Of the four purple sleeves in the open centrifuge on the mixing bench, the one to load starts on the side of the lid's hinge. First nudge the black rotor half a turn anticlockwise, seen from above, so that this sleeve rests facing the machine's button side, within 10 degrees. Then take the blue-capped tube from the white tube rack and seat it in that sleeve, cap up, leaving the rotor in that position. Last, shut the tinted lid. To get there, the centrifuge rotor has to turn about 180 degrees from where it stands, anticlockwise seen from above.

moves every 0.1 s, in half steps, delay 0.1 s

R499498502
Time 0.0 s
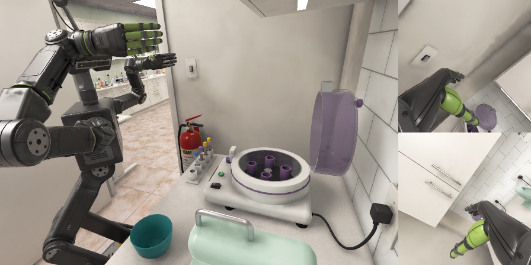C522 R468481401578496562562505422096t515488623i521606624m504606625r487607622l472604602e412529333 L459499512563501422423511437096t515512623i521394624m504394625r487393622l472396602e395556585

R507508500496500502500
R518520498489500505500
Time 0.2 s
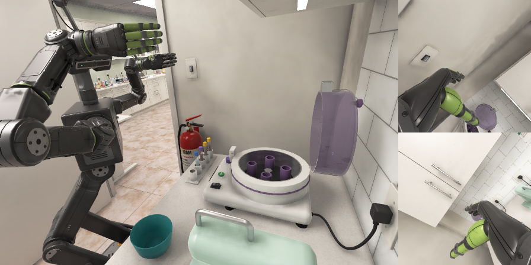C522 R468481401578497562562505422096t515488623i521606624m504606625r487607622l472604602e412529333 L459499512563501422423511437096t515512623i521394624m504394625r487393622l472396602e395556585

R531536494483502508500 L501498503
R541552494476502510500
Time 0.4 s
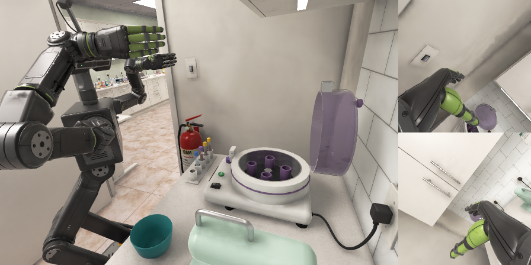C522 R471485401579503561561501421096t515488623i521606624m504606625r487607622l472604602e414531333 L459499512563501422423511437096t515512623i521394624m504394625r487393622l472396602e395556585

R548560494472502513500
R553564493468502515500
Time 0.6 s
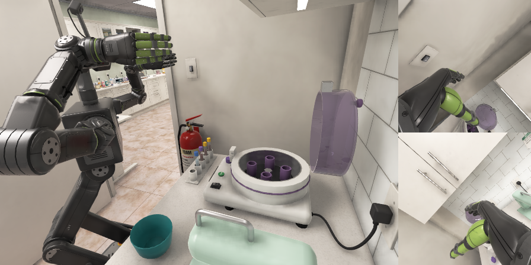C522 R478494399579516560561494421096t515488623i521606624m504606625r487607622l472604602e418535332 L459499512563501422423511437096t515512623i521394624m504394625r487393622l472396602e395556585

R554568491467502516500
R554568491468504515500
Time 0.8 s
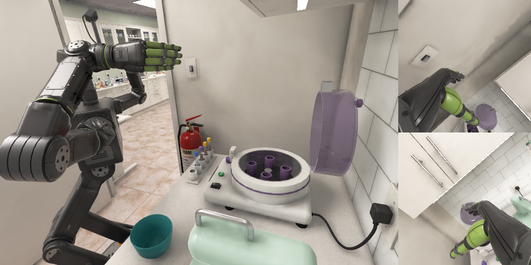C522 R482501399578525558561490422096t515488623i521606624m504606625r487607622l472604602e423539332 L459499512563501422423511437096t515512623i521394624m504394625r487393622l472396602e395556585

R553568493468504515500
R552568494468502515500
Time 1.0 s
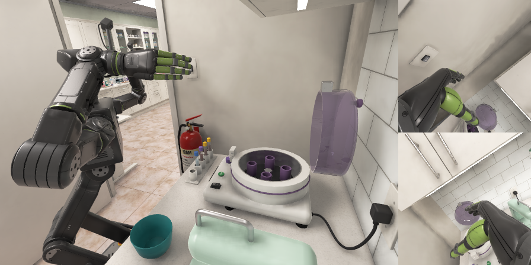C522 R488509397577536553561484423096t515488623i521606624m504606625r487607622l472604602e427542332 L459499512563501422423511437096t515512623i521394624m504394625r487393622l472396602e395556585

R554568495468502515500
R555570494466504515500
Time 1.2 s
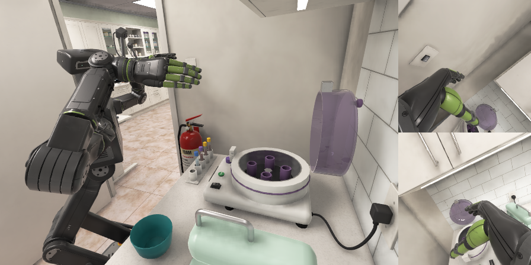C522 R494517397574547548562478425096t515488623i521606624m504606625r487607622l472604602e431546333 L459499512563501422423511437096t515512623i521394624m504394625r487393622l472396602e395556585

R553568493466504515500
R552568494468502515500
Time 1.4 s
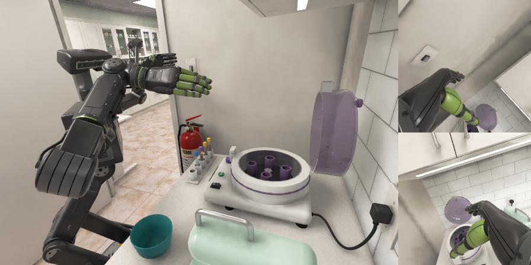C522 R500525395572557540563472427096t515488623i521606624m504606625r487607622l472604602e433547333 L460499512563501422423511437096t515512623i521394624m504394625r487393622l472396602e395556585

R554570495468502515500
R555570494468502515500
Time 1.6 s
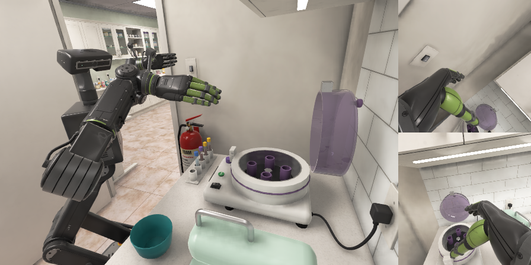C522 R508536394568567530564466432096t515488623i521606624m504606625r487607622l472604602e434548333 L460499512563501422423511437096t515512623i521394624m504394625r487393622l472396602e395556585

R555570494468502515500e492458504
R554572495468504515500e497436512
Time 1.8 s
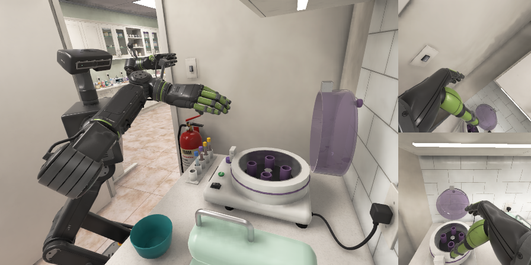C522 R512542393564573523566463435096t515488623i521606624m504606625r487607622l472604602e433544334 L460499512563501422423511437096t515512623i521394624m504394625r487393622l472396602e395556585

R555572496467502514500
R557572498469502513500
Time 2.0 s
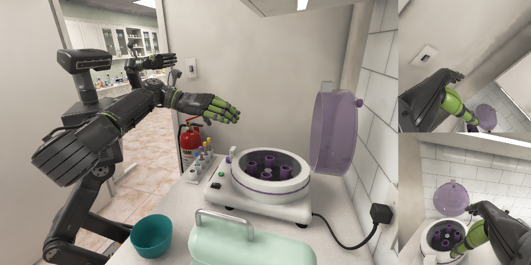C522 R518551392560579513567458439096t515488623i521606624m504606625r487607622l472604602e434536336 L460499512563501422423511437096t515512623i521394624m504394625r487393622l472396602e395556585

R558574496468502515500
R560576497468502515500
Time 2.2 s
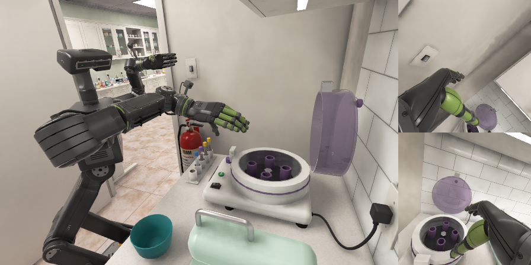C522 R526562390554584500570455445096t515488623i521606624m504606625r487607622l472604602e437528340 L460499512563501423423511437096t515512623i521394624m504394625r487393622l472396602e395556585

R557572498471502511500
R550564498476502510500
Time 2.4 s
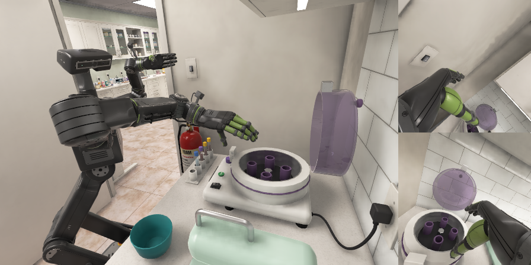C522 R531568390551585492571452449096t515488623i521606624m504606625r487607622l472604602e443522346 L460499512563501423423511437096t515512623i521394624m504394625r487393622l472396602e395556585

R537546499482500509500
R524530500487500505500
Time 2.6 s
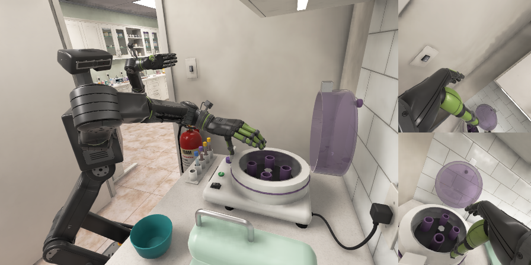C522 R536574389548587485573452452096t515488623i521606624m504606625r487607622l472604602e448519351 L460499512563501423423511437096t515512623i521394624m504394625r487393622l472396602e395556585

R510516500492500502500
hold
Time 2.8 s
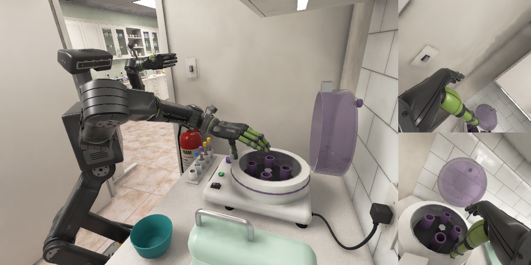C522 R537576389547587482574451454096t515488623i521606624m504606625r487607622l472604602e450518353 L460499512563501422423511437096t515512623i521394624m504394625r487393622l472396602e395556585

R497498501 L496498499
hold
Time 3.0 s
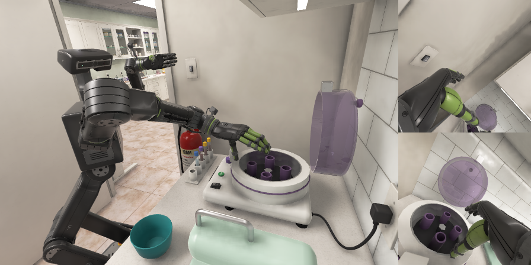C522 R537576389547586482574451454096t515488623i521606624m504606625r487607622l472604602e450518353 L459499512563501422423511437096t515512623i521394624m504394625r487393622l472396602e395556585

hold
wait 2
R497494501
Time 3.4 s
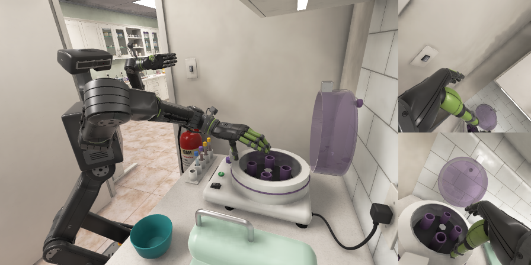C522 R537576389547586482574451454096t515488623i521606624m504606625r487607622l472604602e451518353 L460499512563501422423511437096t515512623i521394624m504394625r487393622l472396602e395556585

hold
hold
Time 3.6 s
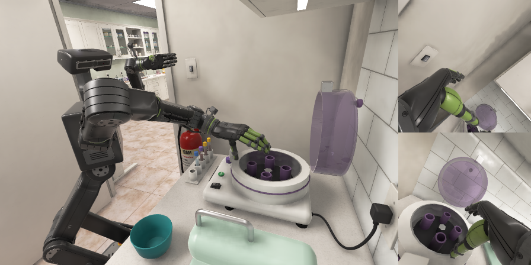C522 R537576389547586482574450454096t515488623i521606624m504606625r487607622l472604602e450518353 L460499512563501422423511437096t515512623i521394624m504394625r487393622l472396602e395556585

hold
Rt507504501i500503499m500501500
Rt537527501i501509496m500509499r500504499
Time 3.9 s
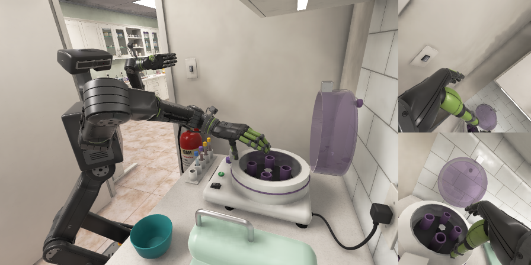C522 R537576389547586482574450454096t516489623i521606624m504606625r487607622l472604602e450518353 L460499512563501422423511437096t515512623i521394624m504394625r487393622l472396602e395556585

Rt558557487i503525486m500522495r499513495l497504497
Rt550582467i505530479m500539483r496528485l494509493
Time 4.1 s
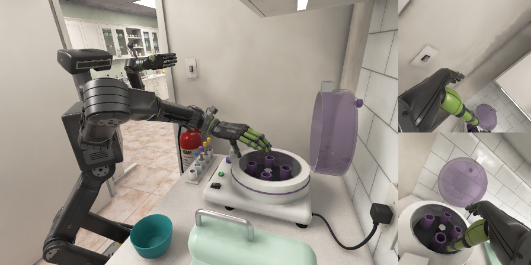C522 R537576389547586482574451454089t553512624i522615620m504617624r487612620l471605602e450518353 L460499512563501422423511437096t515512623i521394624m504394625r487393622l472396602e395556585

Rt510587453i505527478m500535479r496531480l490516486
Rt485561464i503516485l491516485
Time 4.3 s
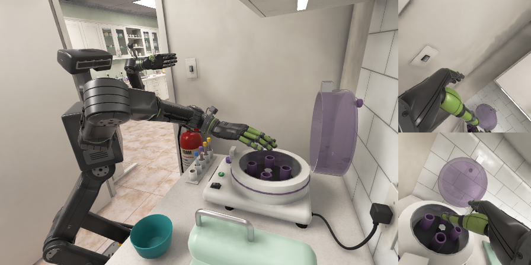C522 R537576389547586482574451454054t579571594i525634607m504645611r484634608l467611598e450518353 L460499512563501422423511437096t515512623i521394624m504394625r487393622l472396602e395556585

Ri501506494m501508492r498509492l494508492
Rt489509495i499500500m500501499
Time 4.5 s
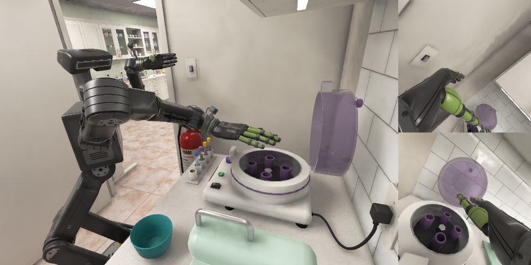C522 R537576389547586482574450454033t563599577i527641600m504652604r483642601l462619590e450518353 L460499512563501422423511437096t515512623i521394624m504394625r487393622l472396602e395556585

Rt495494506i493474520m500479515r500491507l499499501
Rt492479512i490441528m499425519r502450521l502477512
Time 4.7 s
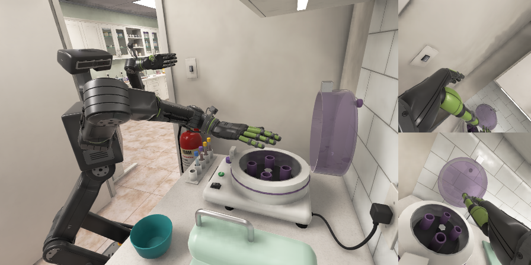C522 R537576389547586482574450454020t557597581i522627613m504638614r483636606l461617592e450518353 L460499512563501422423511437096t515512623i521394624m504394625r487393622l472396602e395556585

Rt483465511i492420520m501399484r506410500l511438506
Rt471457500i497438506m503421455r507414461l515425477
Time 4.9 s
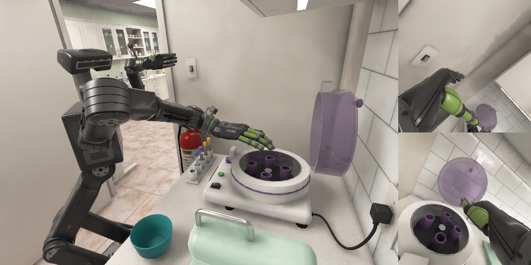C522 R537576389547586482574451454000t550582588i516586629m504577621r485589620l466590604e450518353 L460499512563501422423511437096t515512623i521394624m504394625r487393622l472396602e395556585

Rt472466494m502466454r505450447l511449457
Rt482478494l507483466
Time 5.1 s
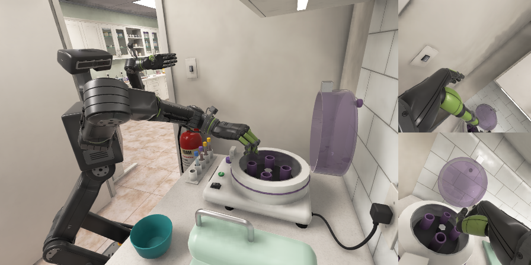C522 R537576389547586482574451454000t531556585i516555627m506544580r490541578l475540576e450518353 L460499512563501422423511437096t515512623i521394624m504394625r487393622l472396602e395556585

Rt491490497i500497499l503498487
Rt496497497r500500496l501500495
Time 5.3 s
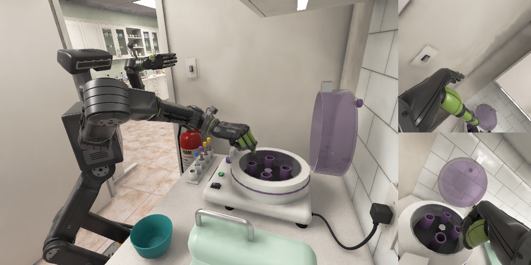C522 R537576389547586482574450454000t524547582i516553626m506543575r490540568l477538563e450518353 L460499512563501422423511437096t515512623i521394624m504394625r487393622l472396602e395556585

R499508497t498497498i501495499
R502526489
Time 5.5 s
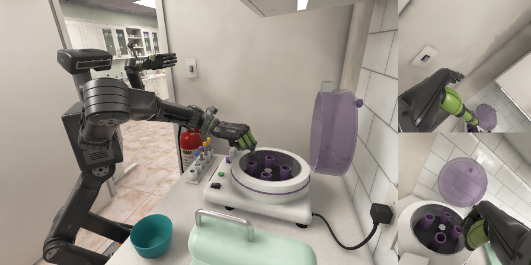C522 R537577389547586482574450454000t522546581i517552625m506543575r490540566l477539561e451518353 L460499512563501422423511437096t515512623i521394624m504394625r487393622l472396602e395556585

R506540484i501496499
R506546487e515526496
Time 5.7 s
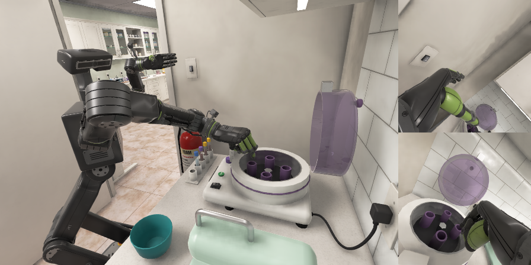C522 R538581387547586482574450454000t522544580i517549625m506543575r490540566l478539560e452520353 L460499512563501422423511437096t515512623i521394624m504394625r487393622l472396602e395556585

R505546489i500499500
R504542491
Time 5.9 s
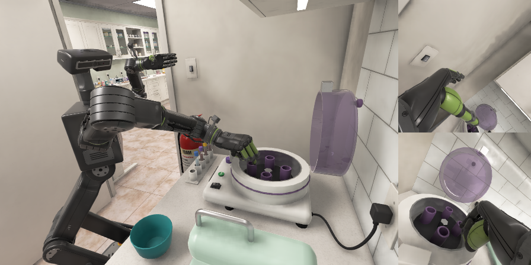C522 R539587386547586482574450454000t521544580i518548625m506543575r490540566l478539560e454523353 L460499512563501422423511437096t515512623i521394624m504394625r487393622l472396602e395556585

R508530484500494500500
R522512471497488501500
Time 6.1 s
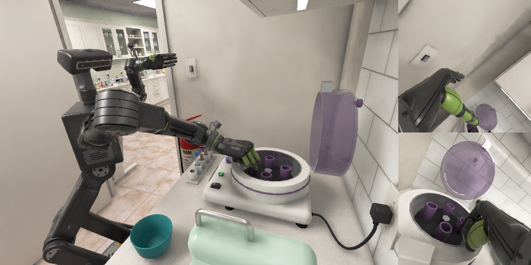C522 R541591383547587483575451457000t521544580i518547624m506543575r490540566l478539560e454525352 L460499512563501422423511437096t515512623i521394624m504394625r487393622l472396602e395556585

R534498467496484499500
R541496472496484499500
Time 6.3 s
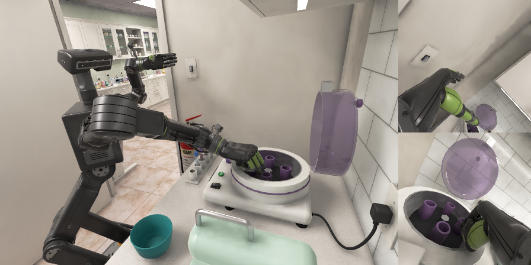C522 R545591380548586485578450462000t521544580i518546624m506543575r490540566l478539560e452527350 L459499512563501422423511437096t515512623i521394624m504394625r487393622l472396602e395556585

R546496483494484501500
R549496495496482502500
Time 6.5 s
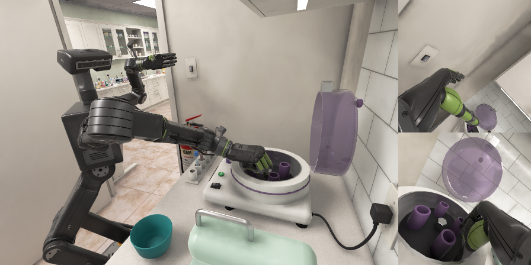C522 R549591378548586485580450466000t521544580i518546624m506543575r490540566l478539560e453527350 L460499512563501422423511437096t515512623i521394624m504394625r487393622l472396602e395556585

R549496506497482501500
R548496515496484499500
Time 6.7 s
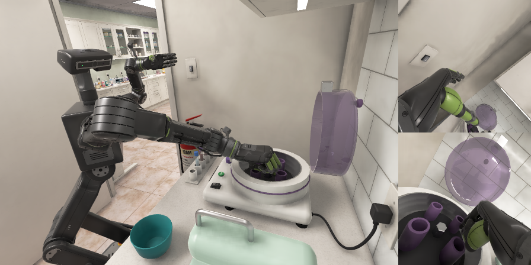C522 R555591379548587488582450473000t521544580i518546624m506543575r490540566l478539560e455527352 L460499512563501422423511437096t515512623i521394624m504394625r487393622l472396602e395556585

R541496525496484499500
R536494536496484499500
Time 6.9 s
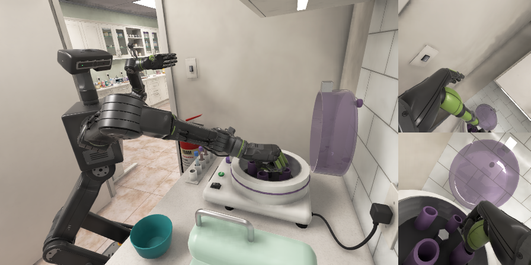C522 R560591381549587489584450479000t521544580i518546624m506543575r490540566l478539560e458526355 L460499512563501422423511437096t515512623i521394624m504394625r487393622l472396602e395556585

R527496542496484499500
R516496544497484501500
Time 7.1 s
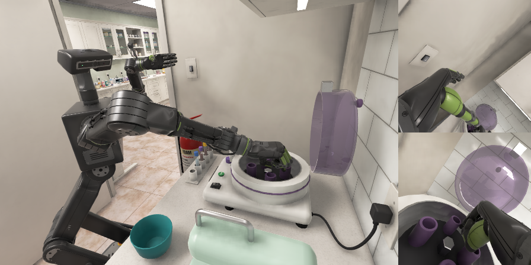C522 R564591386549587491585450485000t521544580i518547624m506543575r490540566l478539560e461526358 L460499512563501422423511437096t515512623i521394624m504394625r487393622l472396602e395556585

R507496543497486501500
R499496540496488499500
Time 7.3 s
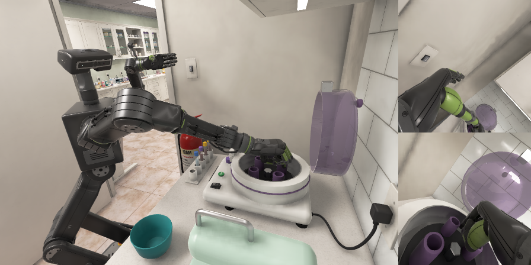C522 R565591390549587492586450490000t521544580i518547624m506543575r490540566l478539560e462525361 L460499512563501422423511437096t515512623i521394624m504394625r487393622l472396602e395556585

R494498534498490499500
R492498530498490499500
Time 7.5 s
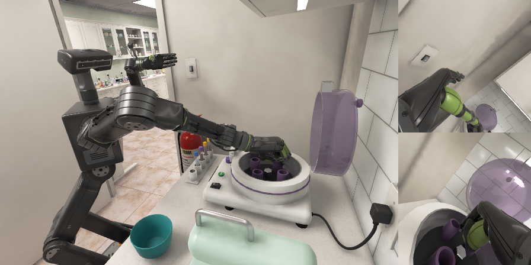C522 R565591394550586493586450494000t521544580i518547624m506543575r490540566l478539560e463525362 L460499512563501422423511437096t515512623i521394624m504394625r487393622l472396602e395556585

R489496527497490501500
R488496521497492501500
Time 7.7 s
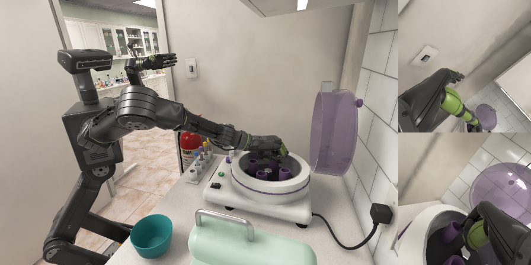C522 R564591398550587494587450498000t521544580i518547624m506543575r490540566l478539560e463524362 L460499512563501422423511437096t515512623i521394624m504394625r487393622l472396602e395556585

R490496515
R491498510500498500500
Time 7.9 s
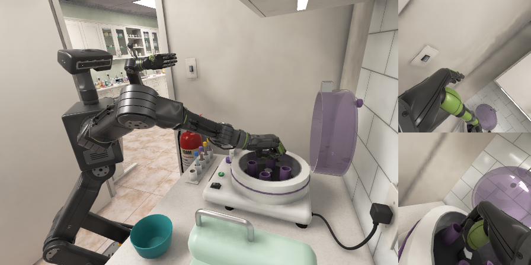C522 R563591399550587495587450499000t521544580i518547624m506543575r490540566l478539560e463524362 L460499512563501422423511437096t515512623i521394624m504394625r487393622l472396602e395556585

R494498506500498500500
hold
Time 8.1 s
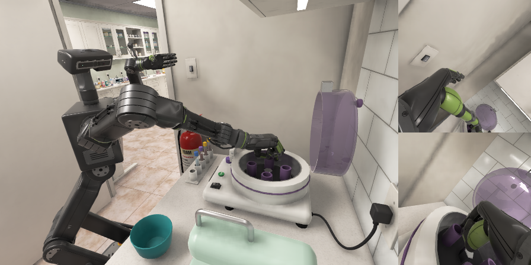C522 R562591400550587495587450500000t521544580i518547624m506543575r490540566l478539560e463524362 L460499512563501422423511437096t515512623i521394624m504394625r487393622l472396602e395556585

hold
R501482496
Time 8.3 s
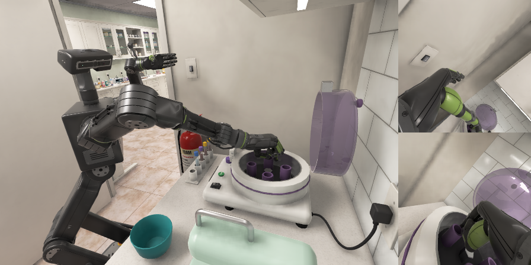C522 R562591400550587495587450500000t521544580i518547624m506543575r490540566l478539560e463524362 L460499512563501422423511437096t515512623i521394624m504394625r487393622l472396602e395556585

R504466491500498500500
R502450494496492499500
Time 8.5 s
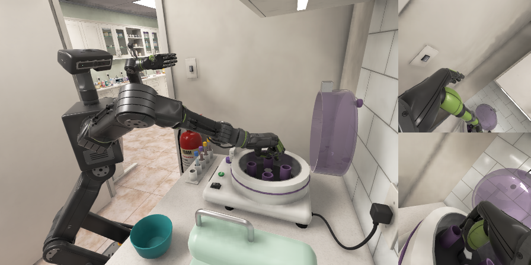C522 R563588399550587495587450501000t521544580i518547624m506543575r490540566l478539560e462522362 L460499512563501422423511437096t515512623i521394624m504394625r487393622l472396602e395556585

R498442496494488498500
R497436501491480499500
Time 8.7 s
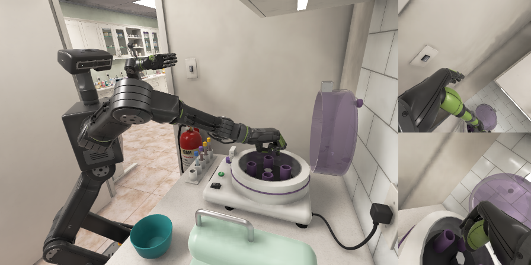C522 R563582398550586496586450506000t521544580i518547624m506543575r490540566l478539560e460519362 L460499512563501422423511437096t515512623i521394624m504394625r487393622l472396602e395556585

R497438501487476498500e476472496
R497446501487476498500e478482493
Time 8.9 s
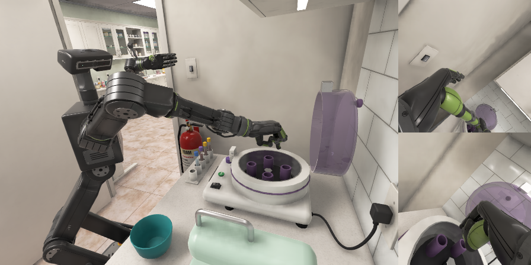C522 R563575399551586496585450516000t521544580i518547624m506543575r490540566l478539560e457516361 L460499512563501422423511437096t515512623i521394624m504394625r487393622l472396602e395556585

R497456498489480498500e483484496
R497466501494484498500e489486502
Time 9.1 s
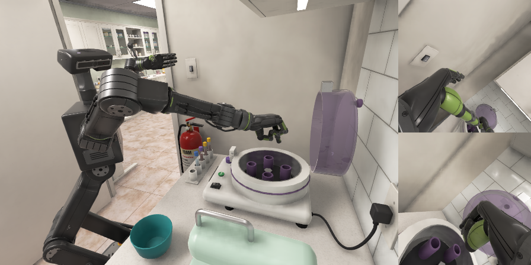C522 R563570398552585497583450526000t521544580i518547624m506543575r490540566l478539560e455514361 L460499512563501422423511437096t515512623i521394624m504394625r487393622l472396602e395556585

R497476501496490499500e493490503
R497486501
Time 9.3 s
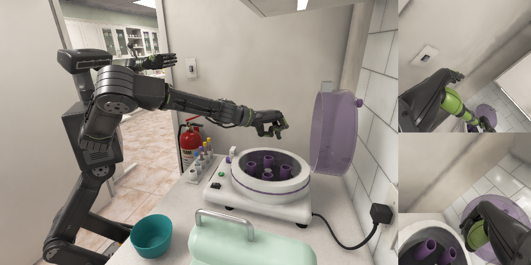C522 R563568398552585497582451529000t521544580i518547624m506543575r490540566l478539560e454513361 L460499512563501422423511437096t515512623i521394624m504394625r487393622l472396602e395556585

hold
hold
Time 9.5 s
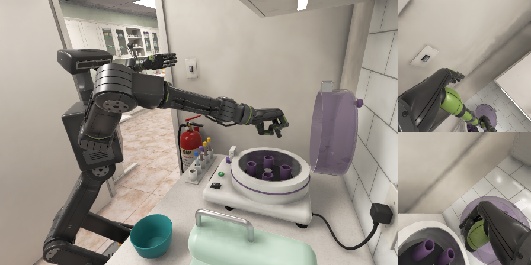C522 R563568398552585497582451529000t521544580i518547624m506543575r490540566l478539560e454512361 L460499512563501422423511437096t515512623i521394624m504394625r487393622l472396602e395556585

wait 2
R497500501
hold
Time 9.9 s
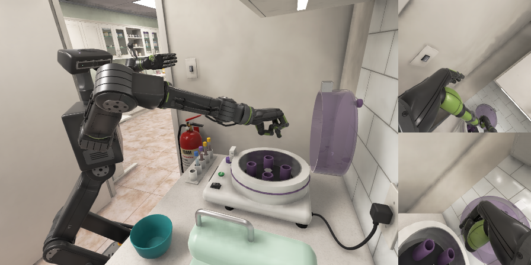C522 R563568398552585497582451529000t521544580i518547624m506543575r490540566l478539560e454512361 L460499512563501422423511437096t515512623i521394624m504394625r487393622l472396602e395556585

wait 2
Rt499500502i499504501
Rt499499516i499519504m500501511
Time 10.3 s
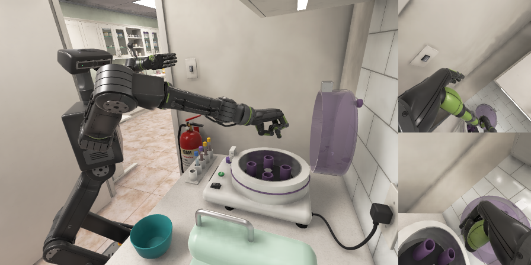C522 R563568398552585497582451529000t521544581i517548624m506543575r490540566l478539560e454513361 L460499512563501422423511437096t515512623i521394624m504394625r487393622l472396602e395556585

Rt497482538i500537505m499511532
Rt495454541i504549501m499540547l501500500
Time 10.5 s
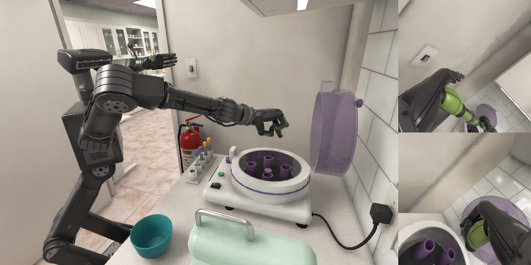C522 R563568398552585497582451529007t519537609i517570629m505547598r490540566l478539560e454513361 L460499512563501422423511437096t515512623i521394624m504394625r487393622l472396602e395556585

Rt495450526i505539498m501559537
Rt497462506i506522497m501544517
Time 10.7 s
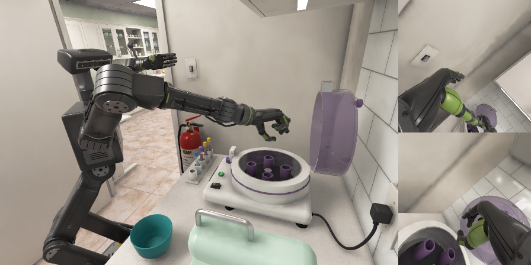C522 R563568398552585497582451529065t516506626i520593628m505579623r490540566l478539560e454513361 L460499512563501422423511437096t515512623i521394624m504394625r487393622l472396602e395556585

Rt499483497i504513496m501525501
Rt500493498i502507498m500511499
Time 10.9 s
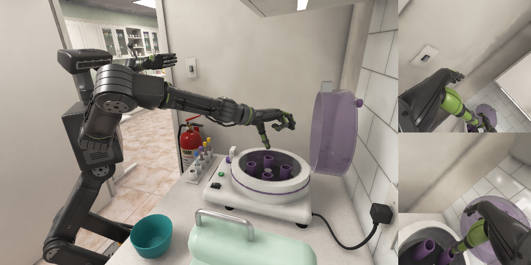C522 R563568398552585497582451529094t515490624i523600626m506599625r490540566l478539560e454513361 L460499512563501422423511437096t515512623i521394624m504394625r487393622l472396602e395556585

hold
R494498501498498499500t500511501i500494500m500489500
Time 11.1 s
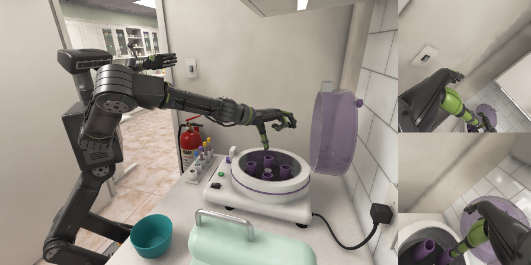C522 R563568398552585497582451529096t515488623i524604625m506606625r490540566l478539560e454513361 L460499512563501422423511437096t515512623i521394624m504394625r487393622l472396602e395556585

R485498504497492498500t500512501i500488500m500487500
R476496508495484497500t500514501i500488500m500488500
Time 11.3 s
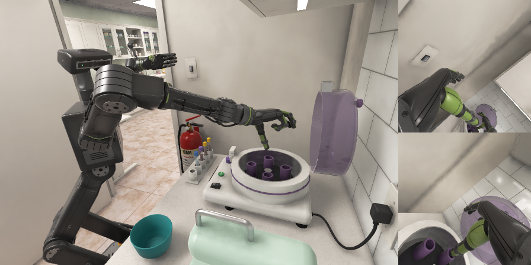C522 R562568399553585498581451532083t515497625i523596626m506595625r490540566l478539560e453513360 L460499512563501422423511437096t515512623i521394624m504394625r487393622l472396602e395556585

R463494511492478497500t500511500i500490500m500488500
R457496514491472496500t500512500i500488500m500488500
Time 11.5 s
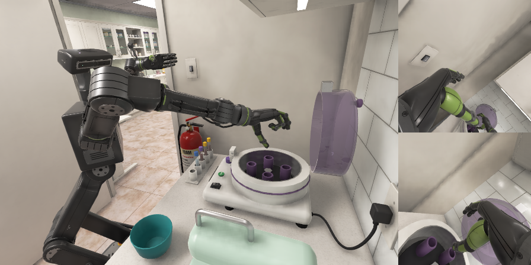C522 R559568400554584500577451540071t515504625i523590625m506590625r490540566l478539560e450513357 L460499512563501422423511437096t515512623i521394624m504394625r487393622l472396602e395556585

R453494516489468495500t500512500i500488500m500488500
R450496517487466494500t500501500i500498500m501500500
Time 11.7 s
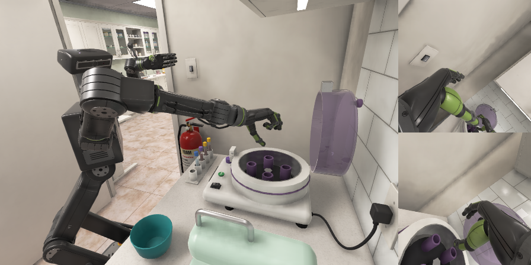C522 R554567402555583503571451551055t515512625i523581625m506581625r490540566l478539560e447514354 L460499512563501422423511437096t515512623i521394624m504394625r487393622l472396602e395556585

R450496517486466495500t500510499i500497500m500495499r500500499l501501499
R450496517488466497500t500502500i500496500m500496500r500500501l501500500
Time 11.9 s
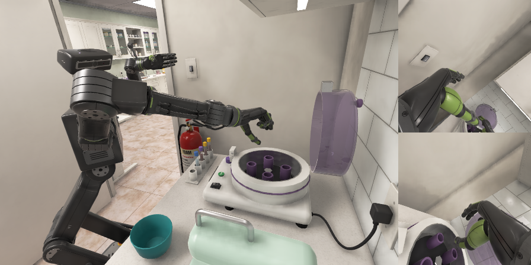C522 R549567404557582506563453562053t515513625i523581626m506581625r490540566l479539560e444513352 L460499512563501422423511437096t515512623i521394624m504394625r487393622l472396602e395556585

R451494520489466495500t500504500r500500501e476480500
R452494518489466495500t500507500i500496500m500497500r500501500l500500499e478478504
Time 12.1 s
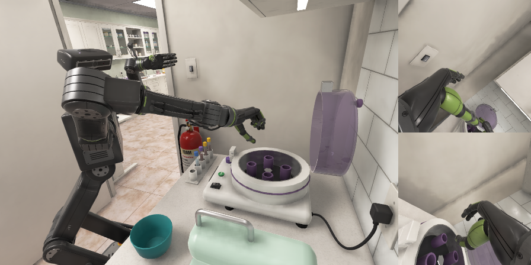C522 R543567406557582509553455572046t515516624i523577625m506577625r490540566l479539560e441512352 L460499512563501422423511437096t515512623i521394624m504394625r487393622l472396602e395556585

R452494518487466494500t499500500i500499500m500499500l500500499
R450498517486466495500t500499500
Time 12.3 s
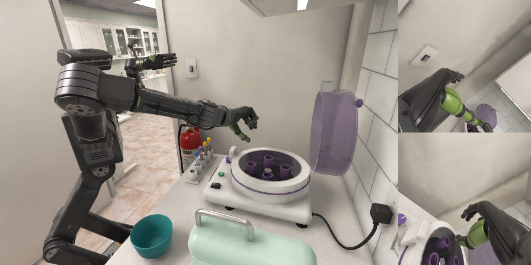C522 R539566408557581513542457580041t515520624i523576626m506576625r490541566l479539559e439510352 L460499512563501422423511437096t515512623i521394624m504394625r487393622l472396602e395556585

R450500517488466497500t500497500r500500501l500500501e484476513
R450500517488466497500e484474516
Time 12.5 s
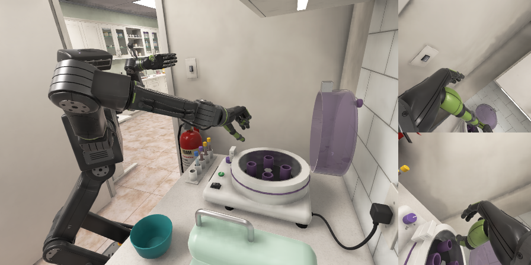C522 R533567410557581517531460587044t515517624i523576625m506576625r490541566l479539559e437507353 L460499512563501422423511437096t515512623i521394624m504394625r487393622l472396602e395556585

R450502517488466497500e488482511
R450502517487466494500e488486507
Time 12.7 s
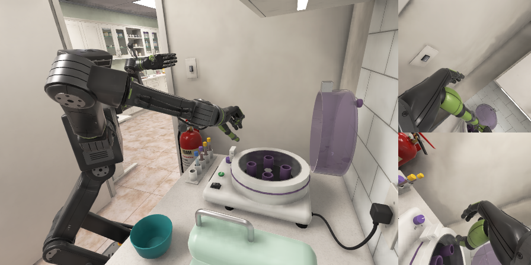C522 R528567412556581520519464591044t515517624i523576626m506576625r490541566l479539560e435505354 L460499512563501422423511437096t515512623i521394624m504394625r487393622l472396602e395556585

R450506517487466494500e491490506
R450506517488466497500e494490506
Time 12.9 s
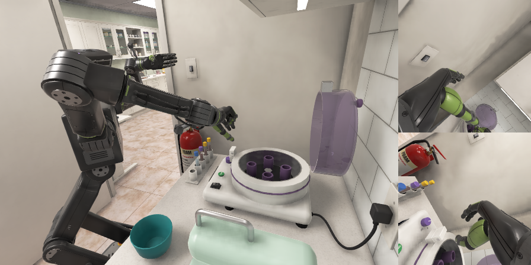C522 R521568414555580524503469595044t515517624i523576626m506576625r490541566l479539560e434504355 L460499512563501422423511437096t515512623i521394624m504394625r487393622l472396602e395556585

R449510519488466497500e495492504
R449510519489466495500
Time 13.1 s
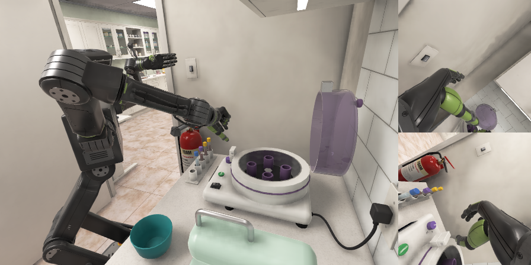C522 R516569417552581528490474596044t515517624i523576625m506576625r490541566l479539560e434503355 L460499512563501422423511437096t515512623i521394624m504394625r487393622l472396602e395556585

R450512517489466495500
R449514519486466495500
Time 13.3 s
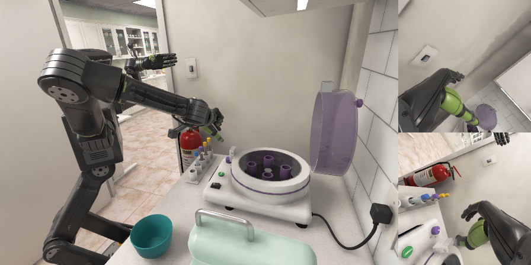C522 R511571418550581531477478595044t515517624i523576626m506576625r490541566l479539560e433503355 L460499512563501422423511437096t515512623i521394624m504394625r487393622l472396602e395556585

R449516519486466495500
R451516520488468497500
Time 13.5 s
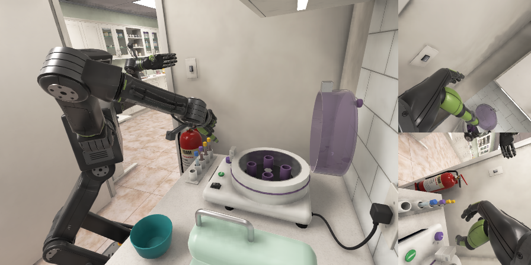C522 R506572420549581532468483593044t515517624i523576626m506576625r490541566l479539560e433502356 L460499512563501422423511437096t515512623i521394624m504394625r487393622l472396602e395556585

R451518520489468495500
R449520519487466494500
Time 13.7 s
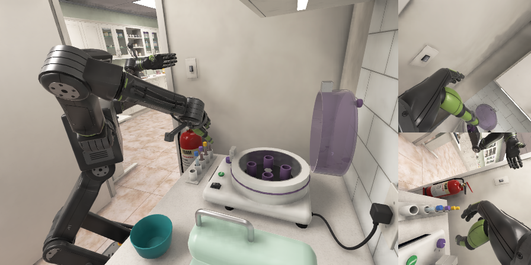C522 R501574422546582534456487589044t515517624i523576626m506576625r490541566l479539560e433502357 L460499512563501422423511437096t515512623i521394624m504394625r487393622l472396602e395556585

R447522517486466495500e508486520
R449524519488466497500e509480530
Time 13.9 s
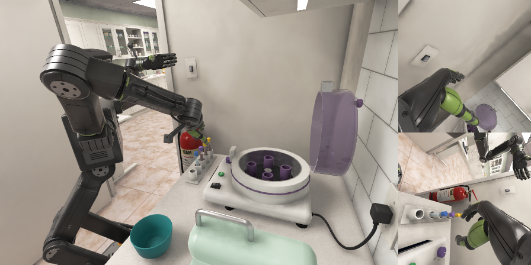C522 R495577424543583536445493583044t515517624i523576626m506576625r490541566l479539560e434500359 L460499512563501422423511437096t515512623i521394624m504394625r487393622l472396602e395556585

R456522519491470496500e510482531
R463518516492476497500e508484527
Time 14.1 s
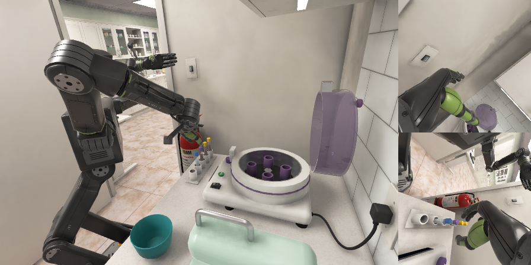C522 R490580426540584538435497576044t515517624i523576625m506576625r490541566l479539560e435498362 L460499512563501422423511437096t515512623i521394624m504394625r487393622l472396602e395556585

R472512510494484498500e505486521
R482506505497490498500e504492512
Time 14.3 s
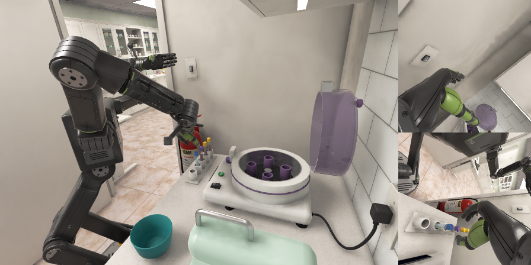C522 R487582428538584538430499571044t515517624i523576626m506576625r490541566l479539560e435497364 L460499512563501422423511437096t515512623i521394624m504394625r487393622l472396602e395556585

R492502502498494499500
hold
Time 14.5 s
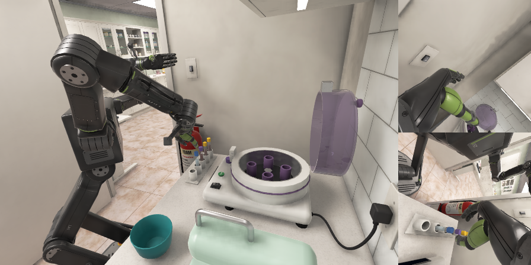C522 R486582428538584538429500570044t515517624i523576626m506576625r490541566l479539560e436496365 L460499512563501422423511437096t515512623i521394624m504394625r487393622l472396602e395556585

hold
hold
hold
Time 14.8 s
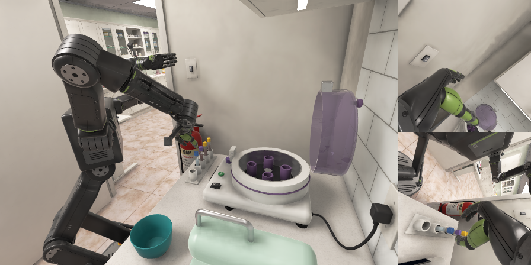C522 R487582428537584538429500570044t515517624i523576626m506576625r490541566l479539560e436496365 L460499512563501422423511437096t515512623i521394624m504394625r487393622l472396602e395556585

hold
R498496499
hold
R498498499
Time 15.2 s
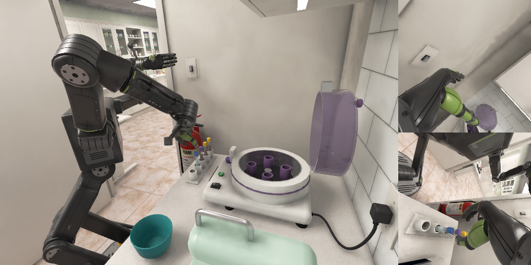C522 R487582428538584538429500570044t515517624i523576626m506576625r490541566l479539560e436496365 L460499512563501422423511437096t515512623i521394624m504394625r487393622l472396602e395556585

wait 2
R509514501t500505500i500495500m500495500
R517530504
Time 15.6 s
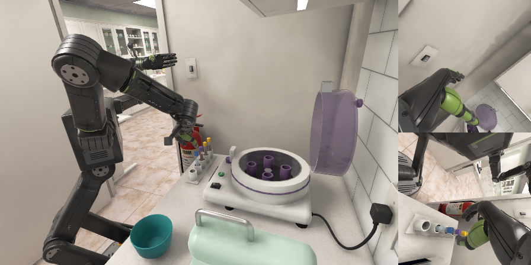C522 R487582428538584538429500570043t515517624i523576626m506576625r490541566l479539560e437497365 L460499512563501422423511437096t515512623i521394624m504394625r487393622l472396602e395556585

R517538504t500505500i500495500
R513538502t500505500i500495500m500496500
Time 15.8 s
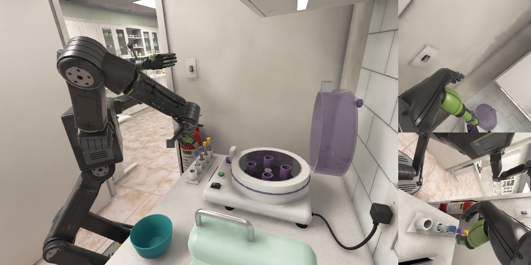C522 R489586429537584538429500570035t515521625i523572626m506572625r490541566l479539560e441499365 L459499512563501422423511437096t515512623i521394624m504394625r487393622l472396602e395556585

R507532500t500504500i500495500m500496500
R500524500t500504500i500495500m500496500e518510502
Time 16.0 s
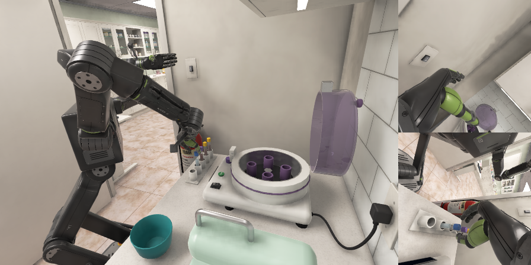C522 R491592429537585538429500570029t515524625i523568626m506569625r490541566l479539560e444501365 L460499512563501422423511437096t515512623i521394624m504394625r487393622l472396602e395556585

R497512501t500505500i500494500m500496500
R497504501t500505500i500494500m500496500
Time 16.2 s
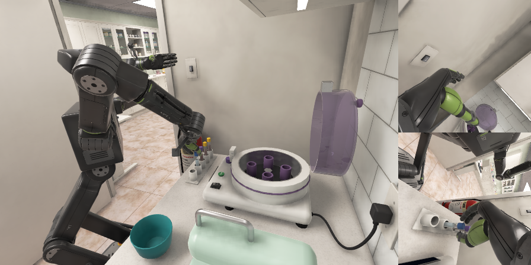C522 R491593429537584538429500570026t515526625i523566626m506567625r490541566l479539560e445502365 L460499512563501422423511437096t515512623i521394624m504394625r487393622l472396602e395556585

Rt500505500i500494500m500496500
Rt500505500i500494500m500496500
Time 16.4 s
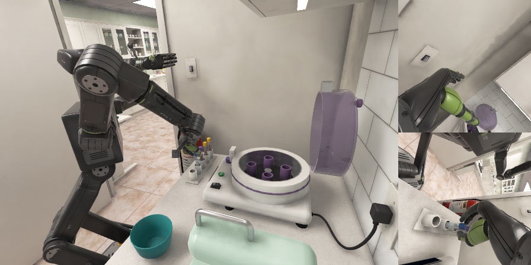C522 R491594429537584538429500570019t515529625i524562626m506565625r490541566l479539560e446502365 L460499512563501422423511437096t515512623i521394624m504394625r487393622l472396602e395556585

Rt500505500i500494500m500496500
Rt500505500i500494500m500496500
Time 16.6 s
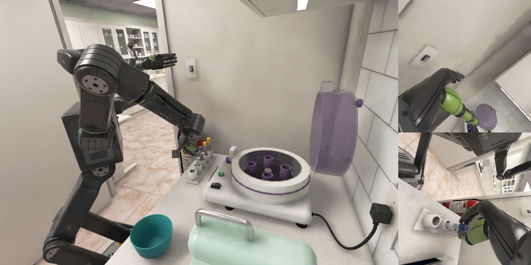C522 R491594429537584538429500570014t515532625i524559626m506562625r490541566l479539560e446502365 L460499512563501422423511437096t515512623i521394624m504394625r487393622l472396602e395556585

Rt500502499i500498499m501500500
Rt501508497i499497498m500498498r500500499l500500499
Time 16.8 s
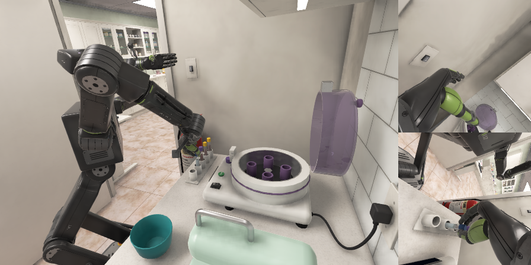C522 R491594429537584538429500570012t515532625i524556626m506561626r490541566l479539560e446502365 L460499512563501422423511437096t515512623i521394624m504394625r487393622l472396602e395556585

Rt501515495i499494497m500495497r500500497l501500497
Rt502518494i498492497m499492497
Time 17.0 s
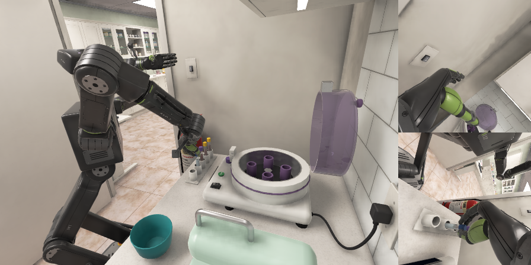C522 R491594429537584538429500570011t515533624i524557625m506561625r490541566l479539559e446502365 L460499512563501422423511437096t515512623i521394624m504394625r487393622l472396602e395556585

Rr500500497l501500497
Ri498492497r500500497l501500497
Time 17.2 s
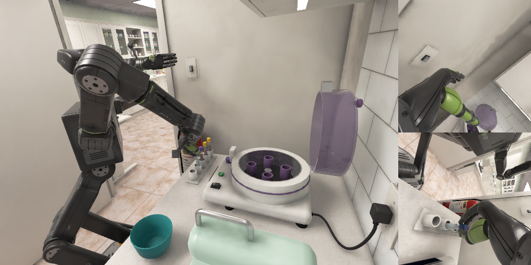C522 R491594429537584538429500570009t515535624i524556625m506561625r490540564l479539557e446502365 L460499512563501422423511437096t515512623i521394624m504394625r487393622l472396602e395556585

R497494501m500491496
R497478501r500500497l500500498
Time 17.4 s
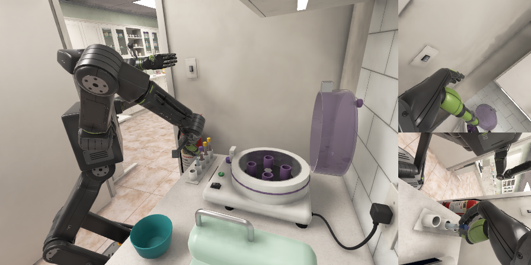C522 R491594429537584538429500570008t515535624i524555625m506561625r491540562l480539555e446502365 L460499512563501422423511437096t515512623i521394624m504394625r487393622l472396602e395556585

R498458499r499500497l500500498
R498438499
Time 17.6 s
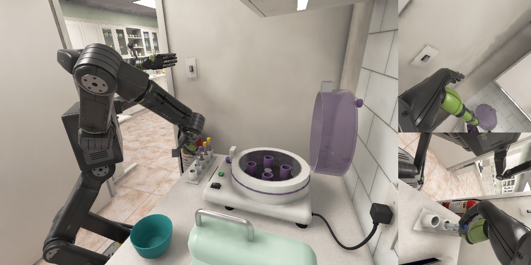C522 R491591429537584538429500570008t515535624i524555625m506561625r491540560l479539554e443500365 L460499512563501422423511437096t515512623i521394624m504394625r487393622l472396602e395556585

R498422499500502500500r500501497l500501498
R499410497500506500500
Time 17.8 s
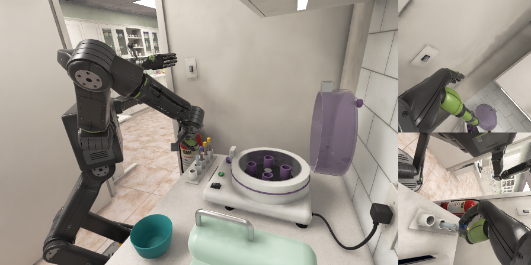C522 R491583429538584538429500570008t515535624i524555625m506561625r490540559l479539553e438497366 L460499512563501422423511437096t515512623i521394624m504394625r487393622l472396602e395556585

R506406494500512500500e448476501
R515406488499518502500e452482499
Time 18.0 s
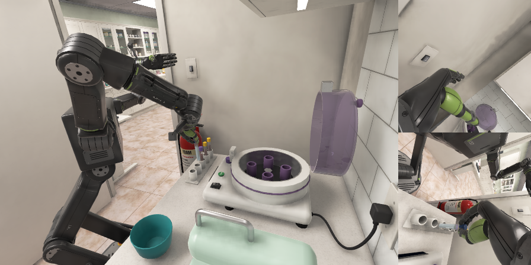C522 R491573428539584537431500572008t515535624i524555625m506561625r490541557l479540552e433494367 L460499512563501422423511437096t515512623i521394624m504394625r487393622l472396602e395556585

R525410481499522502500r499501499l500501499e461482505
R542430470500528500500e477488506
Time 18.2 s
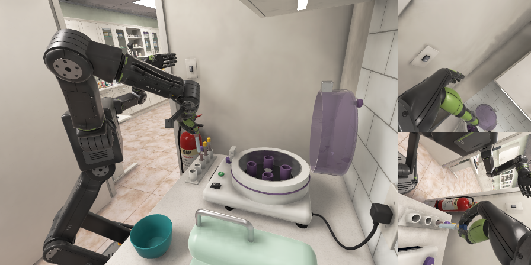C522 R494563427541585534437500577008t515535624i524555625m506561625r490541557l479540552e428492367 L459499512563501422423511437096t515512623i521394624m504394625r487393622l472396602e395556585

R555456462500534500500e493498503
R563478456499536502500i499494498r500502499l500501500e506502502
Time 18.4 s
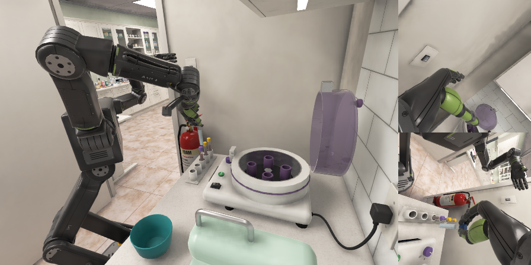C522 R499557423544585529446500584008t515535624i524555625m506561625r490542556l478541551e427491368 L459499512563501422423511437096t515512623i521394624m504394625r487393622l472396602e395556585

R566490455499534502500
R567494454500534500500
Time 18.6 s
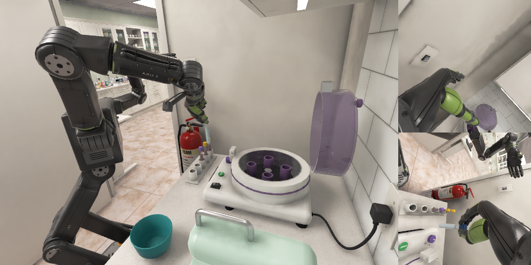C522 R506555418547585522458500591008t515535624i524554625m506561625r490543556l478542551e429491368 L459499512563501422423511437096t515512623i521394624m504394625r487393622l472396602e395556585

R567494454500536500500
R567492454500536500500
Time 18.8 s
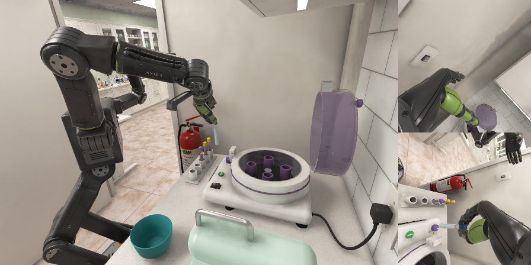C522 R516554411550586514473499596008t515535624i524554625m506561625r490543556l478542551e431492369 L460499512563501422423511437096t515512623i521394624m504394625r487393622l472396602e395556585

R565494457500534500500e527506506
R562500458500532500500e530508506
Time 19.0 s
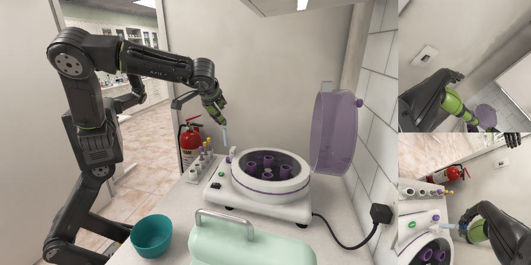C522 R522554407550586509483499599008t515535624i524554625m506561625r490543556l478542551e434492370 L460499512563501422423511437096t515512623i521394624m504394625r487393622l472396602e395556585

R556510460500528500500e530510508
R547520466497524501500e529512507
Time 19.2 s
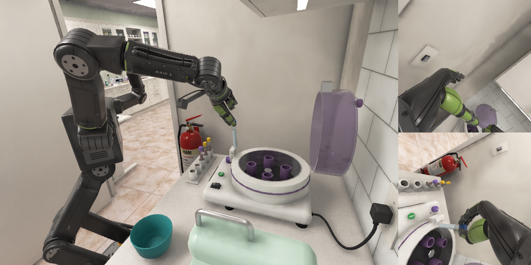C522 R528555402551586504494499600008t515535624i524554625m506561625r490543556l478542551e438493371 L460499512563501422423511437096t515512623i521394624m504394625r487393622l472396602e395556585

R538526472498520499500e527512503
R527524482500512500500e522510500
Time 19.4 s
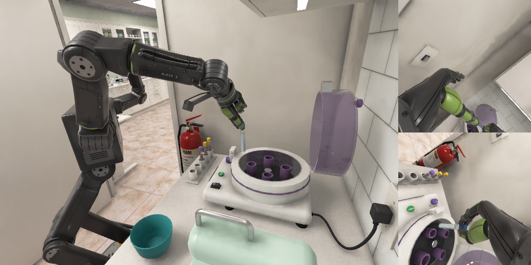C522 R534557399550586499503500600008t515535624i524554625m506561625r490543556l478542551e441495372 L460499512563501422423511437096t515512623i521394624m504394625r487393622l472396602e395556585

R515520488500508500500
R506510494
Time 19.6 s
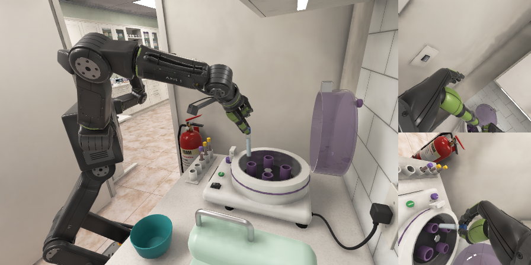C522 R536560397550587497507500600008t515535624i524554625m506561625r490543556l478542551e443496371 L460499512563501422423511437096t515512623i521394624m504394625r487393622l472396602e395556585

hold
hold
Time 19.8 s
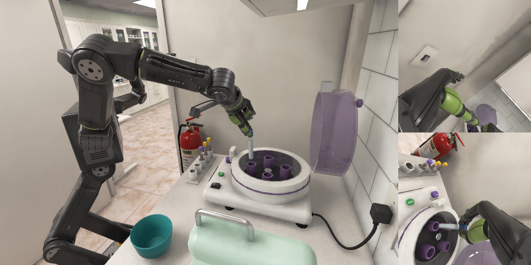C522 R537562396550587496508500600008t515535624i524554625m506561625r490543556l478542551e443496371 L460499512563501422423511437096t515512623i521394624m504394625r487393622l472396602e395556585

hold
hold
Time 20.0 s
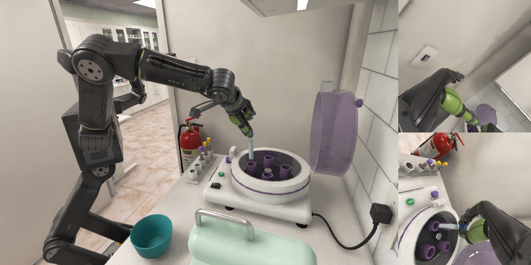C522 R537561396550586496508500600008t515535624i524554625m506561625r490543556l478542551e443496371 L460499512563501422423511437096t515512623i521394624m504394625r487393622l472396602e395556585

hold
hold
R497496501
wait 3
R497500501
R498504499502500501500
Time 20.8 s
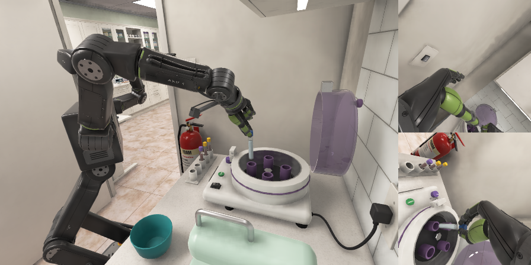C522 R537561396550586496508500600008t515535624i524554625m506561625r490543556l478542551e443496371 L460499512563501422423511437096t515512623i521394624m504394625r487393622l472396602e395556585

R501506496501500503500i498495498m500490495
R500506493501500503500
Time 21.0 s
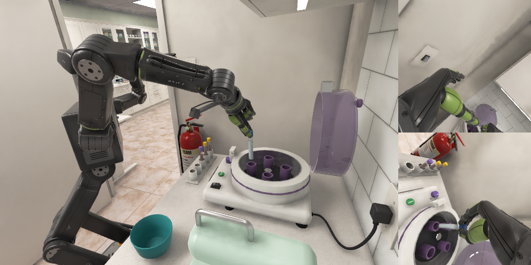C522 R537562396549587496508500600008t516535624i524554625m506561625r490543556l478542551e444497371 L460499512563501422423511437096t515512623i521394624m504394625r487393622l472396602e395556585

R498508496501500503500
R497510498
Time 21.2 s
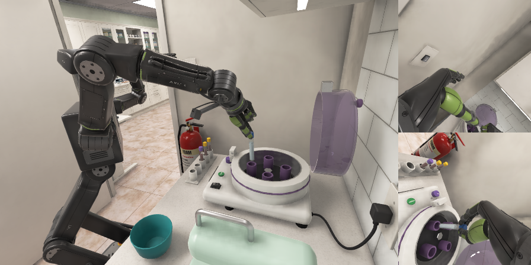C522 R537564395548587497508499600008t516535624i523554625m507561624r490543556l478542551e444497371 L460499512563501422423511437096t515512623i521394624m504394625r487393622l472396602e395556585

R497510501
R497508501
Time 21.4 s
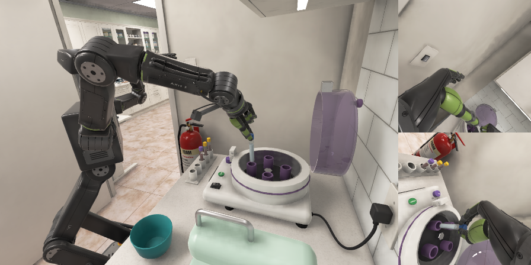C522 R537565395548588497508499600008t516535624i523554625m507561624r490543556l478542551e445498370 L460499512563501422423511437096t515512623i521394624m504394625r487393622l472396602e395556585

R497508501
R497508501
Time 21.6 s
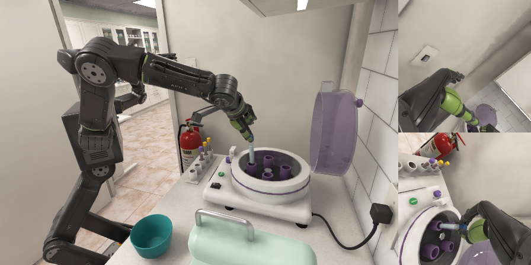C522 R537566395548588497508499600008t516535624i523554625m507561624r490543556l478542551e445498370 L460499512563501422423511437096t515512623i521394624m504394625r487393622l472396602e395556585

R497510501
R497508501
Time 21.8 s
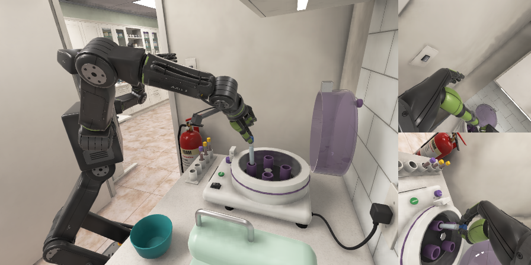C522 R537567395548588497508499600008t516535624i523554625m507561624r490543556l478542551e445498370 L460499512563501422423511437096t515512623i521394624m504394625r487393622l472396602e395556585

R497508501
R497508501
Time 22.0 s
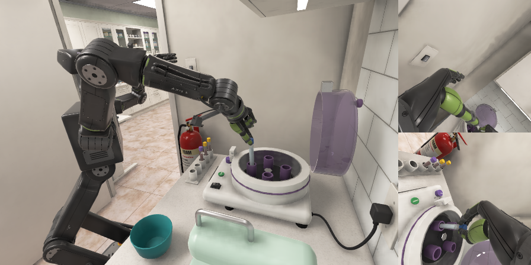C522 R537568395548588497508499600008t516535624i523554625m507561624r490543556l478542551e445499369 L460499512563501422423511437096t515512623i521394624m504394625r487393622l472396602e395556585

R497508501
R497508501
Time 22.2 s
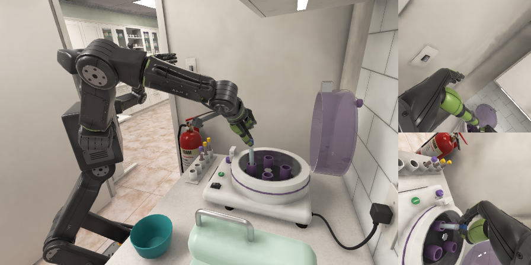C522 R537569395548588497508499600008t516535624i523554625m507561624r490543556l478542551e446499369 L460499512563501422423511437096t515512623i521394624m504394625r487393622l472396602e395556585

R497510501
R497510501
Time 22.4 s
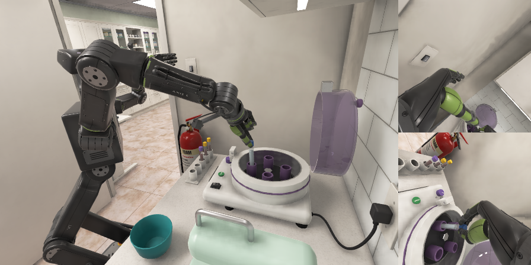C522 R537571395548588497508499600008t516535624i523554625m507561624r490543556l478542551e446500369 L460499512563501422423511437096t515512623i521394624m504394625r487393622l472396602e395556585

R497508501
R497508501
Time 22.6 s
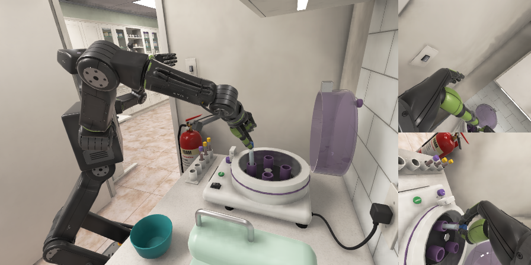C522 R537572395548588497508499600008t516535624i523554625m507561624r490543556l478542551e446500368 L460499512563501422423511437096t515512623i521394624m504394625r487393622l472396602e395556585

R497508501
R497508501i499496499
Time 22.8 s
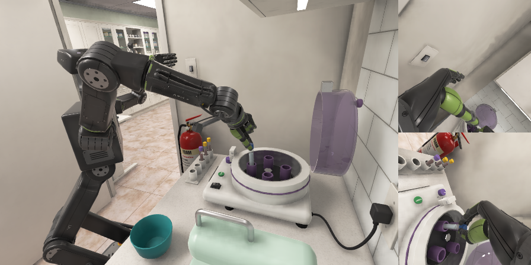C522 R537574395548588497508499600008t516535624i523554625m507561624r490543556l478542551e447501368 L460499512563501422423511437096t515512623i521394624m504394625r487393622l472396602e395556585

R497508501
R497506501
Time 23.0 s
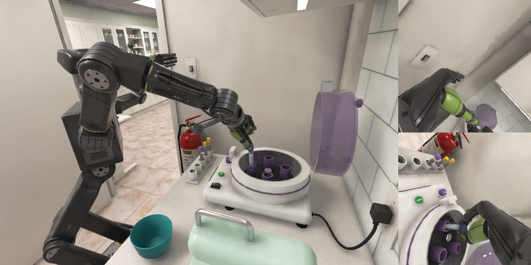C522 R537575395548588497508500600008t516535624i523555625m507561624r490543556l478542551e447501368 L460499512563501422423511437096t515512623i521394624m504394625r487393622l472396602e395556585

R497502501
hold
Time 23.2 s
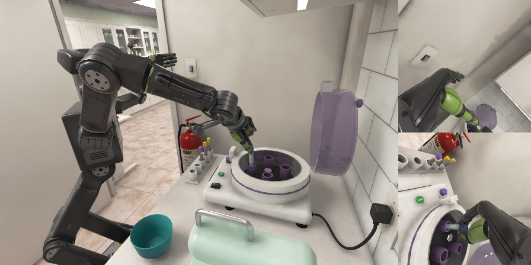C522 R537575395548588497508500600008t516535624i523555625m507561624r490543556l478542551e447501367 L460499512563501422423511437096t515512623i521394624m504394625r487393622l472396602e395556585

hold
Rt501511497i500497499m499494498
Rt500503500i500499500m500498500
Rt500498500i500502500m500501500
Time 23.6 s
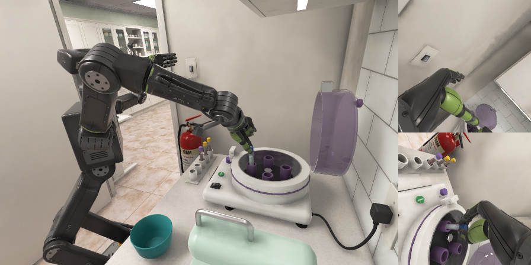C522 R537576395548588497508499600009t516534624i524555625m506561625r490543556l478542551e447501367 L460499512563501422423511437096t515512623i521394624m504394625r487393622l472396602e395556585

Rt500496500i500504500m501503500
Rt500494500i501509500m500507500r500499501l500500501
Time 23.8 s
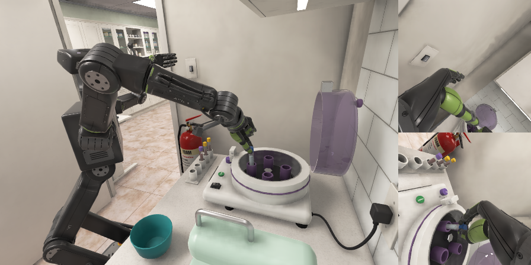C522 R537576395548588497508499600011t516533625i524556625m507562625r490543556l478542551e447501367 L460499512563501422423511437096t515512623i521394624m504394625r487393622l472396602e395556585

Rt500481500i499519500m500520500r500498503l501498503
Rt500473500i500531500m500528500r500496505l500499503
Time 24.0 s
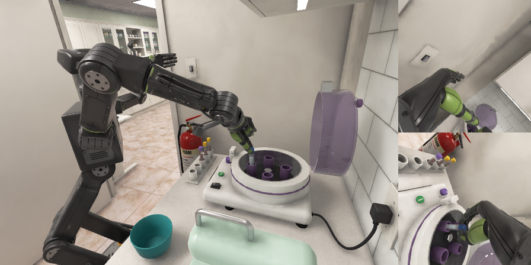C522 R537575395548588497508499600020t516529625i524561625m507567625r490543556l478542552e447501367 L460499512563501422423511437096t515512623i521394624m504394625r487393622l472396602e395556585

Rm500519500r500498506l501498505
Rl500499503
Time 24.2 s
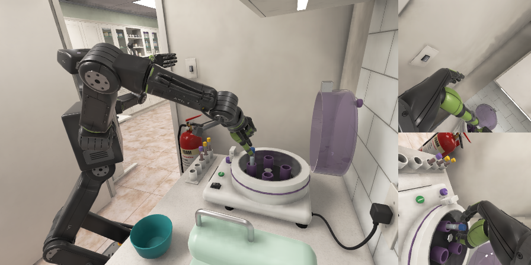C522 R537575395548588497508499600057t516511625i524581626m507586625r490540560l478540554e447501367 L460499512563501422423511437096t515512623i521394624m504394625r487393622l472396602e395556585

Rt499496500r500500502
Rr500500502l500500502
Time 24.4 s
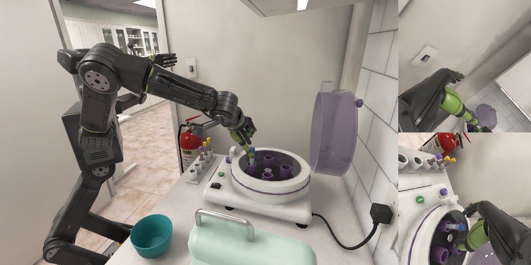C522 R537575395548588497508499600070t516504625i524589625m507589625r490540563l478539556e447501367 L460499512563501422423511437096t515512623i521394624m504394625r487393622l472396602e395556585

Rr500500502
Rr500500502
Rr500500502l501500501
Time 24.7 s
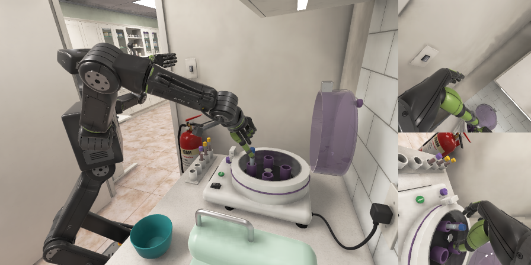C522 R537575395548588497508499600071t515504625i524590625m507589625r490540565l478539558e447501367 L460499512563501422423511437096t515512623i521394624m504394625r487393622l472396602e395556585

R497492501
R497474501l500500501
R498452499503502499500
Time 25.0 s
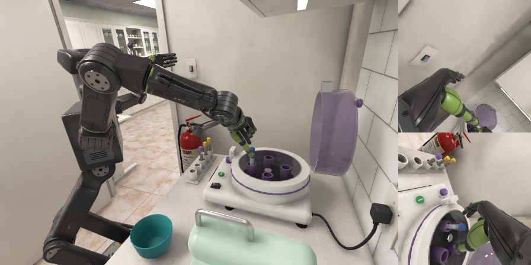C522 R537575395548588497508499600071t515504625i524590625m507589625r490540566l479539559e447500368 L460499512563501422423511437096t515512623i521394624m504394625r487393622l472396602e395556585

R502438497508508496500
R506436494513516495500
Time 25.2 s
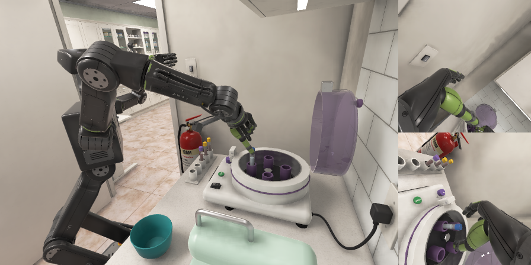C522 R538569395549587497509498600071t515504625i524590625m507589625r490540566l478539559e444499368 L460499512563501422423511437096t515512623i521394624m504394625r487393622l472396602e395556585

R510450492517522492500
R513464492521526490500
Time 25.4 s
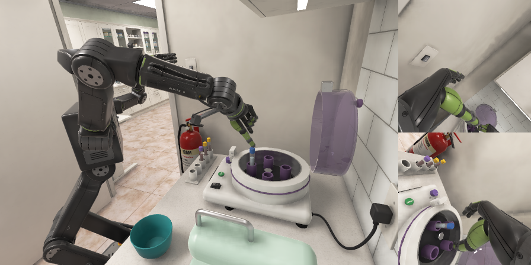C522 R539561394552586499518490598071t515504625i524590625m507589625r490540566l478539559e442498367 L459499512563501422423511437096t515512623i521394624m504394625r487393622l472396602e395556585

R514474490524526490500
R514472490524526490500
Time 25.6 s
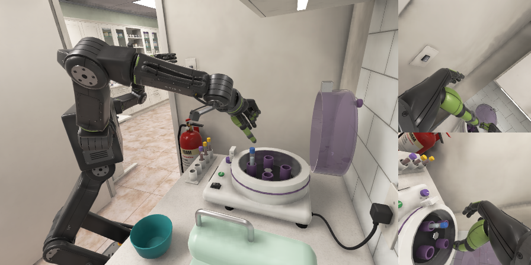C522 R540559393554584501525483595071t515504625i524590625m507589625r490540566l478539559e440499364 L460499512563501422423511437096t515512623i521394624m504394625r487393622l472396602e395556585

R513472492524526490500
R512472493522526488500
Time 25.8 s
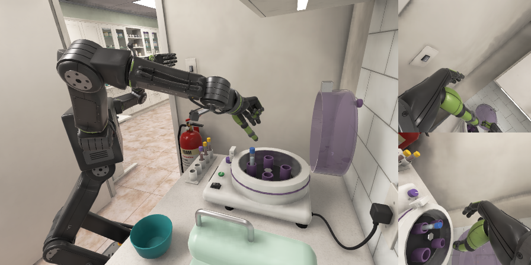C522 R543556392557582503534473590071t515504625i524590625m507589625r490540566l478539559e437500361 L460499512563501422423511437096t515512623i521394624m504394625r487393622l472396602e395556585

R512472493522526488500
R513470492524526490500
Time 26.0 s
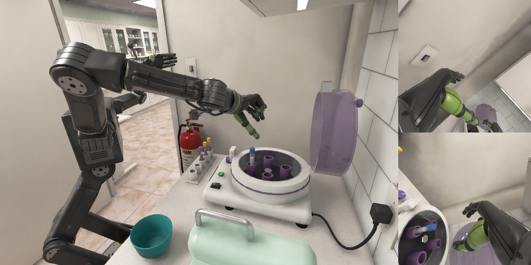C522 R544553392561579504541464584071t515504625i524590625m507589625r490540566l478539559e435502358 L460499512563501422423511437096t515512623i521394624m504394625r487393622l472396602e395556585

R513472492524526490500
R514470493523526491500
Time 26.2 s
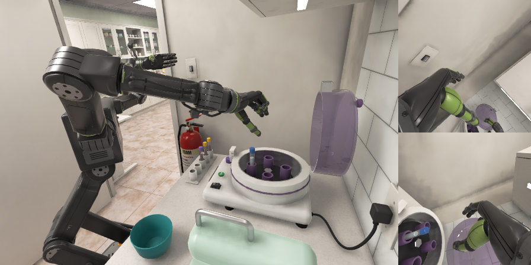C522 R546550391564576505548455576071t515504625i524590625m507589625r490540566l478539559e434505354 L460499512563501422423511437096t515512623i521394624m504394625r487393622l472396602e395556585

R517468492523526491500
R517466492523526491500
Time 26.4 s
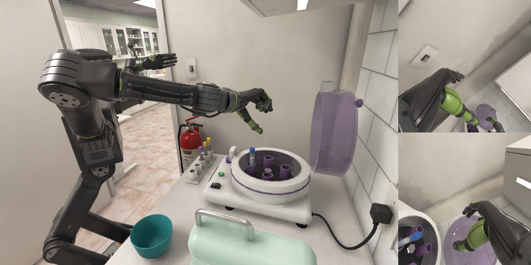C522 R548547390567574505553447566071t515504625i524590625m507589625r490540566l478539559e433507351 L460499512563501422423511437096t515512623i521394624m504394625r487393622l472396602e395556585

R516464491523526494500
R517462490524526497500
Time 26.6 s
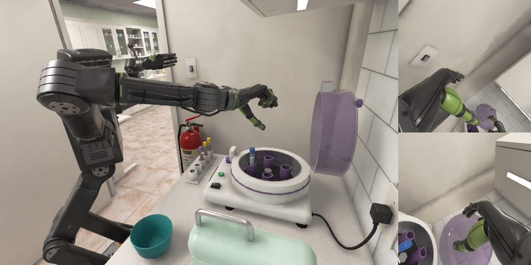C522 R551544389570572505558440556071t515504625i524590625m507589625r490540566l478539559e433510349 L460499512563501422423511437096t515512623i521394624m504394625r487393622l472396602e395556585

R519462489524526497500
R521460490524528497500
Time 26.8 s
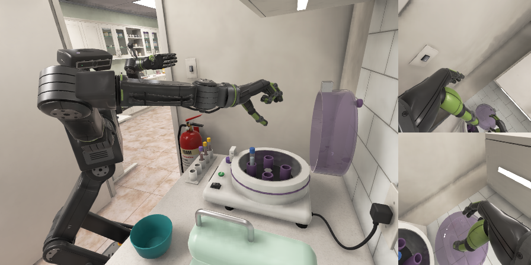C522 R554539387571570504563434541071t515504625i524590625m507589625r490540566l478539559e434512348 L460499512563501422423511437096t515512623i521394624m504394625r487393622l472396602e395556585

R522458488523528498500
R525456488524526500500
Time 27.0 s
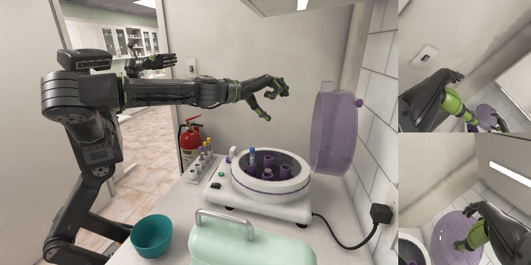C522 R556536386571570503566431531071t515504625i524590625m507589625r490540566l478539559e436513348 L460499512563501422423511437096t515512623i521394624m504394625r487393622l472396602e395556585

R529456489524526500500
R536458486523526501500
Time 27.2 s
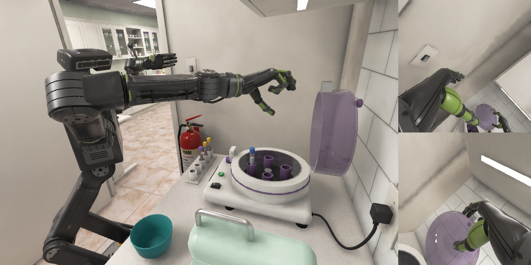C522 R560530384572570502569429514071t515504625i524590625m507589625r490540566l478539559e439513350 L460499512563501422423511437096t515512623i521394624m504394625r487393622l472396602e395556585

R546460478524528504500
R556462475523526506500
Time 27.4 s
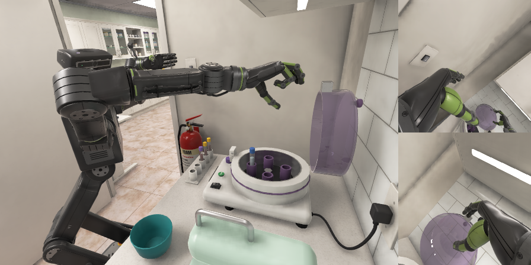C522 R564527383571570501570429504071t515504625i524590625m507589625r490540566l478539559e442509354 L460499512563501423423511437096t515512623i521394624m504394625r487393622l472396602e395556585

R561468474518522505500e548476564
R560476475513518506500e554496553
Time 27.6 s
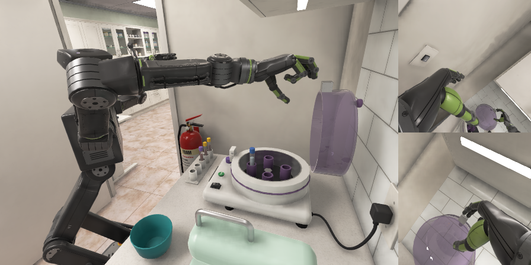C522 R570524379569572501572431492071t515504625i524590625m507589625r490540566l478539559e447506362 L460499512563501423423511437096t515512623i521394624m504394625r487393622l472396602e395556585

R545484480508512506500
R527488485503506502500
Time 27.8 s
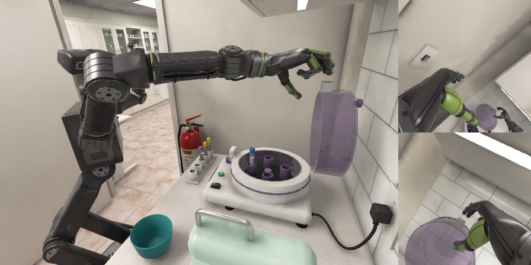C522 R577522377567574500573434484071t515504625i524590625m507589625r490540566l478539559e452507366 L460499512563501423423511437096t515512623i521394624m504394625r487393622l472396602e395556585

R511492491
R501494498501502498500
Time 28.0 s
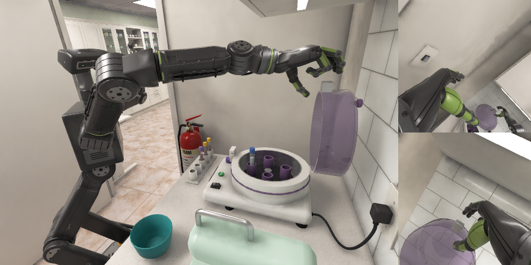C522 R579522376566575499573434482071t515504625i524590625m507589625r490540566l478539559e454507367 L460499512563501422423511437096t515512623i521394624m504394625r487393622l472396602e395556585

hold
hold
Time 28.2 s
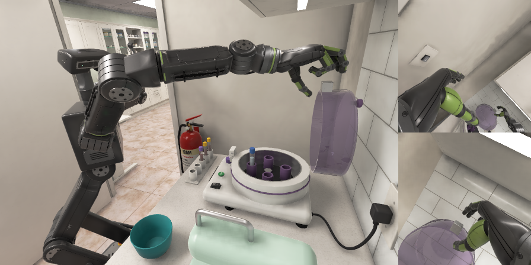C522 R580521375567574500573434481071t515504625i524590625m507589625r490540566l478539559e454507367 L460499512563501422423511437096t515512623i521394624m504394625r487393622l472396602e395556585

R509512501
R517526500
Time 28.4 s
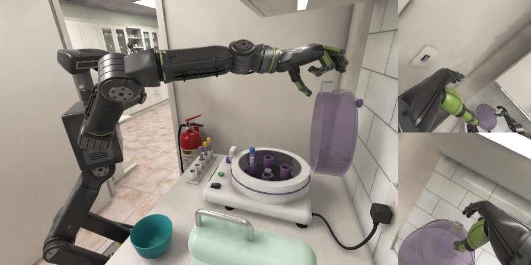C522 R580522376567574499573434481071t515504625i524590625m507589625r490540566l478539559e455508368 L459499512563501422423511437096t515512623i521394624m504394625r487393622l472396602e395556585

R510532500e513518495
R495532504e502520479
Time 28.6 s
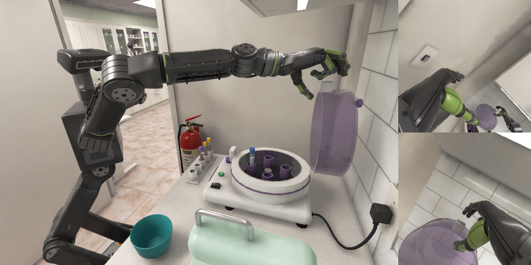C522 R582525376567574499573434482071t515504625i524590625m507589625r490540566l478539559e457509368 L460499512563501422423511437096t515512623i521394624m504394625r487393622l472396602e395556585

R477518509
R464502514
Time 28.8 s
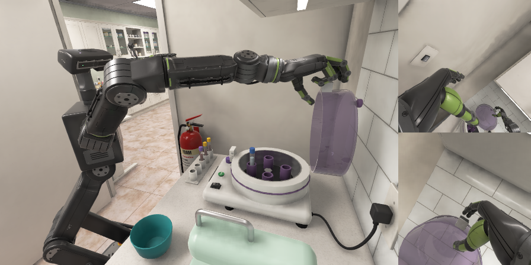C522 R581529376567574499573434482071t515504625i524590625m507589625r490540566l478539559e455511365 L460499512563501422423511437096t515512623i521394624m504394625r487393622l472396602e395556585

R453494519499500502500
R447496525
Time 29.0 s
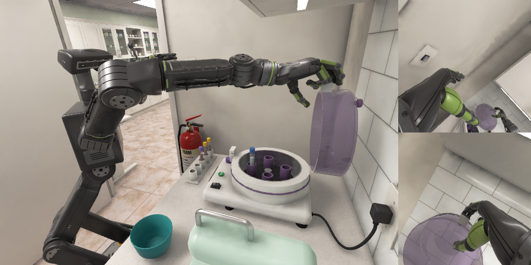C522 R577529377567574499573434481072t515504625i524591625m507589625r490540566l478539559e452510362 L460499512563501422423511437096t515512623i521394624m504394625r487393622l472396602e395556585

R435496531499502504500i500498500
R422500537499506509500i500497500
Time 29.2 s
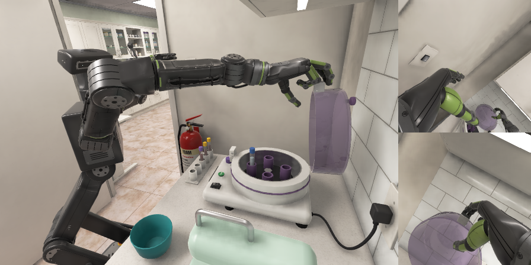C522 R572529380566575499573435481072t515504625i524592625m507589625r490540566l478539559e448509359 L460499512563501422423511437096t515512623i521394624m504394625r487393622l472396602e395556585

R414506541499506512500
R413512543499506512500i499497501
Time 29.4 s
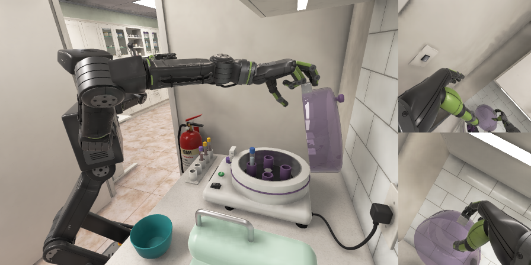C522 R563529384564577497575437480072t515504625i524591625m507589625r490540566l478539559e442506358 L460499512563501422423511437096t515512623i521394624m504394625r487393622l472396602e395556585

R414520541498506513500i499497501
R414528541498508513500
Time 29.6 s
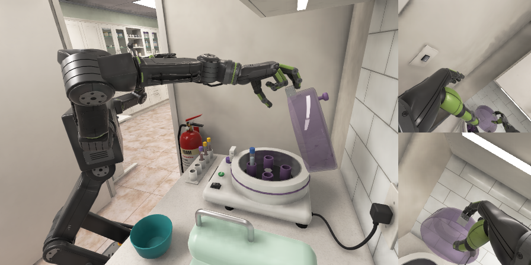C522 R551532390559580495578441477071t515504625i523590626m507589625r490540566l478539559e438504357 L460499512563501422423511437096t515512623i521394624m504394625r487393622l472396602e395556585

R418536539498508513500i500497500
R422544537498506513500
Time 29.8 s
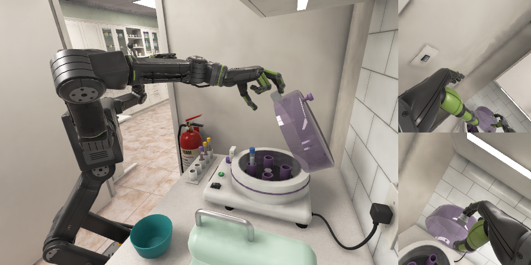C522 R544535393557582493579444476071t515504625i523590626m507589625r490540566l478539559e435502357 L460499512563501422423511437096t515512623i521394624m504394625r487393622l472396602e395556585

R429550534499506512500e494506491
R432556533499508512500e508516488
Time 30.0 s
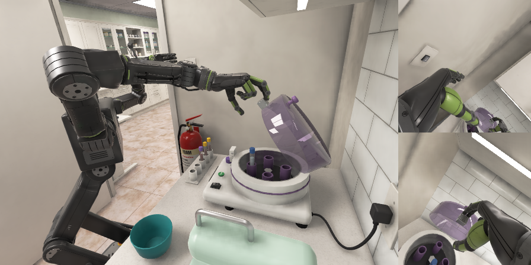C522 R536540397553585492581447474071t515504625i523589626m507589625r490540566l478539559e433503356 L460499512563501422423511437096t515512623i521394624m504394625r487393622l472396602e395556585

R437564530500508514500e510506500
R442570529500508514500
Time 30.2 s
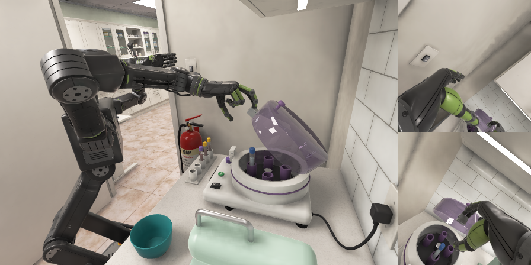C522 R529547400549587490582450471070t515504625i523589626m507589625r490540566l478539559e435504356 L460499512563501422423511437096t515512623i521394624m504394625r487393622l472396602e395556585

R449574526499506512500
R455576523499506512500e533506512
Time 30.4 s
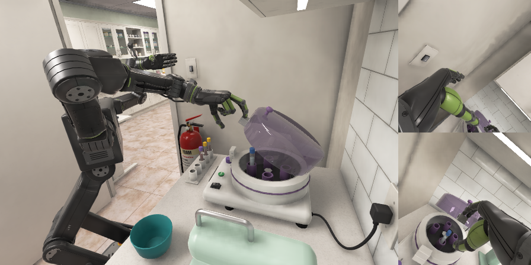C522 R523555403545589489583454469070t515504625i524589626m507589625r490540566l478539559e436503357 L460499512563501422423511437096t515512623i521394624m504394625r487393622l472396602e395556585

R463574519499506512500i500499499e543520507
R471572514499506512500e543516512
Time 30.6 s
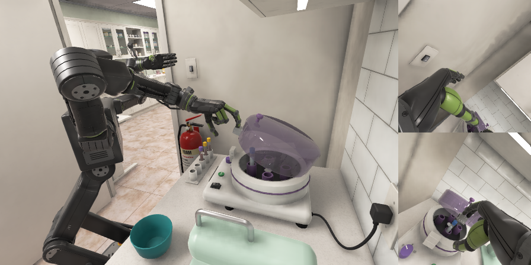C522 R518564406541590487584457467070t515504625i523588626m507589625r490540566l478539559e441505358 L459499512563501422423511437096t515512623i521394624m504394625r487393622l472396602e395556585

R480560508499504509500i500500499e534508518
R486550507499504504500e529506517
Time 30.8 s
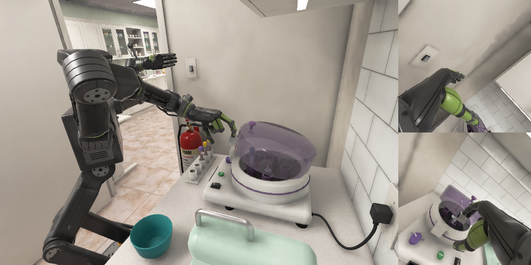C522 R515572407537592486585461466070t515504625i523588625m507589625r490540566l478539559e445506360 L460499512563501422423511437096t515512623i521394624m504394625r487393622l472396602e395556585

R489538505501502503500i500501501e523506513
R492528502i500502501m499500500
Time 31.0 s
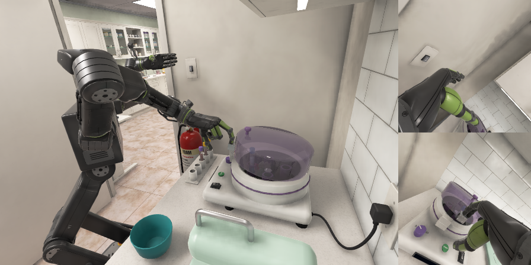C522 R514577408536592485585461465070t515504625i523588625m507589625r490540566l478539559e448506362 L460499512563501422423511437096t515512623i521394624m504394625r487393622l472396602e395556585

R494518501
R497512501
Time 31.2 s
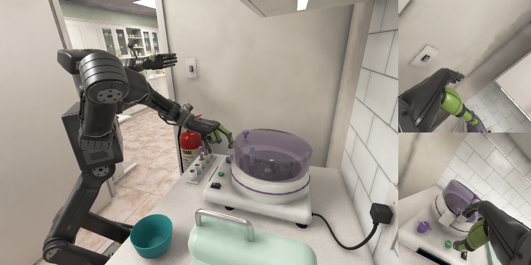C522 R514580408535592486585462465071t515504625i524590625m506590625r490540566l478539559e449507362 L460499512563501422423511437096t515512623i521394624m504394625r487393622l472396602e395556585

R497506501
R496506499
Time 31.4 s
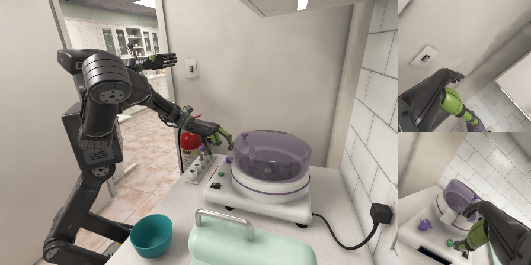C522 R514581408535592486585462465071t515504625i524590626m506590625r490540566l478539559e450507363 L460499512563501422423511437096t515512623i521394624m504394625r487393622l472396602e395556585

R496508499
R497508501
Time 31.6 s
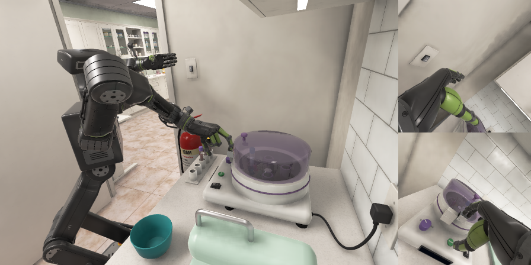C522 R513582408535592486585462465071t515504625i524590626m506590625r490540566l478539559e450507363 L460499512563501422423511437096t515512623i521394624m504394625r487393622l472396602e395556585

R497508501
R497506501m501500500
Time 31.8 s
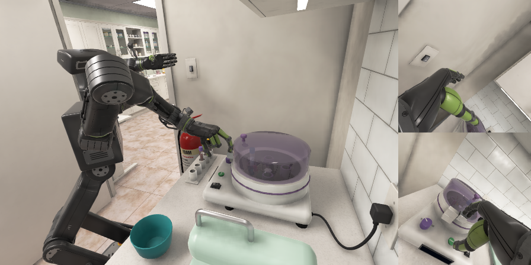C522 R513583408535592486586462465071t515504625i524590626m506590625r490540566l478539559e451508363 L460499512563501422423511437096t515512623i521394624m504394625r487393622l472396602e395556585

R497504498
hold
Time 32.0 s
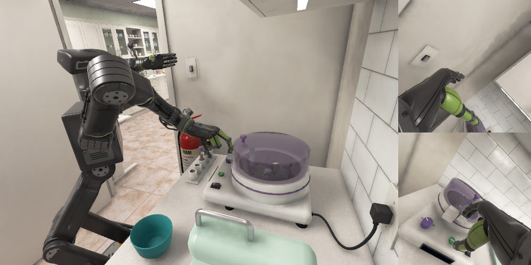C522 R513584408535592486586462465071t515504625i524590626m506590625r490540566l478539559e451508363 L460499512563501422423511437096t515512623i521394624m504394625r487393622l472396602e395556585

hold
hold
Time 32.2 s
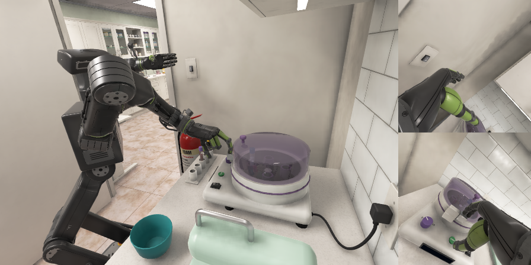C522 R513584408535593486586462465071t515504625i524590626m507590625r490540566l478539559e451508363 L460499512563501422423511437096t515512623i521394624m504394625r487393622l472396602e395556585

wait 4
R498500499
R498506499
R498510499
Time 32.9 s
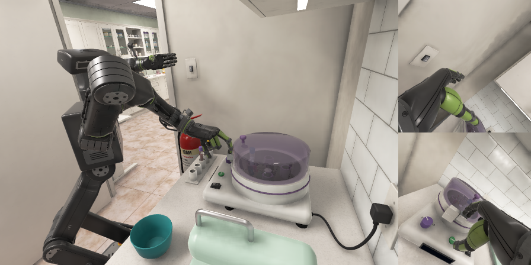C522 R513584408535592486585462465071t515504625i524590626m507590625r490540566l478539559e451508363 L460499512563501422423511437096t515512623i521394624m504394625r487393622l472396602e395556585

R498498499
R498496499m499499501
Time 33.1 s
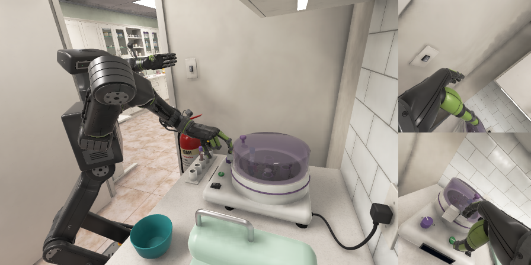C522 R513584408536592485585461465072t515504625i524590626m507591625r490540566l478539559e451508363 L459499512563500422423511437096t515512623i521394624m504394625r487393622l472396602e395556585

hold
R498498499
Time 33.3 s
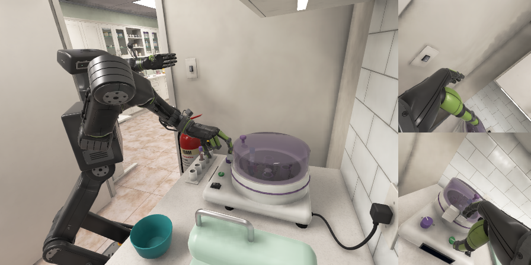C522 R513584408535592485585462465071t515504625i524590626m506590625r490540566l478539559e451508363 L460499512563501422423511437096t515512623i521394624m504394625r487393622l472396602e395556585

hold
hold
R488484504m500499500
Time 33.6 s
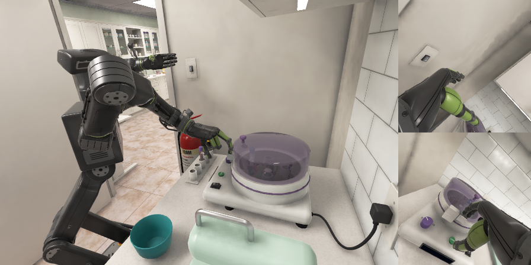C522 R513584408535592486586462465072t515504625i524590626m506590626r490540566l478539559e451508363 L460499512563501422423511437096t515512623i521394624m504394625r487393622l472396602e395556585

R478468507
R477450509e473486489
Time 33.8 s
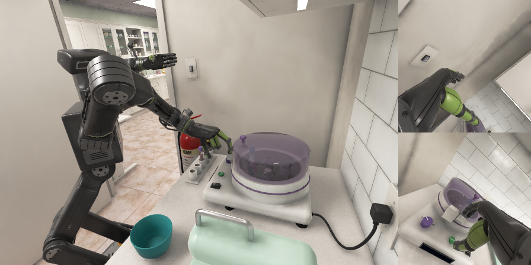C522 R512582409535593486586462465071t515504625i524590626m506590626r490540566l478539559e449506363 L460499512563501422423511437096t515512623i521394624m504394625r487393622l472396602e395556585

R478438507e474500478
R479424505e468496479
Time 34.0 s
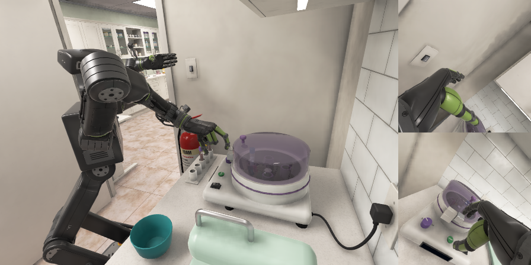C522 R510576410535592486585462465071t515504625i524590626m506589626r490540566l478539559e446506361 L460499512563501422423511437096t515512623i521394624m504394625r487393622l472396602e395556585

R481416507e462484489
R484422506e463482494
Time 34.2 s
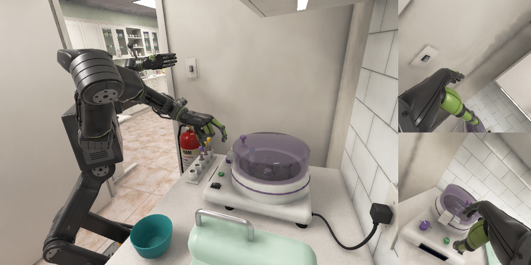C522 R508568410535593486585462465071t515504625i524590626m506589626r490540566l478539559e442504359 L460499512563501422423511437096t515512623i521394624m504394625r487393622l472396602e395556585

R487434505e469484499
R489452505e478488500
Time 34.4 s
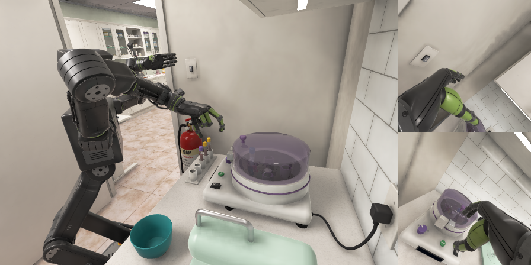C522 R506558411535593486586462465071t515504625i524590626m506589626r490540566l478539559e438503358 L459499512563501422423511437096t515512623i521394624m504394625r487393622l472396602e395556585

R492466502e486494500
R496484499
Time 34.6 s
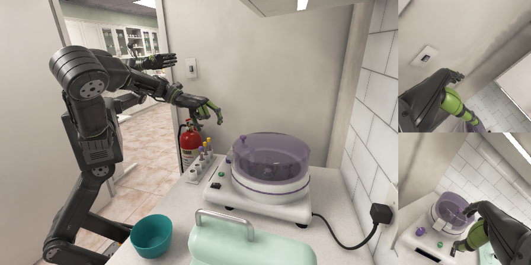C522 R505555412535593486586462465071t515504625i524590626m506589626r490540566l478539559e437502358 L459499512563501422423511437096t515512623i521394624m504394625r487393622l472396602e395556585

R498494499
hold
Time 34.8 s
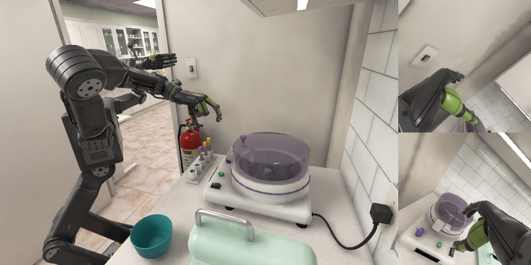C522 R505554412535593486586462465071t515504625i524590626m506589626r490540566l478539559e436502358 L459499512563501422423511437096t515512623i521394624m504394625r487393622l472396602e395556585

hold
R497498501
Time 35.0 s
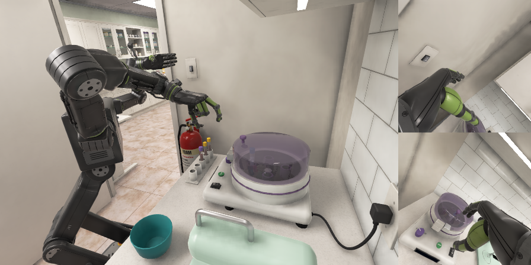C522 R505554412535593486586462465071t515504625i524590626m506589626r490540566l478539559e436502358 L460499512563501422423511437096t515512623i521394624m504394625r487393622l472396602e395556585

hold
hold
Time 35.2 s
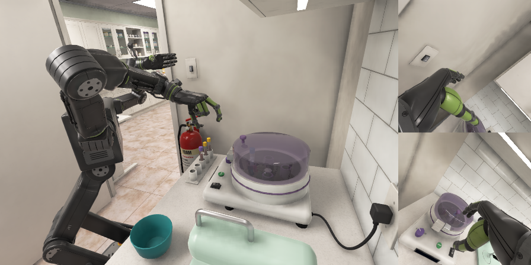C522 R505554412535593486586462465071t515504625i524590626m506589626r490540566l478539559e436502358 L460499512563501422423511437096t515512623i521394624m504394625r487393622l472396602e395556585

hold
hold
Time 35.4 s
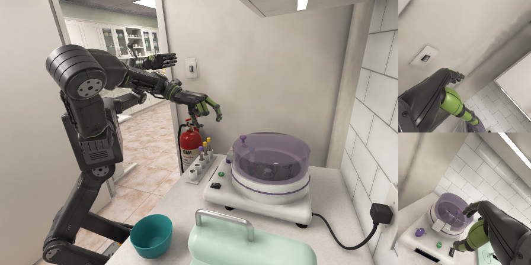C522 R505554412535593486586462465071t515504625i524590626m506589626r490540566l478539559e436502358 L460499512563501422423511437096t515512623i521394624m504394625r487393622l472396602e395556585

hold
hold
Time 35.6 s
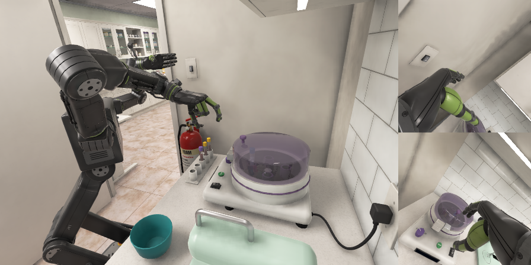C522 R505554412535593486586462465071t515504625i524590626m506589626r490540566l478539559e436502358 L460499512563501422423511437096t515512623i521394624m504394625r487393622l472396602e395556585

done
